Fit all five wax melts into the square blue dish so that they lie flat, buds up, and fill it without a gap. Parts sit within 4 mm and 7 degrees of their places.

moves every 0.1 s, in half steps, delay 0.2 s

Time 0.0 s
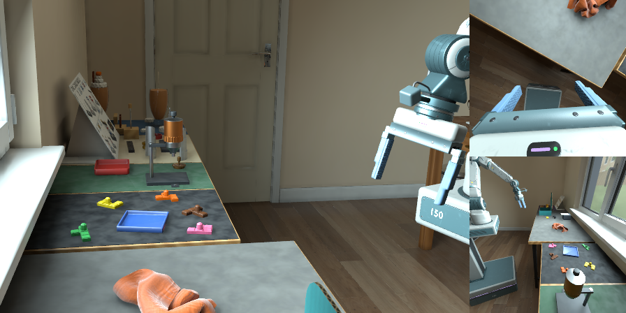C515 R577571471476597494431487571110e664470496

hold
B502500497
B506500488
B512500475
B518499460
R498500502 B524499448
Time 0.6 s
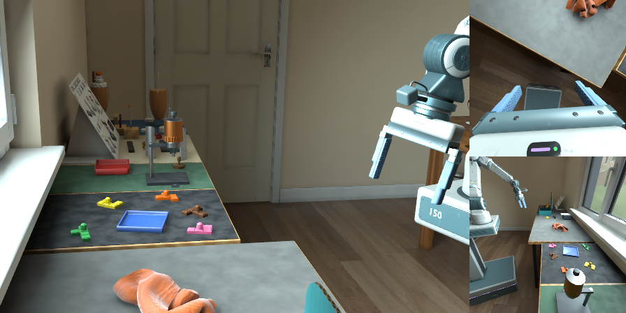C515 R574571473475597495433487573110e661470495

R498500502 B529498438
B534498431
R498502502 B537497424
B539497420
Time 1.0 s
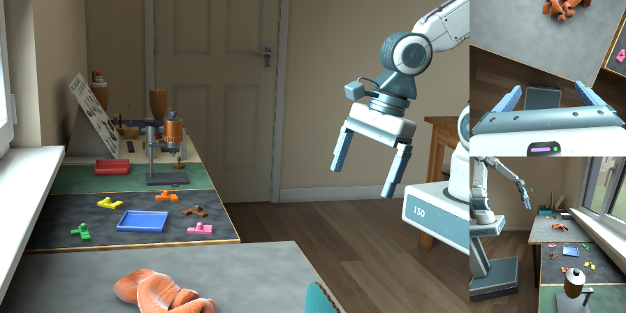C515 R553571484475597499446487583110e643470491

B540497417
B540497418
B539497419
B538497422
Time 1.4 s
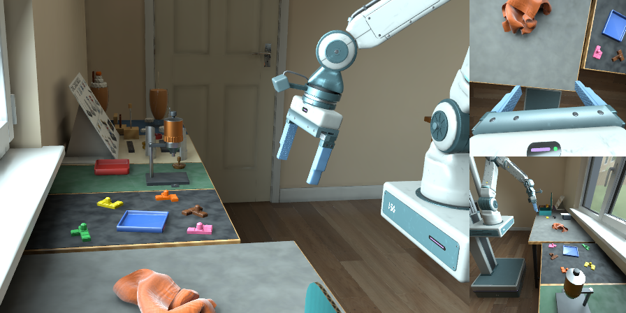C515 R526571504475597504466487593110e616470491

B535497428
B531498437
B526498447
R502498498 B521499459
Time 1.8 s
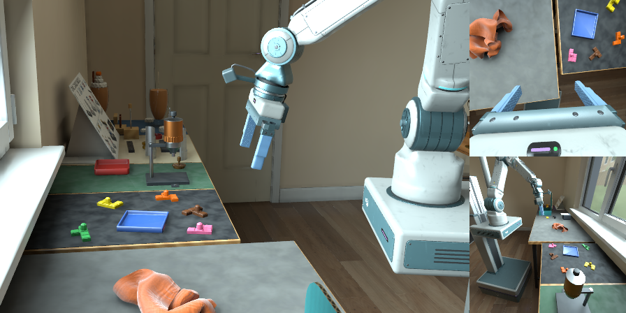C515 R507571528477597510486487598110e592470496

B515499469
B509499482
hold
R500498498
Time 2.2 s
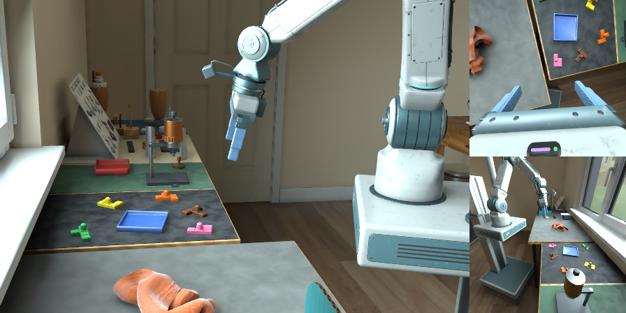C515 R500571539478597512496487599110e582470500

hold
hold
hold
R491504507503502505500 B500500500
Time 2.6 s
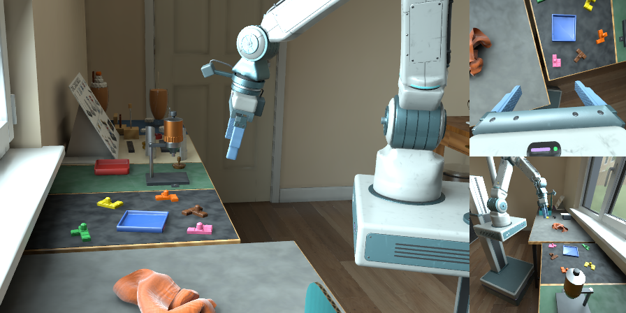C515 R500571539478597512496487599110e582470499

R478510513506502513500
R458522527509504521500
R440530538512508530500
R424536550515510534500
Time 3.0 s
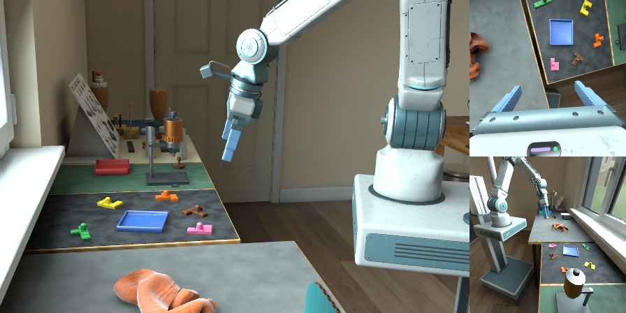C515 R496573541470594515498483599110e580470499

R418538551517510535497
R422536550514510530500
R429532547511510524500
R433530545507508521493
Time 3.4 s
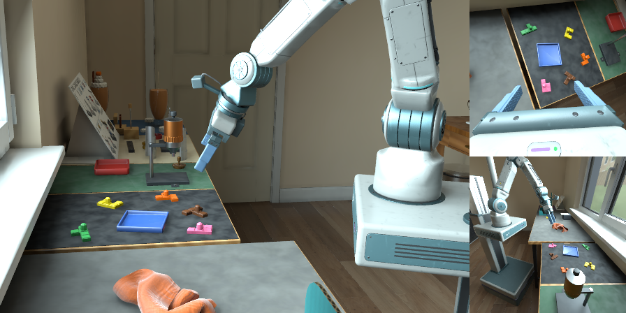C515 R481581551452583527510474596107e566472504

R431532547505508519500e425508593
R422532552503508519492e424520586
R416538553502506516500e417534573
R413542557500504514493e418544569
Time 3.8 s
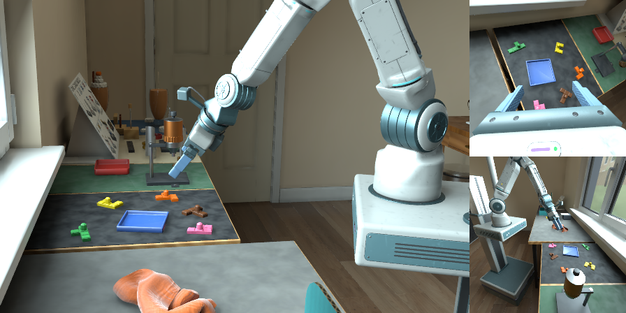C515 R466587560444575534519472594092e551475520

R411542562497504510500e422548568
R411542562493504505493e428554569
R411542562488502502500e436554572
R415542563484500498493
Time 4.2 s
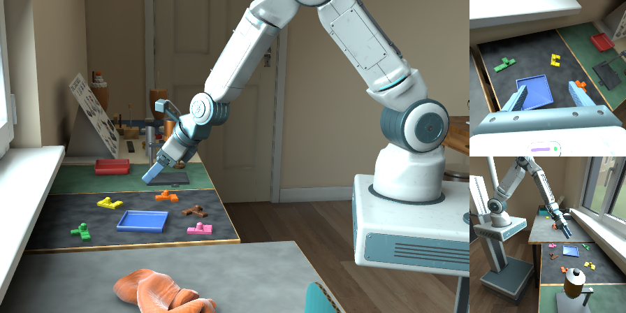C515 R449596572440572535525475594078e535484532

R415542563483496494500
R415540561479494491495
R417540561475494489500
R421538562474492486500
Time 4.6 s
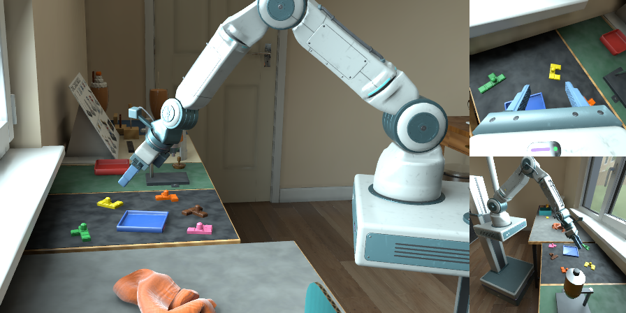C515 R431605584442578525523486596066e524497546

R437532550478492485500
R457522534483492490500
R478508515491496495500
R491502507496498497500
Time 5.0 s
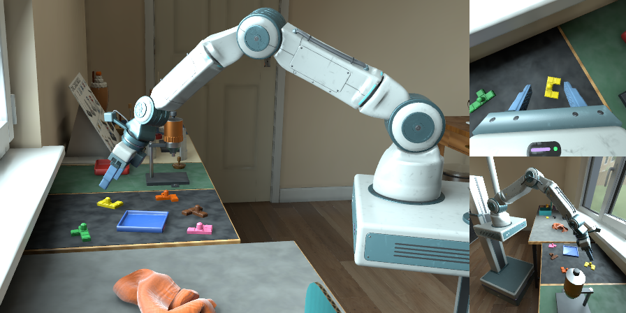C515 R418611594449586510517499598066e516513558

hold
hold
hold
R502520498500500500478
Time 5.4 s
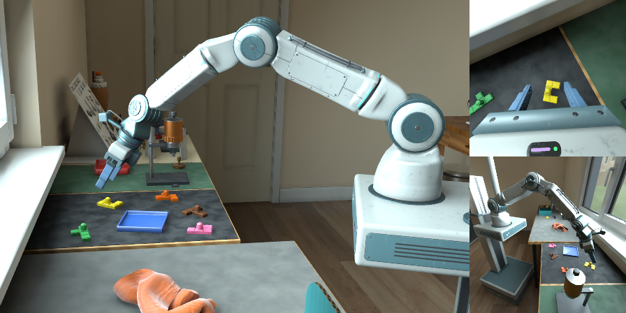C515 R417611595450586508517500599066e515515559

R504538499500500500466
R504550499
R502544498500502502494
R502536498
R502528500500500500500
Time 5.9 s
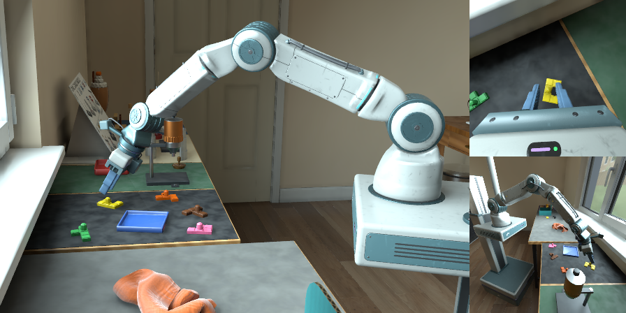C515 R417618594450586508517500599026e513519560

R500514502
hold
R500502500
R500500500500500500484
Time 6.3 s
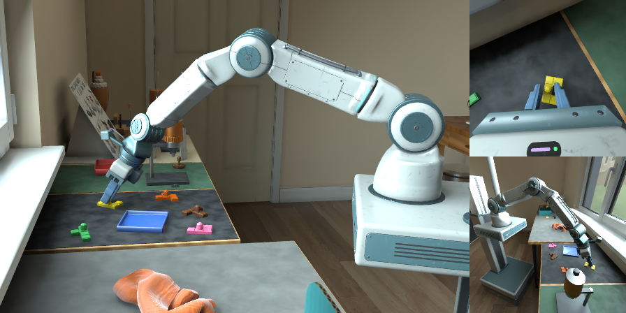C515 R418623594450586508517500599026e513521561

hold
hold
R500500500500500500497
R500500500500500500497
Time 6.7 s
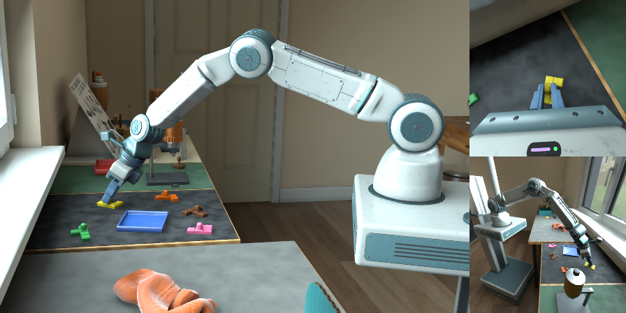C515 R418624594450586508517500599013e513521561

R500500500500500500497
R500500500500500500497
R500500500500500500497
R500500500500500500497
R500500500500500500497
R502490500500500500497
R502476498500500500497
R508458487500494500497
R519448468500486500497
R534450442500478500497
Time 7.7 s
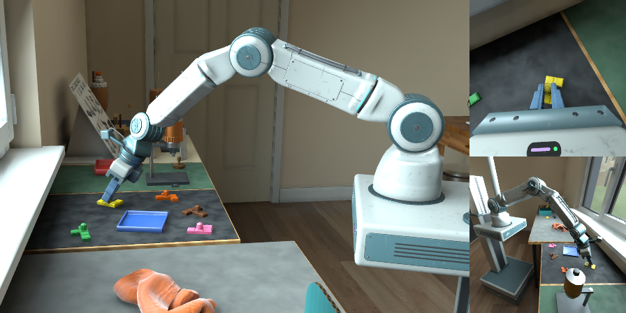C515 R418621594450586508517500599013e514518560

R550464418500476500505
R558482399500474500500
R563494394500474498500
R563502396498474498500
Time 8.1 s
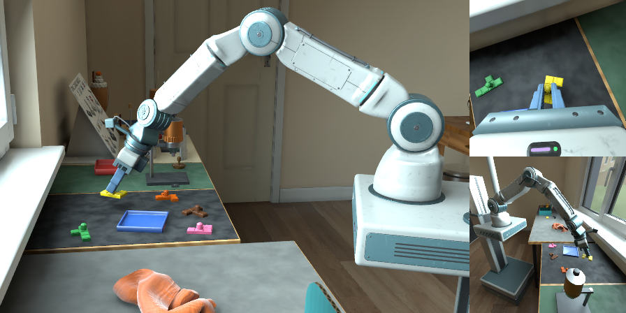C515 R426612581449586501502500600013e521504560

R560510401498474498500
R550518418498476500500
R534526442500478500500
R519526468500486500500
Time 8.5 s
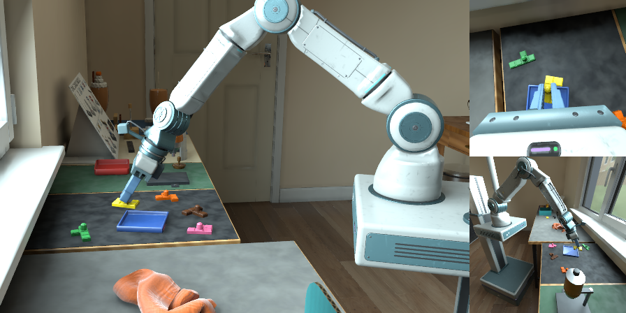C515 R438613561450586492484500599013e527496561

R508516487498492500500
R503504496498498500500
hold
hold
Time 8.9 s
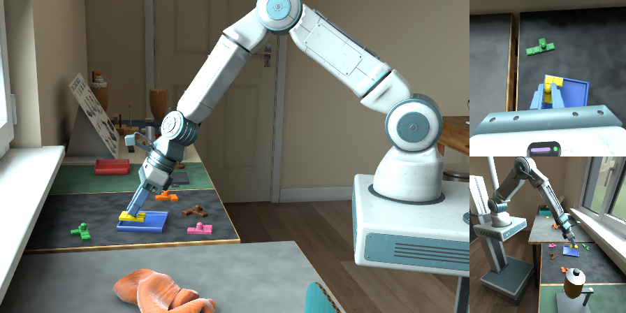C515 R442617555451586487476500597013e527498565

R498506502503504492500
R497510504506506485500
R496510499506504487500
R498506500
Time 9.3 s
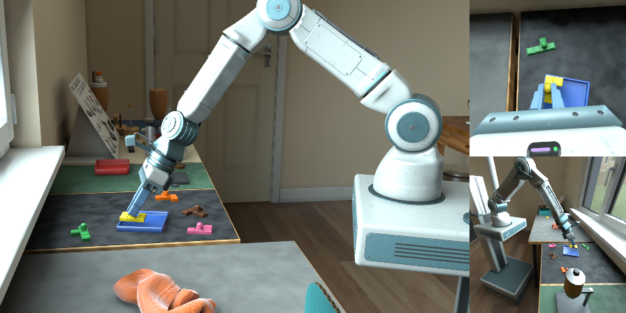C515 R442617555453588489477500597013e525498558

R501504504
hold
hold
hold
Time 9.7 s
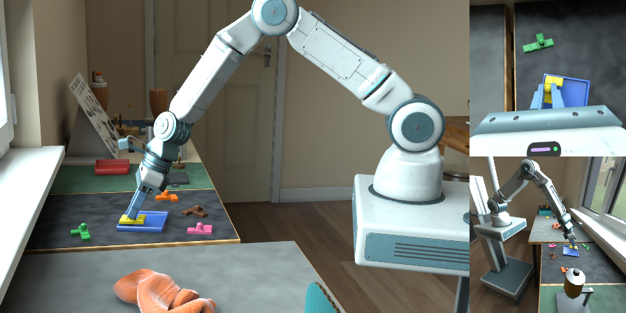C515 R441619555457590491478499598013e523499555

hold
R500502500
R500504500
R500508500
R500510500
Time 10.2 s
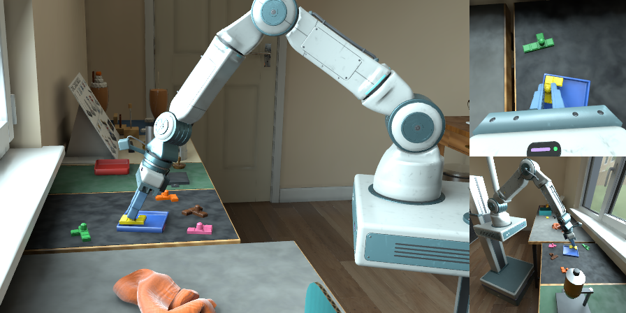C515 R441619555457590491478499598013e523499555

R500512500
R500512500
R500510500
R500506500
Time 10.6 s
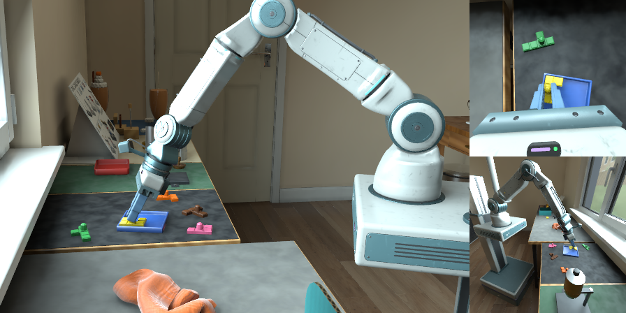C515 R441621555457590491478499598013e522501555

hold
hold
R500500500
hold
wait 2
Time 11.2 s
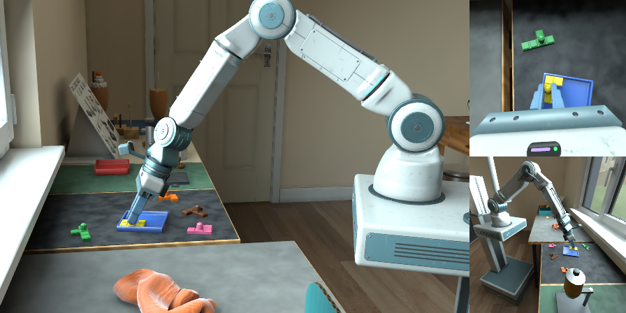C515 R441622555457590491478499598013e522501556

R500500500500500500510
R500500500500500500509
R500498500
R500484500
R498468500
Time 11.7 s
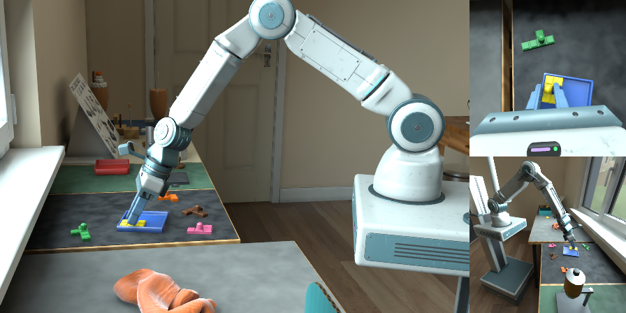C515 R441622555457590491478499598022e522501556

R488462496500508502500
R473470492499516504509
R442482484499524504500
R416494478499528506508
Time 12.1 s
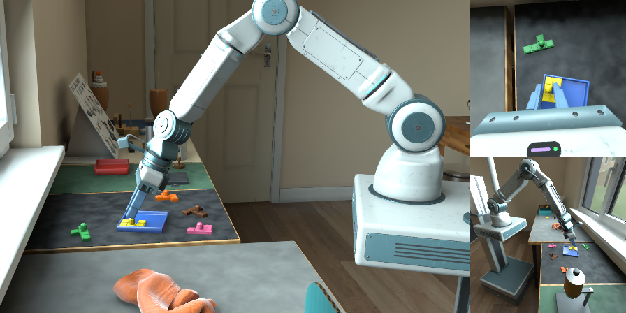C515 R440616555456589492481499598024e523498551

R401502472499530506500
R401504472499532508505
R420506477501528508500
R448510485501524506500
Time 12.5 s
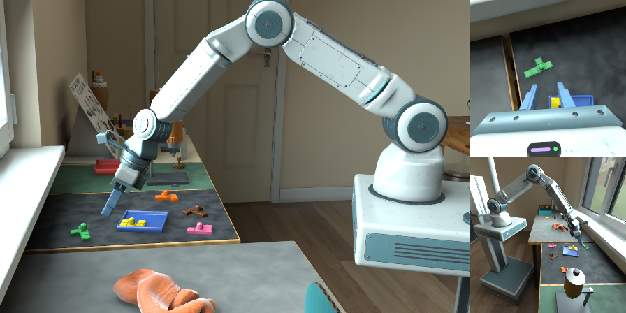C515 R424615550453588500500500600044e516509533

R475508494501514504500
hold
hold
R502498500500502500500
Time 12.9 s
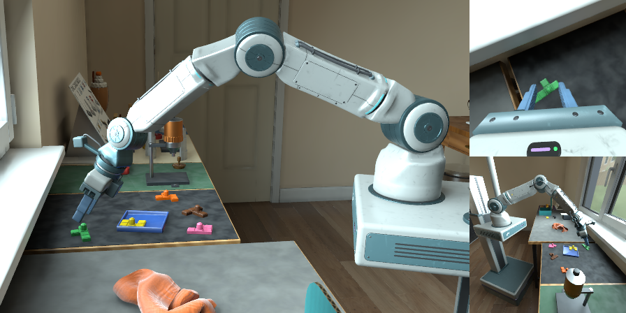C515 R414617547450586507514500599044e514516525

R500500500
R500500500500500500500
R502508502500498500488
R503522505
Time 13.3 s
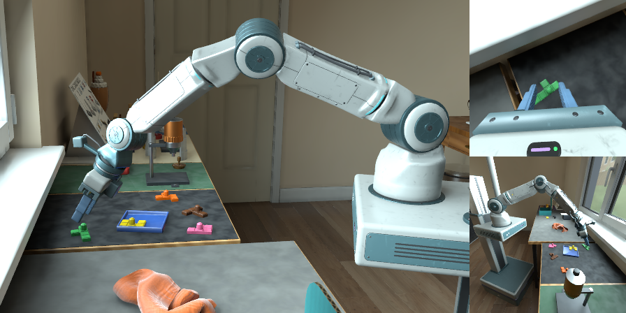C515 R414617547450586508515500599044e514516525

R504534503500498500494
R502532502
R502522500
hold
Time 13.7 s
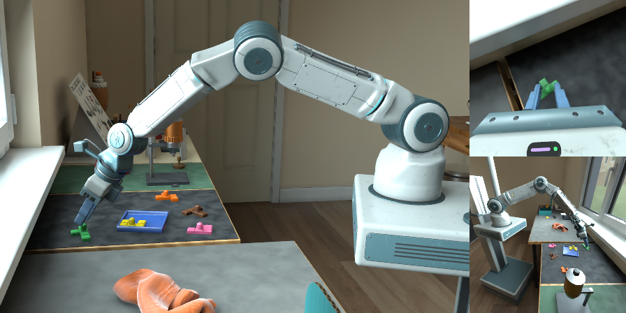C515 R415621547450586507514500599026e512519526

R500504500
hold
R500502502500500500484
R502500500
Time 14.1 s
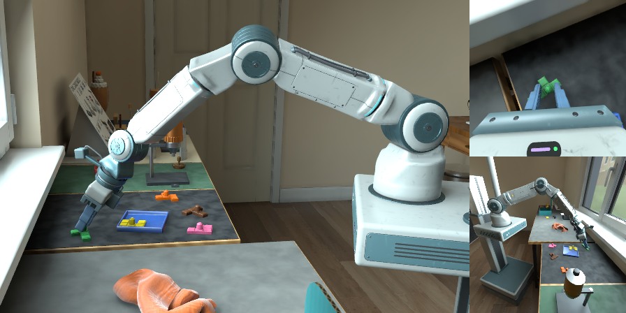C515 R415623547450586507514500599026e512519527

hold
hold
hold
R500500500500500500496
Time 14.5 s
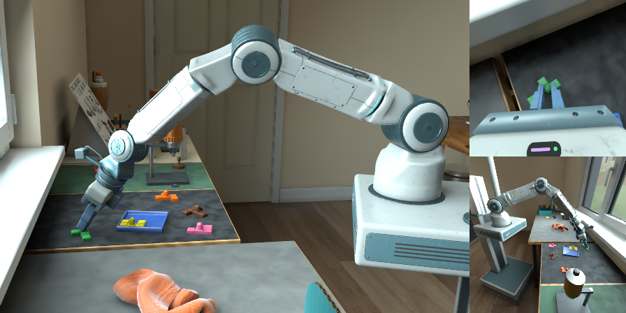C515 R415624547450586507514500599013e512519527

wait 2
R500484502500498500500
R502466502500496500500
R507448507500484500500
R516448514500472500500
R525458526498466500500
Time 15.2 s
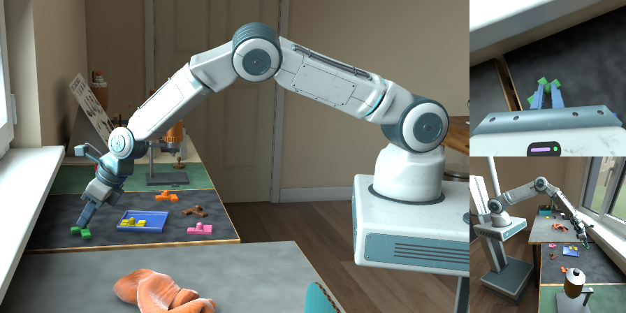C515 R415619548450586506511500599013e514515529

R532474531498464498500
R534488533500462498500
R536496533500460500500
R538500533498462500500e523488600
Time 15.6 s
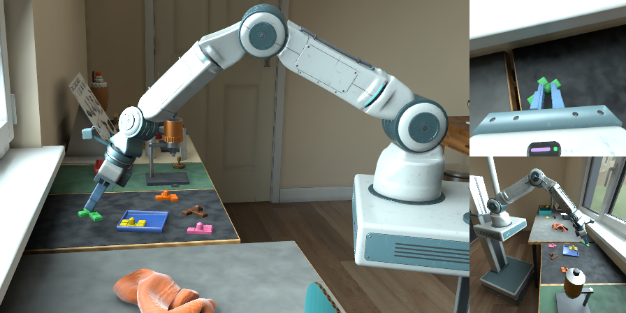C515 R420612553450586494488500599013e518506545

R538500535498462500500
R536502533498462500500
R536500533500462500500
R536500533500462500500
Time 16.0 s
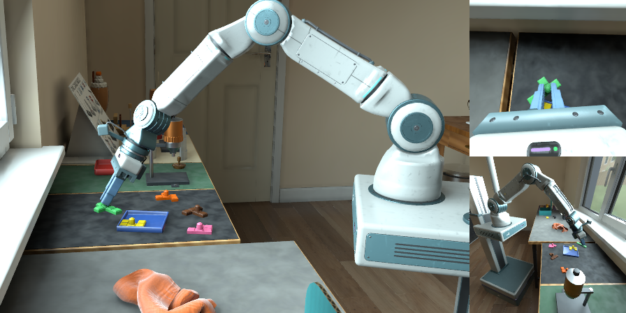C515 R427612560453586481462500592013e522504564

R538500535500462500500
R536502535498462498500
R536502533498462498500
R534502531500462500500
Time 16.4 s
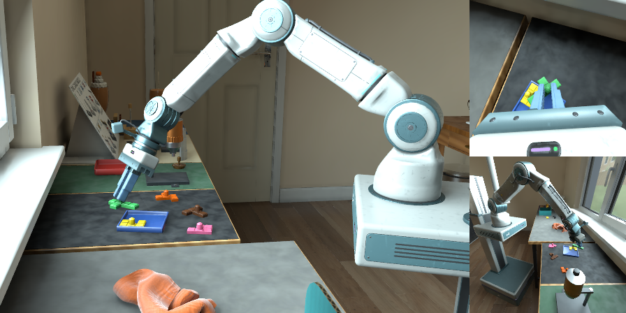C515 R434611567459586469439499579013e526505576

R532504531500464500500
R525508524500468500500
R516512514500472498500
R507508507500484500500
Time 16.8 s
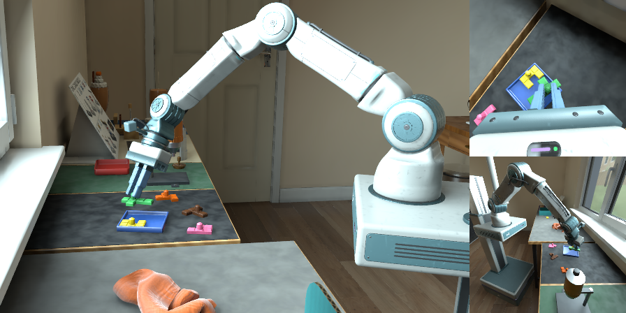C515 R441612573469586460421500561013e528508583

hold
hold
R500500498500500500500
hold
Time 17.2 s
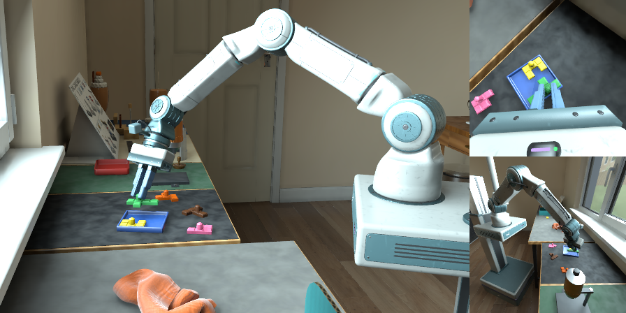C515 R442614575473586457415500553013e527510584

R500504500
R498512500
R498522500
R498526500
R500522500
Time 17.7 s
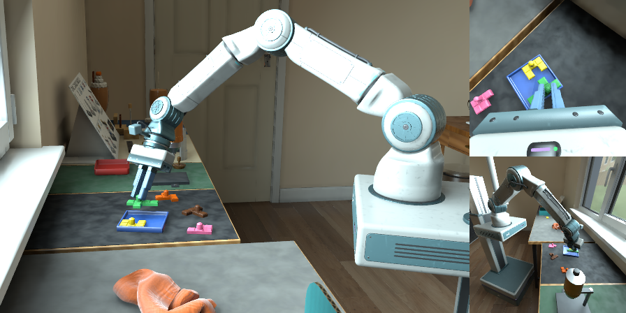C515 R442615574473586457415500553013e527512585

hold
hold
hold
hold
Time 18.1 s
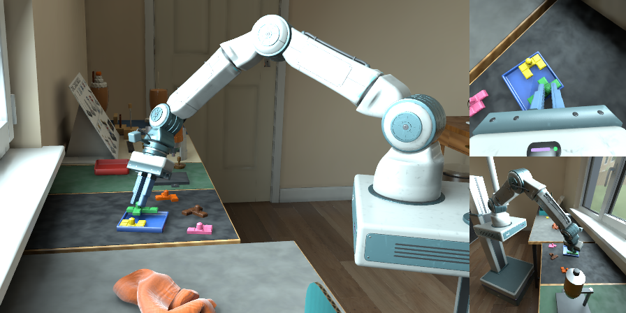C515 R442619574473586457415500553013e526514585

R500500500
R500502500
R500506500500498500500
R500508500
R500510500
R500512500
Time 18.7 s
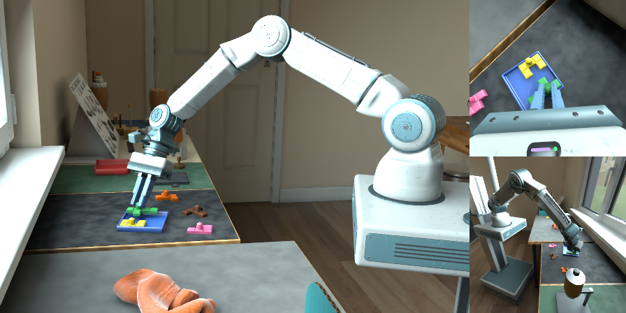C515 R442620574473586457415500552013e525515585

R500514500
hold
R500504500
hold
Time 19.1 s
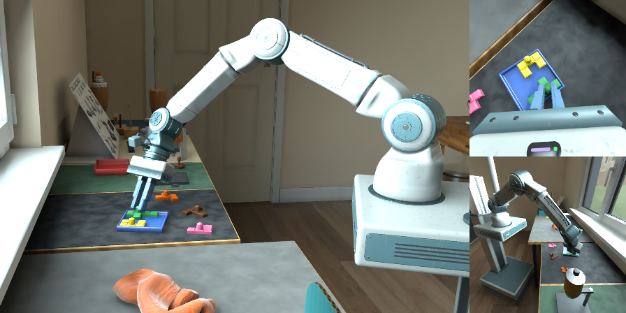C515 R442622574473586457415500552013e525516586

hold
R500502500500500500510
R500502500500500500509
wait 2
R500494500
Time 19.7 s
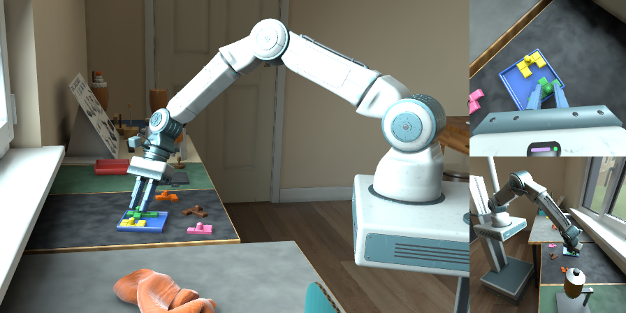C515 R442622574474586457415500552022e525516586

R500478502
R502464502
R516462504500502500500
R533472507498504500508
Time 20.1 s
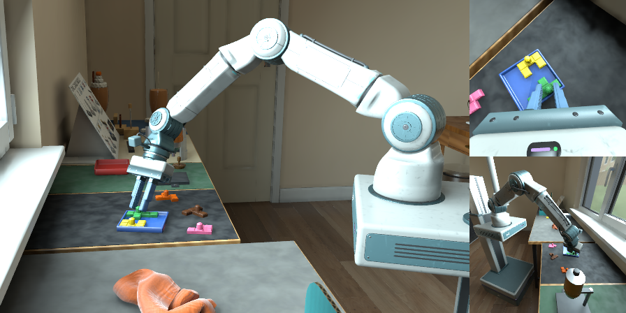C515 R442619575473586457415499552022e526514585

R563484513
R586494518498504502514e558454536
R602498520498504502500e567454543
R608500523498504502507
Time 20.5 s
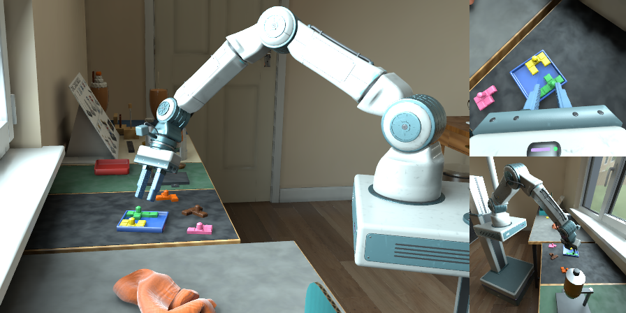C515 R451615576472586457416500554036e534505589

R604502522498504500500
R594506519498504500500
R571508514496504499500
R545512508
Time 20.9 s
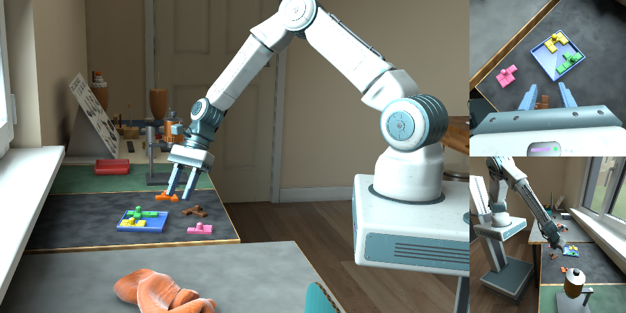C515 R471615581470585457418499557043e547498596

R520508505
R506504501500500500500
hold
hold
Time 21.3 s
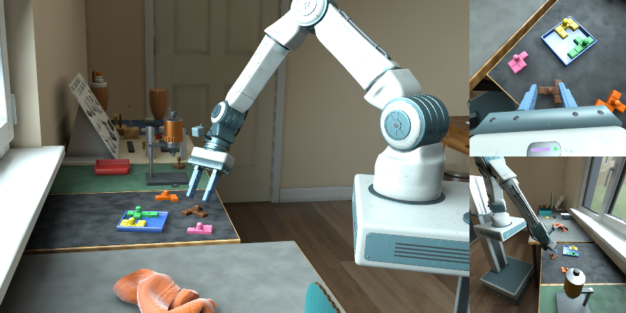C515 R479617583469584456418500558043e551497599

R497516504500500500489
R495530507500498500483
R497534508
R500524502
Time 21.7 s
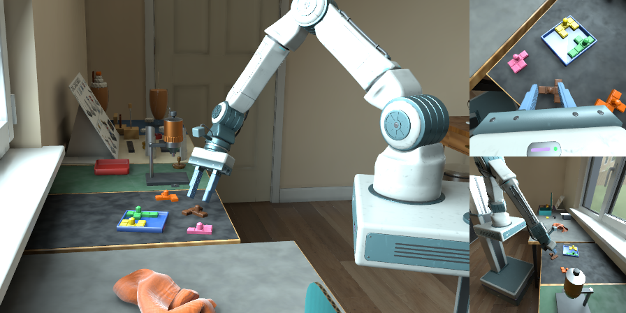C515 R479618583469584456418500558026e550500600

R500514500
hold
hold
R500500500500500500497
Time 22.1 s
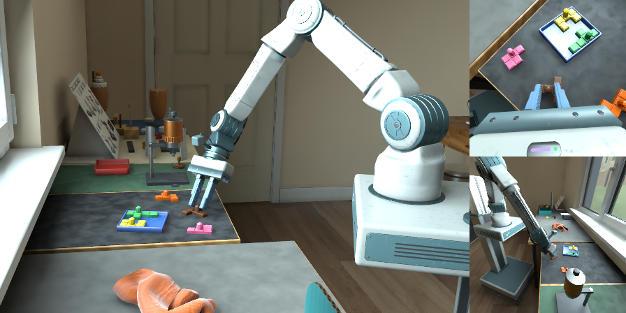C515 R479623584469584456418500557026e548502602

hold
R500500500500500500487
hold
hold
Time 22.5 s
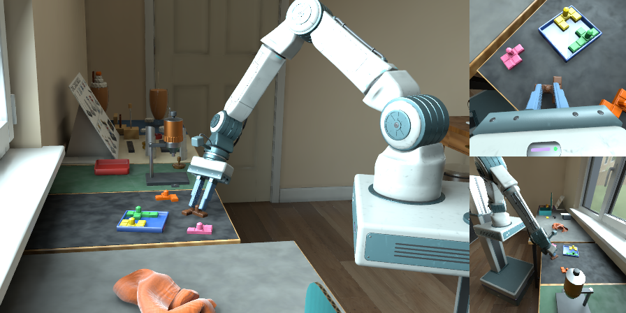C515 R479623584469584456418500557013e548502602

hold
R500500500500500500496
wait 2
R500484500500502500500
R500466498500506500500
R496450497500518500500
R493448495500530500500
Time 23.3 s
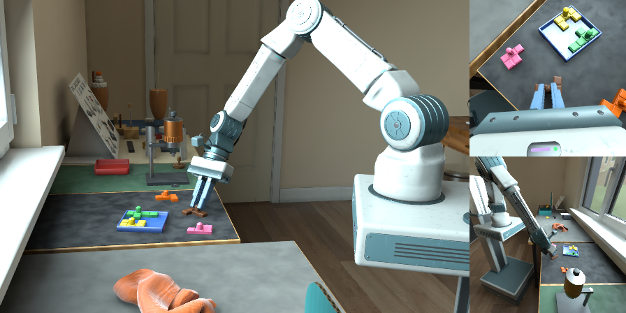C515 R479621584469584456418500558013e549500601

R489458494500538500500
R487472492500540500500
R485488494500540500500
R483496492500540500500
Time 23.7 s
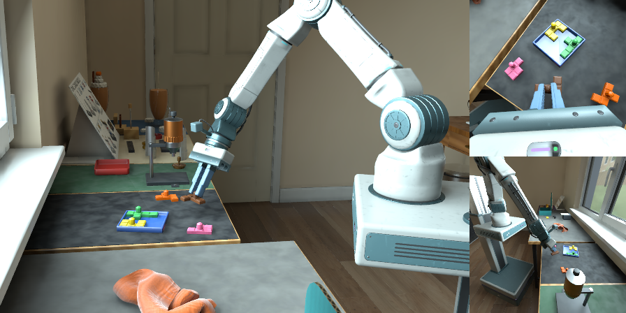C515 R477612583461584464432500574013e553492596

R483500492500542500500
R483500492502542500500
R485500494502542500500
R483500492500540500500
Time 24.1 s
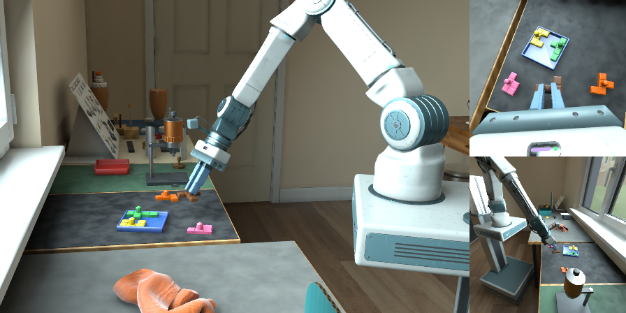C515 R474611581452584476456500590013e554490595

R483500492500540502500
R483500492500540502500e498516516
R485500492500542500500e491514507
R481498491500542500500
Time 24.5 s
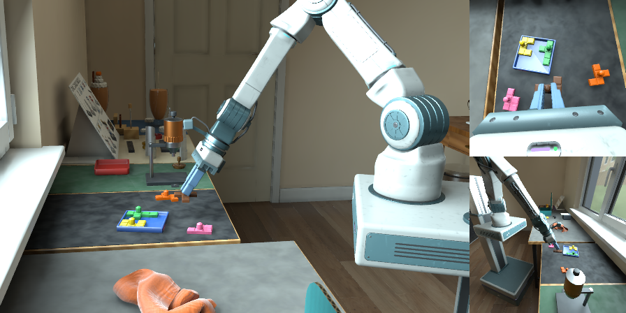C515 R471611580447584491483500599013e555493598

R483500490500542500500
R483500492502540500500
R483500492502540500500
R481500491502540500500
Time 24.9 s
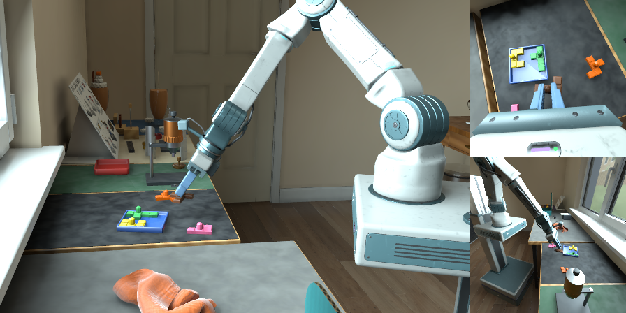C515 R467611578447584506513500599013e551495597

R483500494500542500500
R483500494500542500500
R483500492500542500500
R483500492502540500500
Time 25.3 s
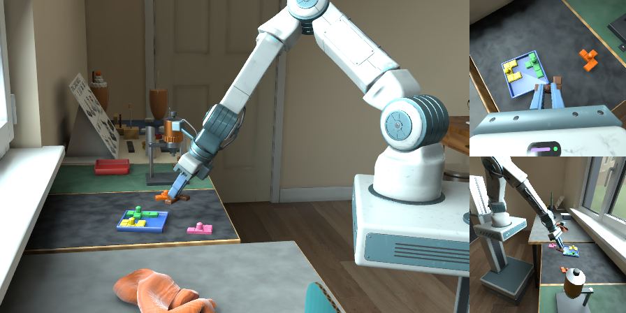C515 R464611577451584522540500592013e544497593

R483500492502540500500
R483498492500542500500
R483498492500542500500
R483500492500540500500
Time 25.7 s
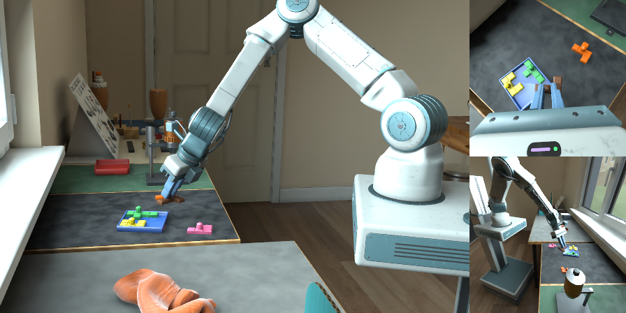C515 R460611575459584535564500576013e536500587

R483500492502540500500
R483498494502542500500e467526479
R483500492500542500500
R483500492500540500500
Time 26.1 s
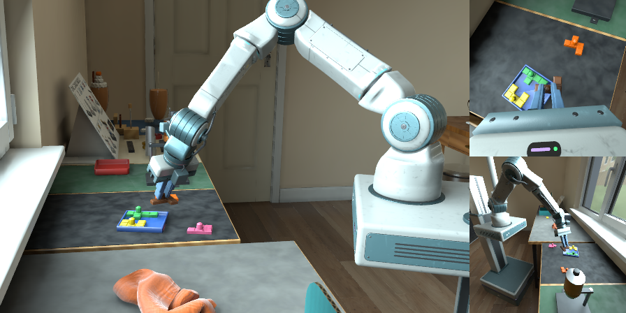C515 R457611573471584545584500555013e529504581

R483502492500540502500
R485504492502540502500
R490508497502536500500
R492510497500530500500
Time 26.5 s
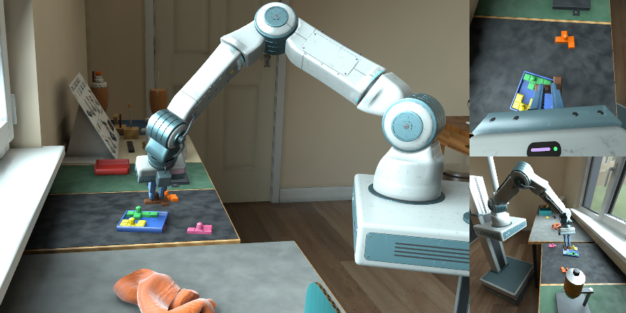C515 R454612571485584551596500528013e523510576

R496508499500518500500
R500504500
hold
hold
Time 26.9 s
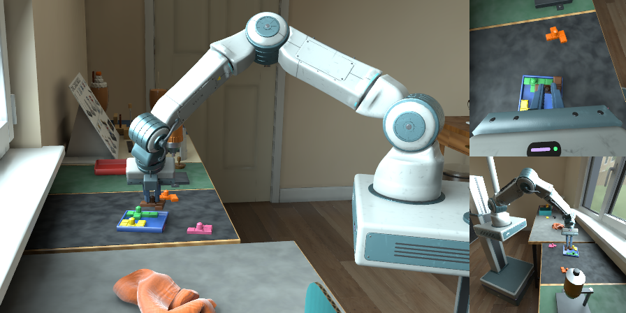C515 R452613571494584554599500511013e520514574

hold
R500508500
R500518500
R500526500
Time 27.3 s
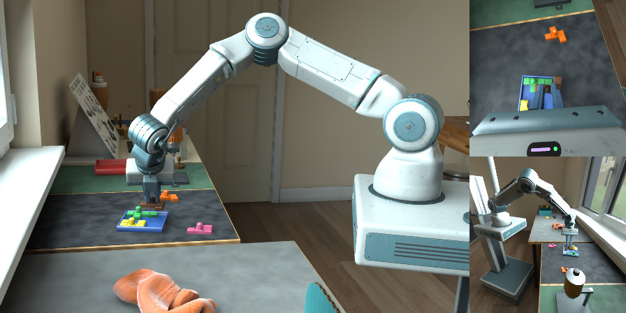C515 R453614571494584554599500511013e520514574

R500526500
R502518500
hold
hold
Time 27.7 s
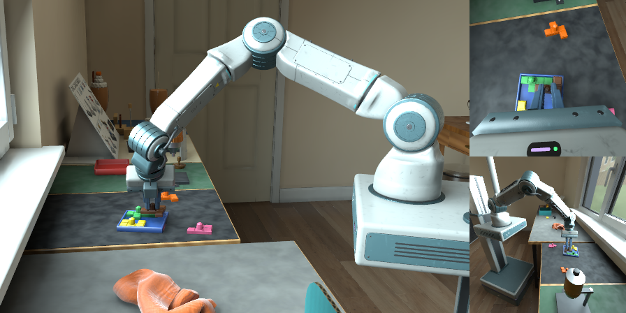C515 R453619571494584554599500511013e518517574

hold
R500500502
R500504502
R500508500
R500510500
R500510500
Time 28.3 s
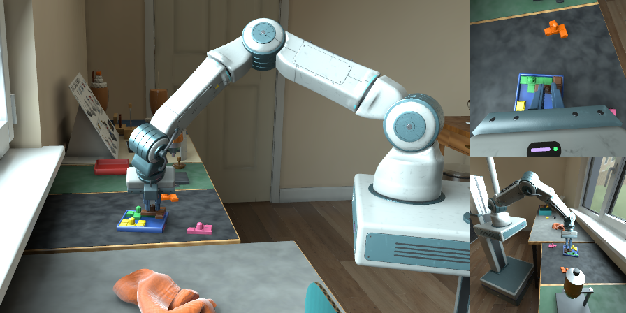C515 R453619571494584554599500511013e518517574

R500512500500502500500
R500512500
hold
hold
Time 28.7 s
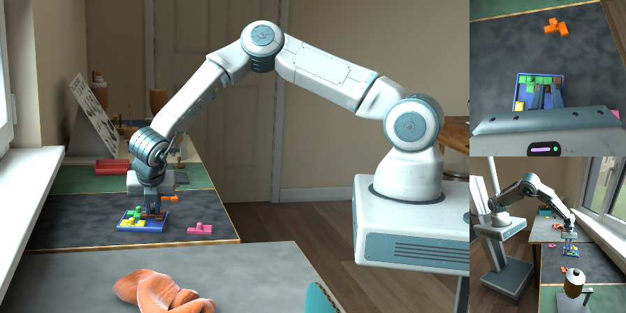C515 R453621571494584554599500511013e517519573

R500500500500500500510
R500500500500500500509
hold
hold
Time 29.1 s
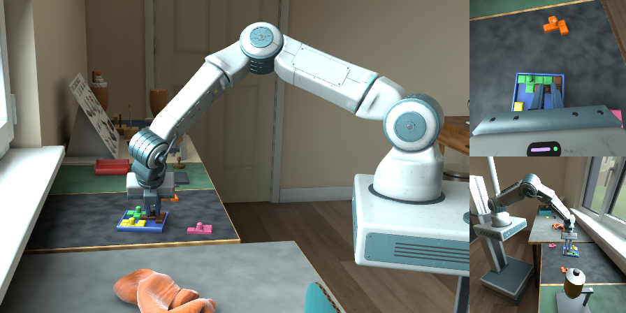C515 R453622571495584554599500510023e517519573

hold
R500486500
R500468500
R501460508500502500500
R503466521498508500508e514486516
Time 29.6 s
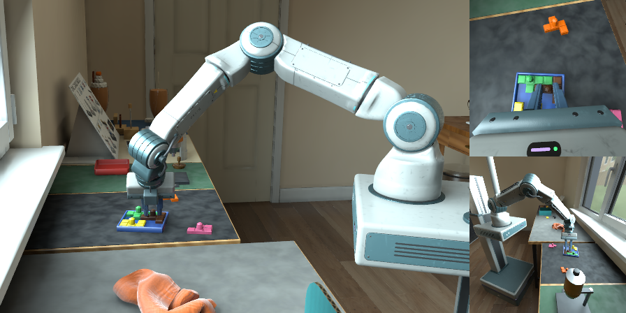C515 R453620571495584554599500511022e518517573

R504480543498514500500e515496526
R505492567496516499509
R508498586496518499500
R510500592496518499507
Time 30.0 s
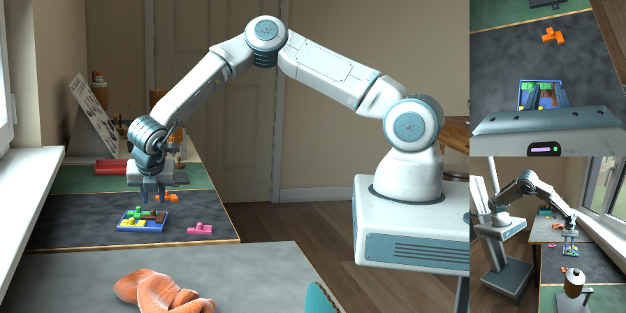C515 R453614577498585553600500504036e521516578

R509500594498518500500
R509500594498518502500
R509502594498518502500
R508504588498518502500e515522538
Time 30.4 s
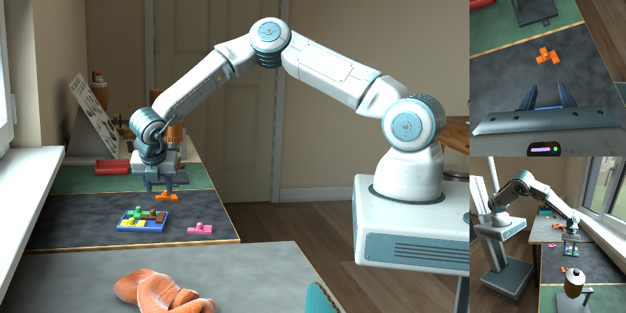C515 R455615595505586551600499492043e524517586

R507508570498516500500
R504512547498514500500
R503510525498510502500
hold
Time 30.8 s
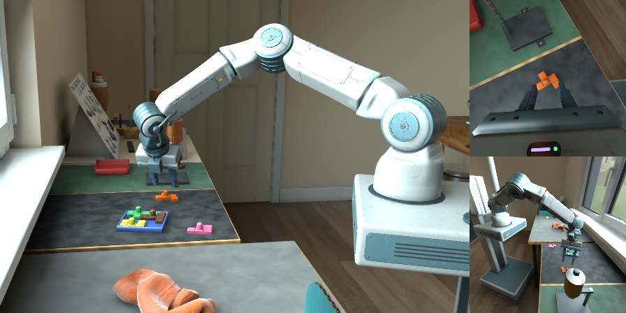C515 R456616612510587548598500480043e526522592

R500500502500500500500
hold
hold
R500516502500500500489
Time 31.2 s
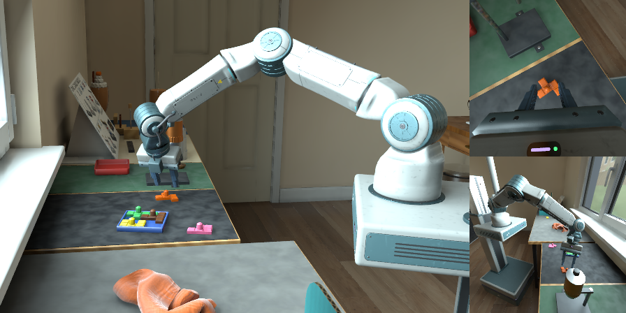C515 R456617614511587547597500477043e526523592

R497530504500500500483
R497534504
R498524502
R500514500
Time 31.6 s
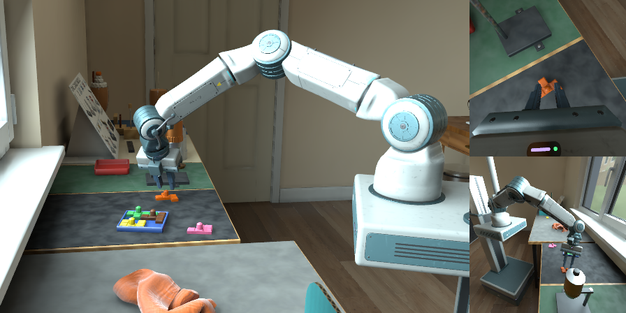C515 R456621614512587547597500477026e525526592

hold
hold
R502500500500498500484
hold
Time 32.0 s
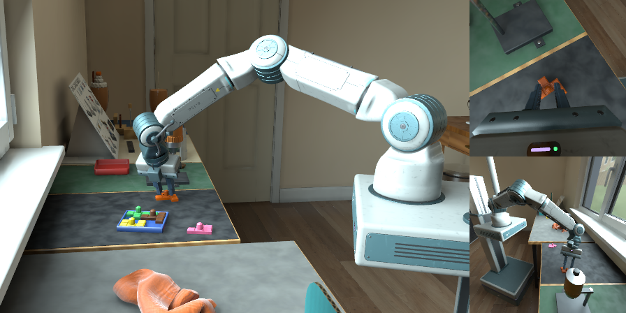C515 R456623614511587547597500477026e524527592

R500500500500500500500
R500500500
R500500500500500500496
hold
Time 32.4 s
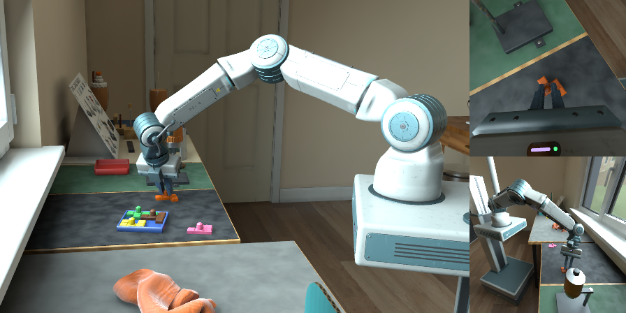C515 R456623614511587548597500478013e525527592

hold
R500484500
R500466498500496500500
R499448494500484500500
R497444490500470500500
R494454483500462500500
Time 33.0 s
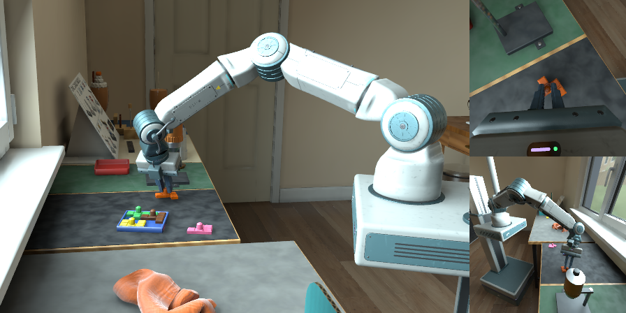C515 R456619614510587548598500480013e526522592

R493472477500460500500
R493488475500460500500
R493498475498460500500
R493500475498460500500e518486513
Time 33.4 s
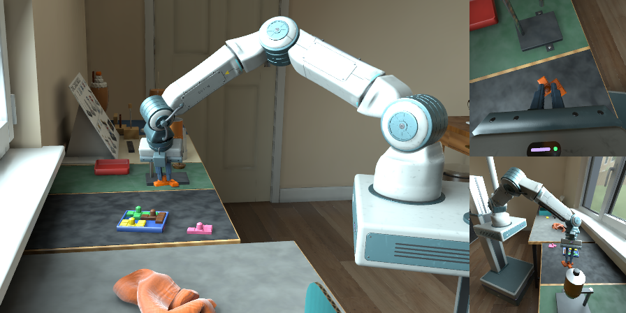C515 R455611610497587549600500506013e531514593

R492502473500458500500
R491500475500458500500
R492498473500460500500
R493500475498460500500
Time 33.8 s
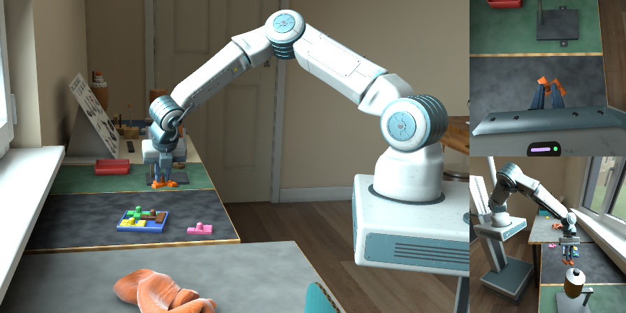C515 R453611605484587546594500534013e535510595

R493502475498460500500
R493500475500458500500
R492498473500460500500
R494500473500460500500
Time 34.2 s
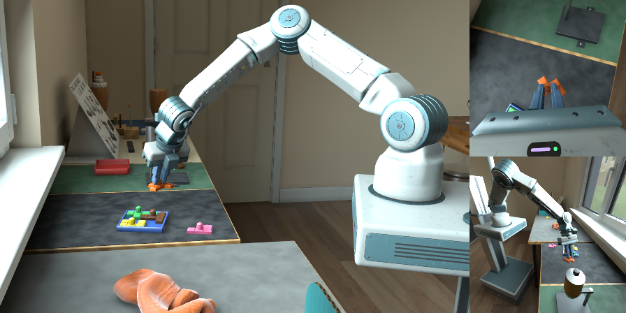C515 R452611600472587539581500559013e538508596

R494500473498460500500e516500516
R493500475498458500500e518502519
R493500475500458500500e516504518
R491502475500458500500
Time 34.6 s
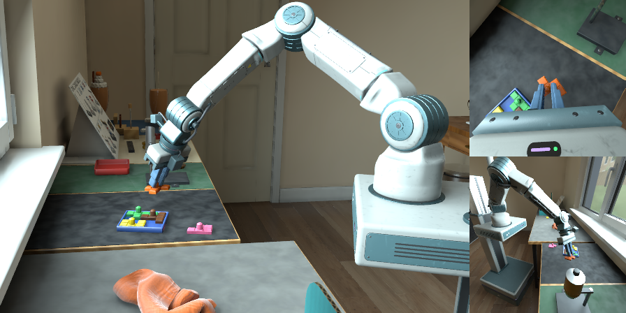C515 R450611594462587530561500579013e541507599

R491502475500460500500
R491500475498460500500
R494498473498460500500
R494500473500460500500
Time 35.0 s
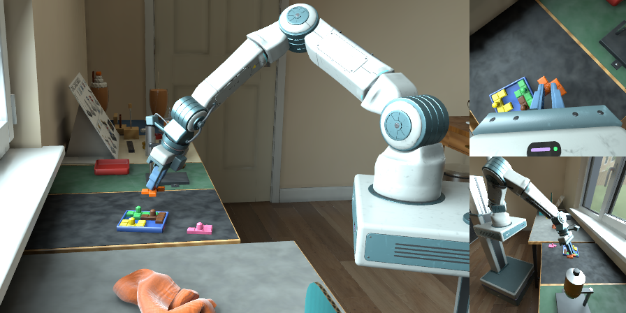C515 R449611589455587518536499593013e543508602

R493500475500458502500
R491500475500458500500
R493500475498460500500
R492500473500460500500
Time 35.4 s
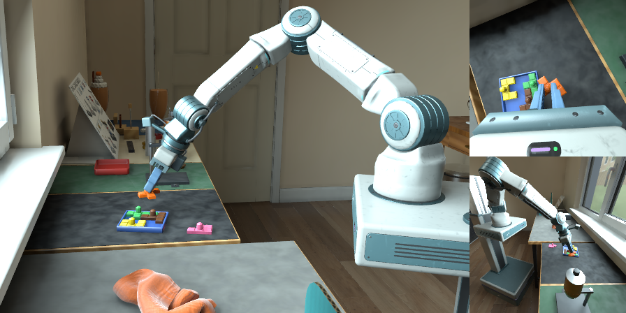C515 R447611584451587504508500600013e545511606

R494502473500458500500
R491500475500458500500
R493500475498458500500
R492500473500458500500
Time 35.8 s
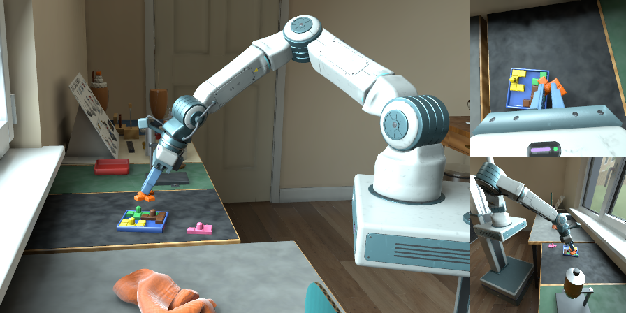C515 R446611578453588490479500598013e547518611

R494502473500458500500
R492500473500460500500
R491500475500460500500
R492500473500458500500
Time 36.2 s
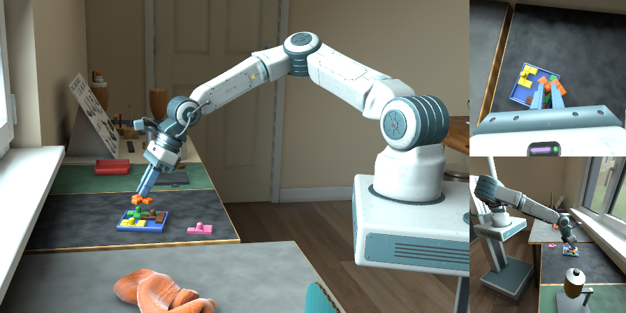C515 R444611573457587477452500588013e546529615

R492502473500458500500
R493502475500458500500
R493504477500460500500
R496508483500464500500
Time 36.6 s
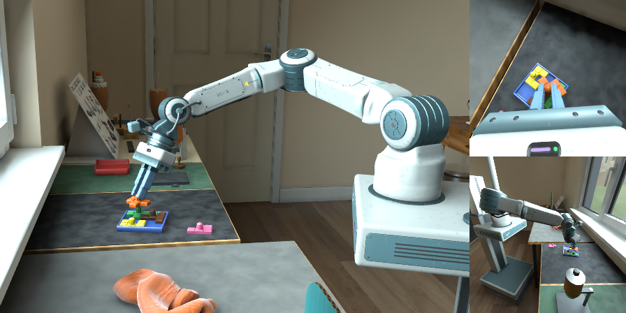C515 R443611568466587466430500571013e543538616

R498512488500470500500
R499508496500482500500
R498504498
hold
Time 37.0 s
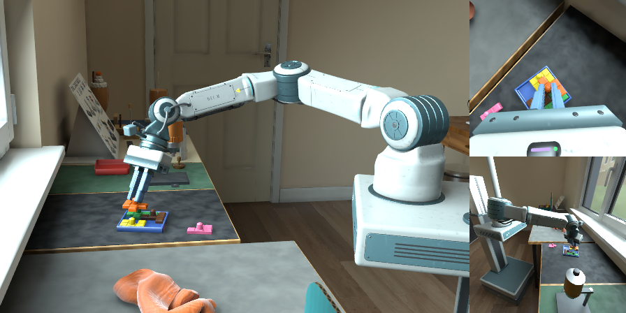C515 R442613565475587459415500552013e540545614

hold
hold
R502508502
R502518502500502500500
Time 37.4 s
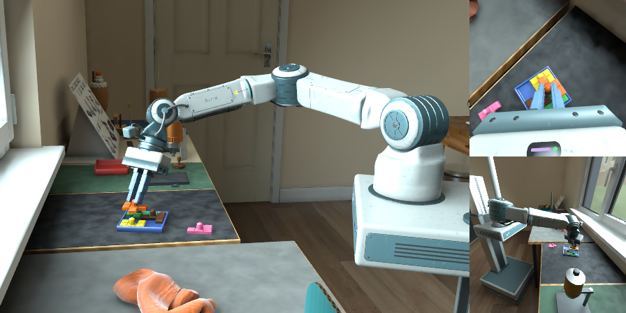C515 R442613565475587458414500551013e540545614

R502526502
R500526500
R500518498
hold
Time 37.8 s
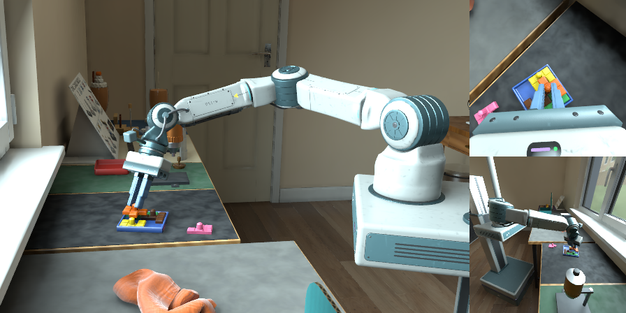C515 R442617565475587459415500552013e540547614

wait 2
R500500502
R500504502
R500508500
R500510500
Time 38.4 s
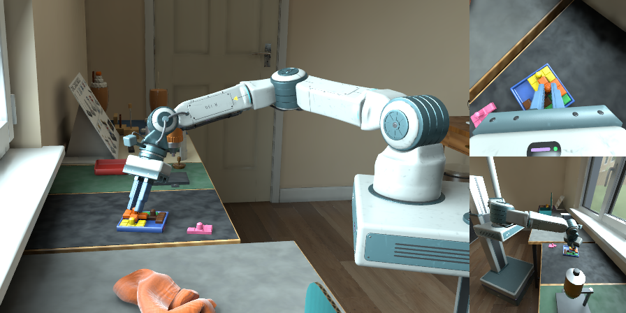C515 R442618565475587459415500552013e539548614

R500510500
R500512500
R500512500
hold
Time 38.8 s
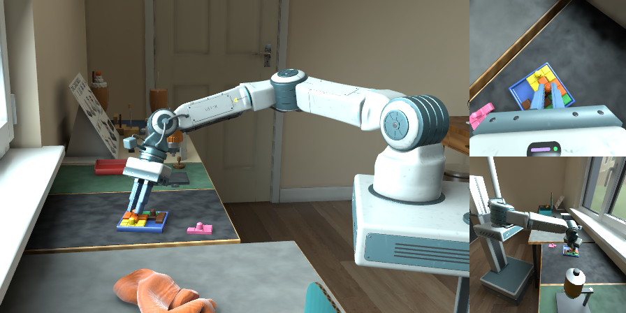C515 R442620565475587459415500552013e539549614

hold
hold
R500502500500500500510
R500502500500500500509
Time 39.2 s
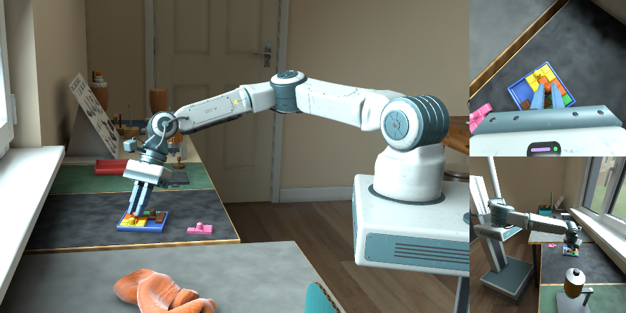C515 R442621565475587459415500552013e539549614

hold
hold
R500494500
R500480500
R504464499
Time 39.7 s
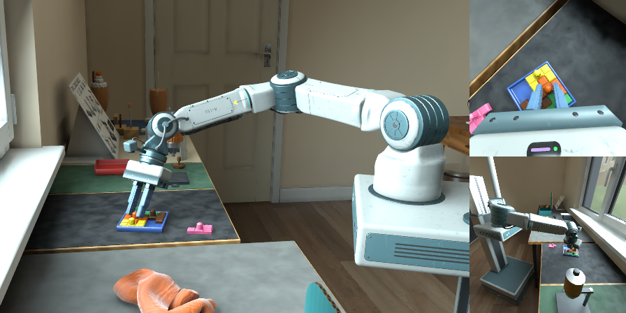C515 R442622565475587459415500552022e539549614

R513462496500502500500
R527470492500504498508
R551484485500506498500
R572494478502506498506e549466529
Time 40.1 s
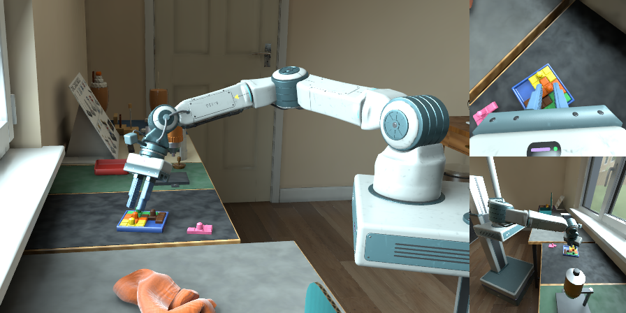C515 R444616565474587459415500553026e541544615

R585498471502506500500
R589498470502506500507
R591500470500506498500
R593502470500506498500
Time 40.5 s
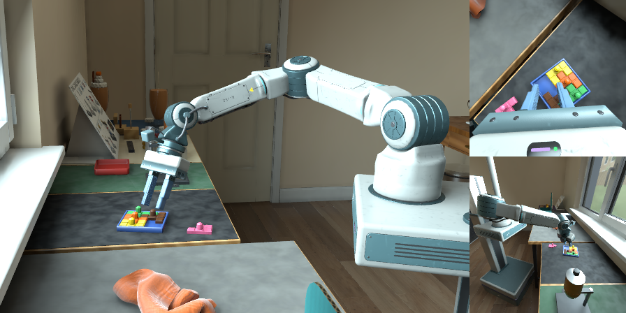C515 R458614560473588461418500557042e551536621

R587502472500506498500
R578506474500506498500
R557512480500506498500
R538516487
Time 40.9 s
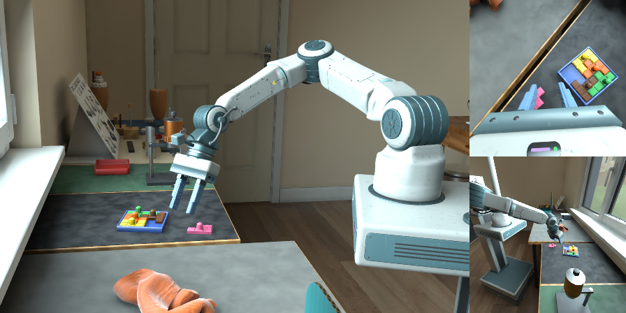C515 R476614554472589463420500560043e559526622

R517510494e502500500
Re502504502
hold
hold
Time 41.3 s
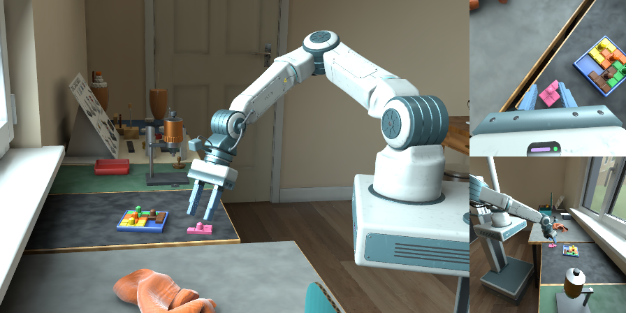C515 R483617552472589464422500562043e561524622

R500502500500500500489
R499514506
R499528510500500500485
R499530508
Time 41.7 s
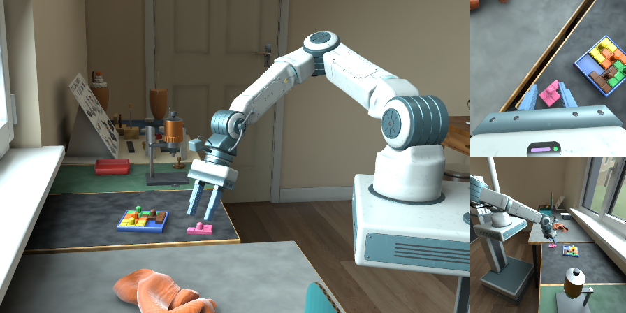C515 R483617552472589464422500562032e561525622

R500524502
R500514500
R500506500
hold
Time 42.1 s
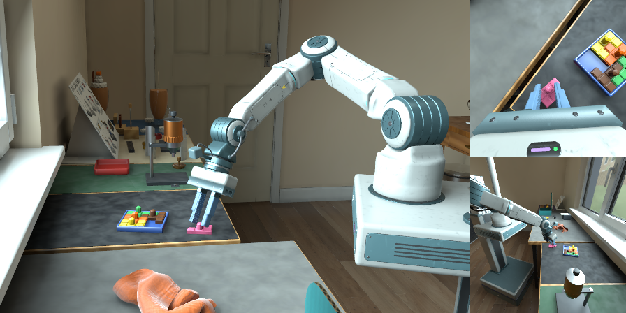C515 R483623553472589464422500562026e559528623

R500500500500500500484
hold
hold
hold
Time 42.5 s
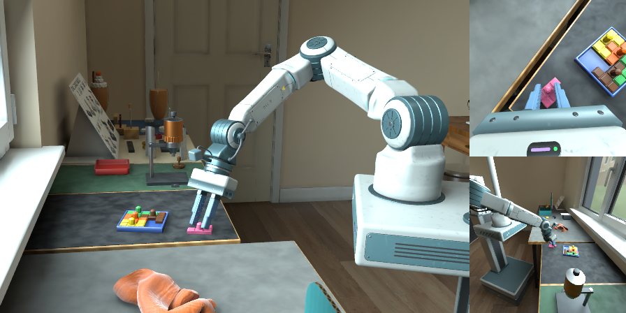C515 R482623554472589464422500562013e559528623

hold
R500500500500500500497
R500500500500500500497
R500500500500500500497
R500500500500500500497
R500500500500500500497
R500492500500502500497
R500476500500502500497e510488501
R496458501500510500497e511472495
R492448503500524500497e510448485
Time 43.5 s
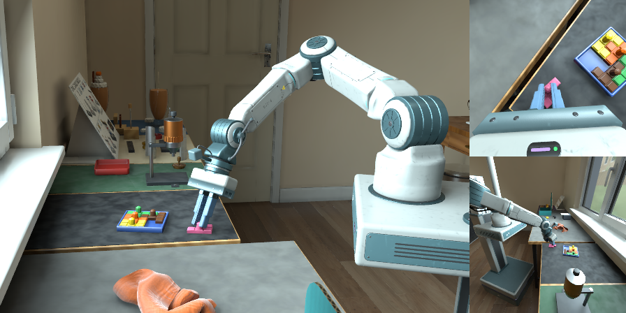C515 R482621554471589464422500563013e560526623

R483452504502536500497e500436474
R475464505500540500497e489440466
R469480508500542500497e479450465
R468492510500542500506
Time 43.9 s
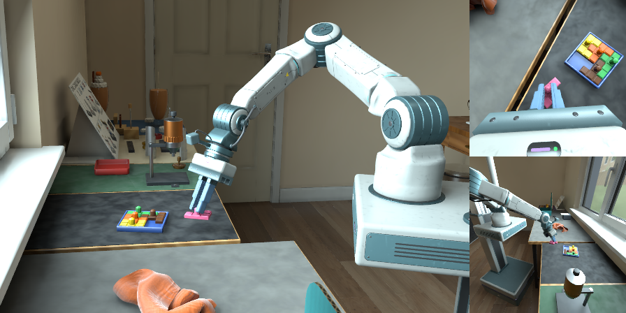C515 R479612554465589471437500578013e560516618

R471498508500542500500
R469500508500542500500
R469500508500542500500
R468500510502542500500e472500480
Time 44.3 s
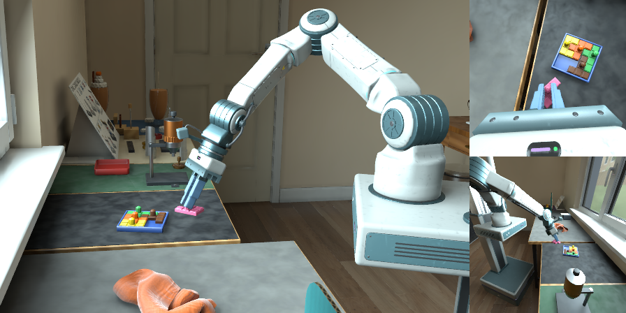C515 R473611556458589482462501592012e555509612

R468500510502542500500e472506484
R469500508500542500500e470508484
R469498508500542500500e468506481
R469500508500542500500e467508479
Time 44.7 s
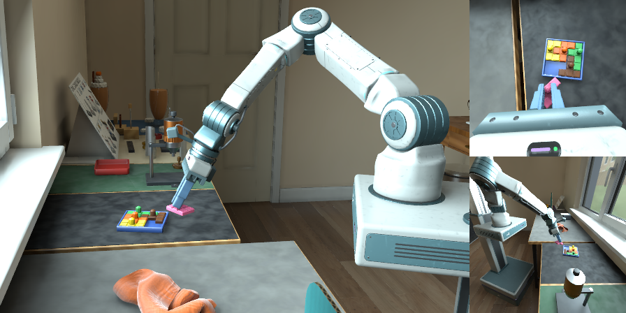C515 R467611557455589495490500599012e549510608

R471500508500542500500e467508477
R469500508502542500500e465510475
R469500508502542502500
R469500508500542502500
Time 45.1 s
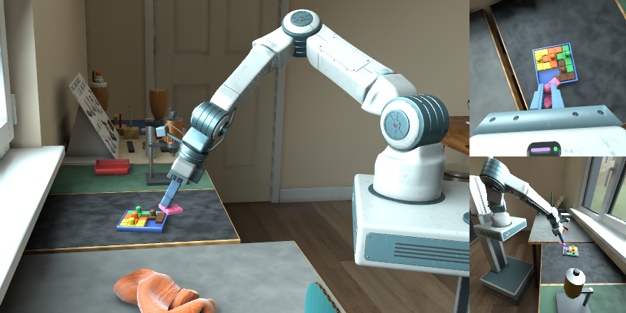C515 R460611559456589509519500598012e542512604

R471500508500542500500
R471502508500542500500
R475506505502540500500
R483510506502534500500
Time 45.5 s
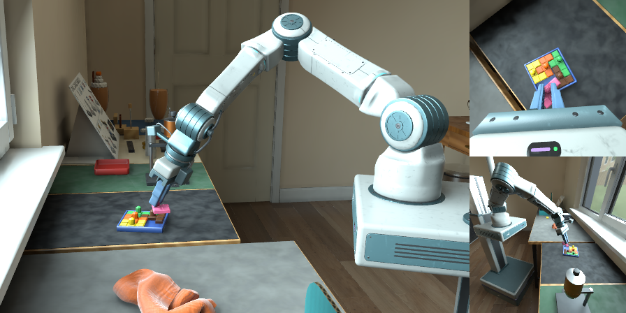C515 R454611560460589521547501588012e535514598

R492510503500524500500
R498504502500512500500
R500500500
hold
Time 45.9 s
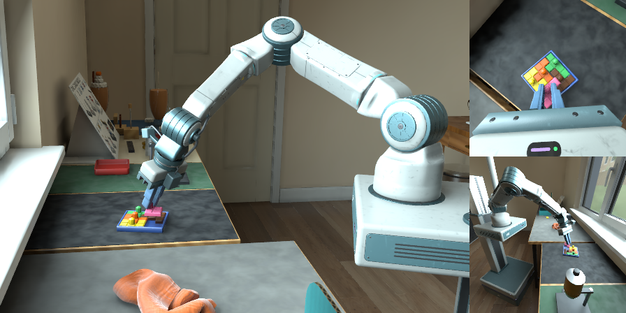C515 R452613561464589528562500578012e531516594

hold
R500510500
R500518500
R498526500e490522503
R498526500e491524505
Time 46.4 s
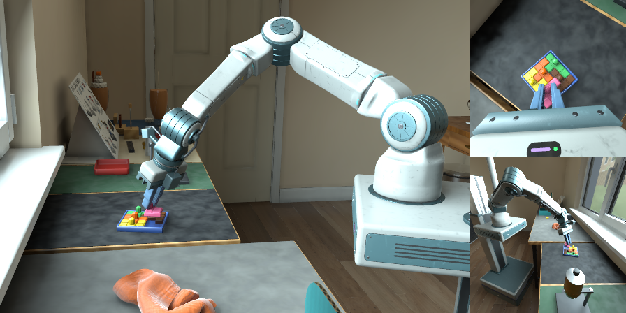C515 R452614561464589528562500578012e530517594

R500520500500502500500
hold
hold
hold
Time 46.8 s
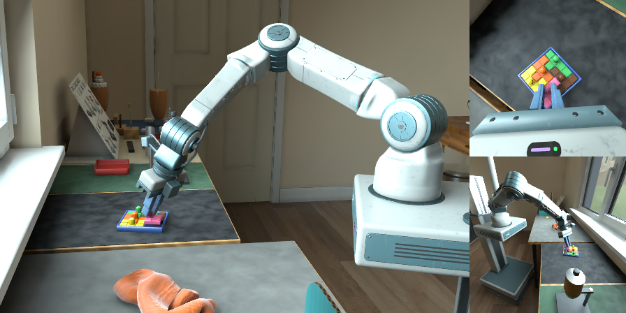C515 R452619561464589529563500578012e529520594

hold
R500502500
R500506500
R500510500
R502512500
R502512500
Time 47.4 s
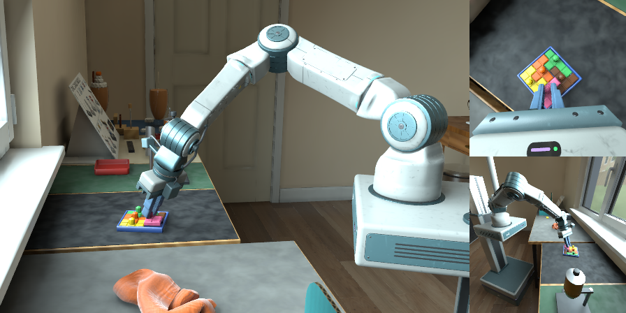C515 R452619561465589529563500578012e528521594

R500510500
R500506500
hold
hold
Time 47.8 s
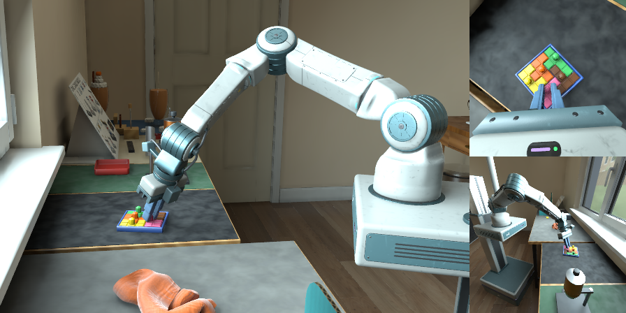C515 R452622561465589529563500578012e528522594

hold
R500500500500500500510
hold
hold
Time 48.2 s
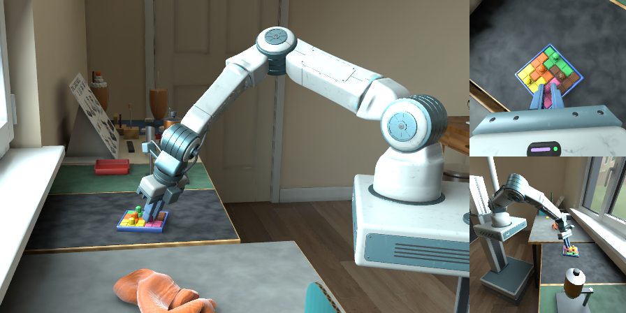C515 R452622561465589529563500578012e528522594

hold
R500496500
R500478500
R502458500500500500517
R510434499
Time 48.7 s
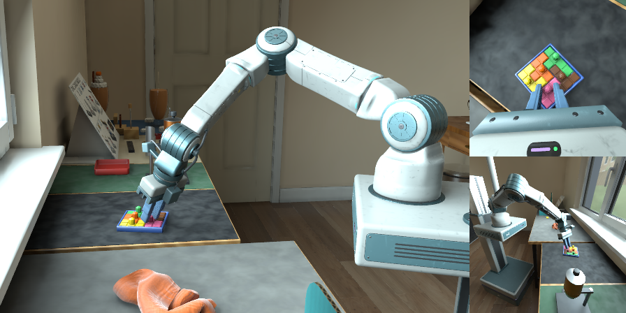C515 R452620561465589529563500578022e528521594

R521422497500500500520e532448504
R531418496
R533428494500500500510
R527448496
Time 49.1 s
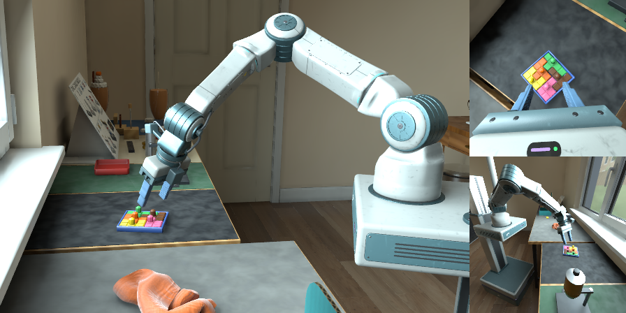C515 R455606561464589529563500578059e534511595

R519468497500500498500
R510486499
hold
hold
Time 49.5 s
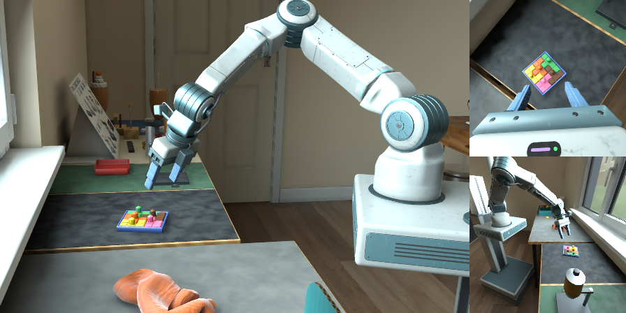C515 R460598560465589529563499578069e539504594

hold
hold
hold
hold
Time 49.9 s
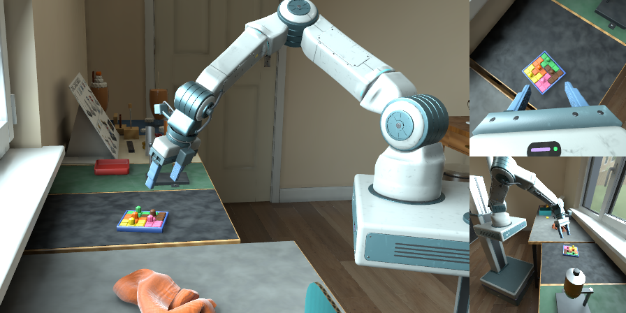C515 R460598560465589529563499578069e539504594

hold
hold
hold
hold
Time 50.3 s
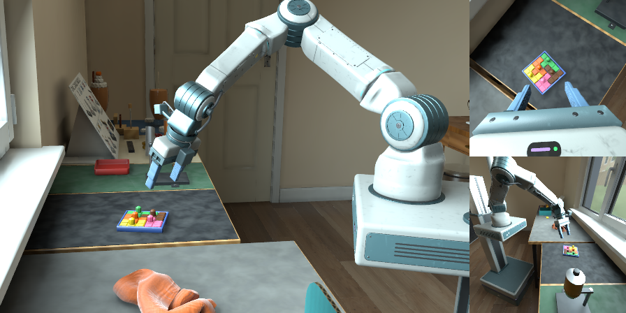C515 R460598560465589529563499578069e539504594

done
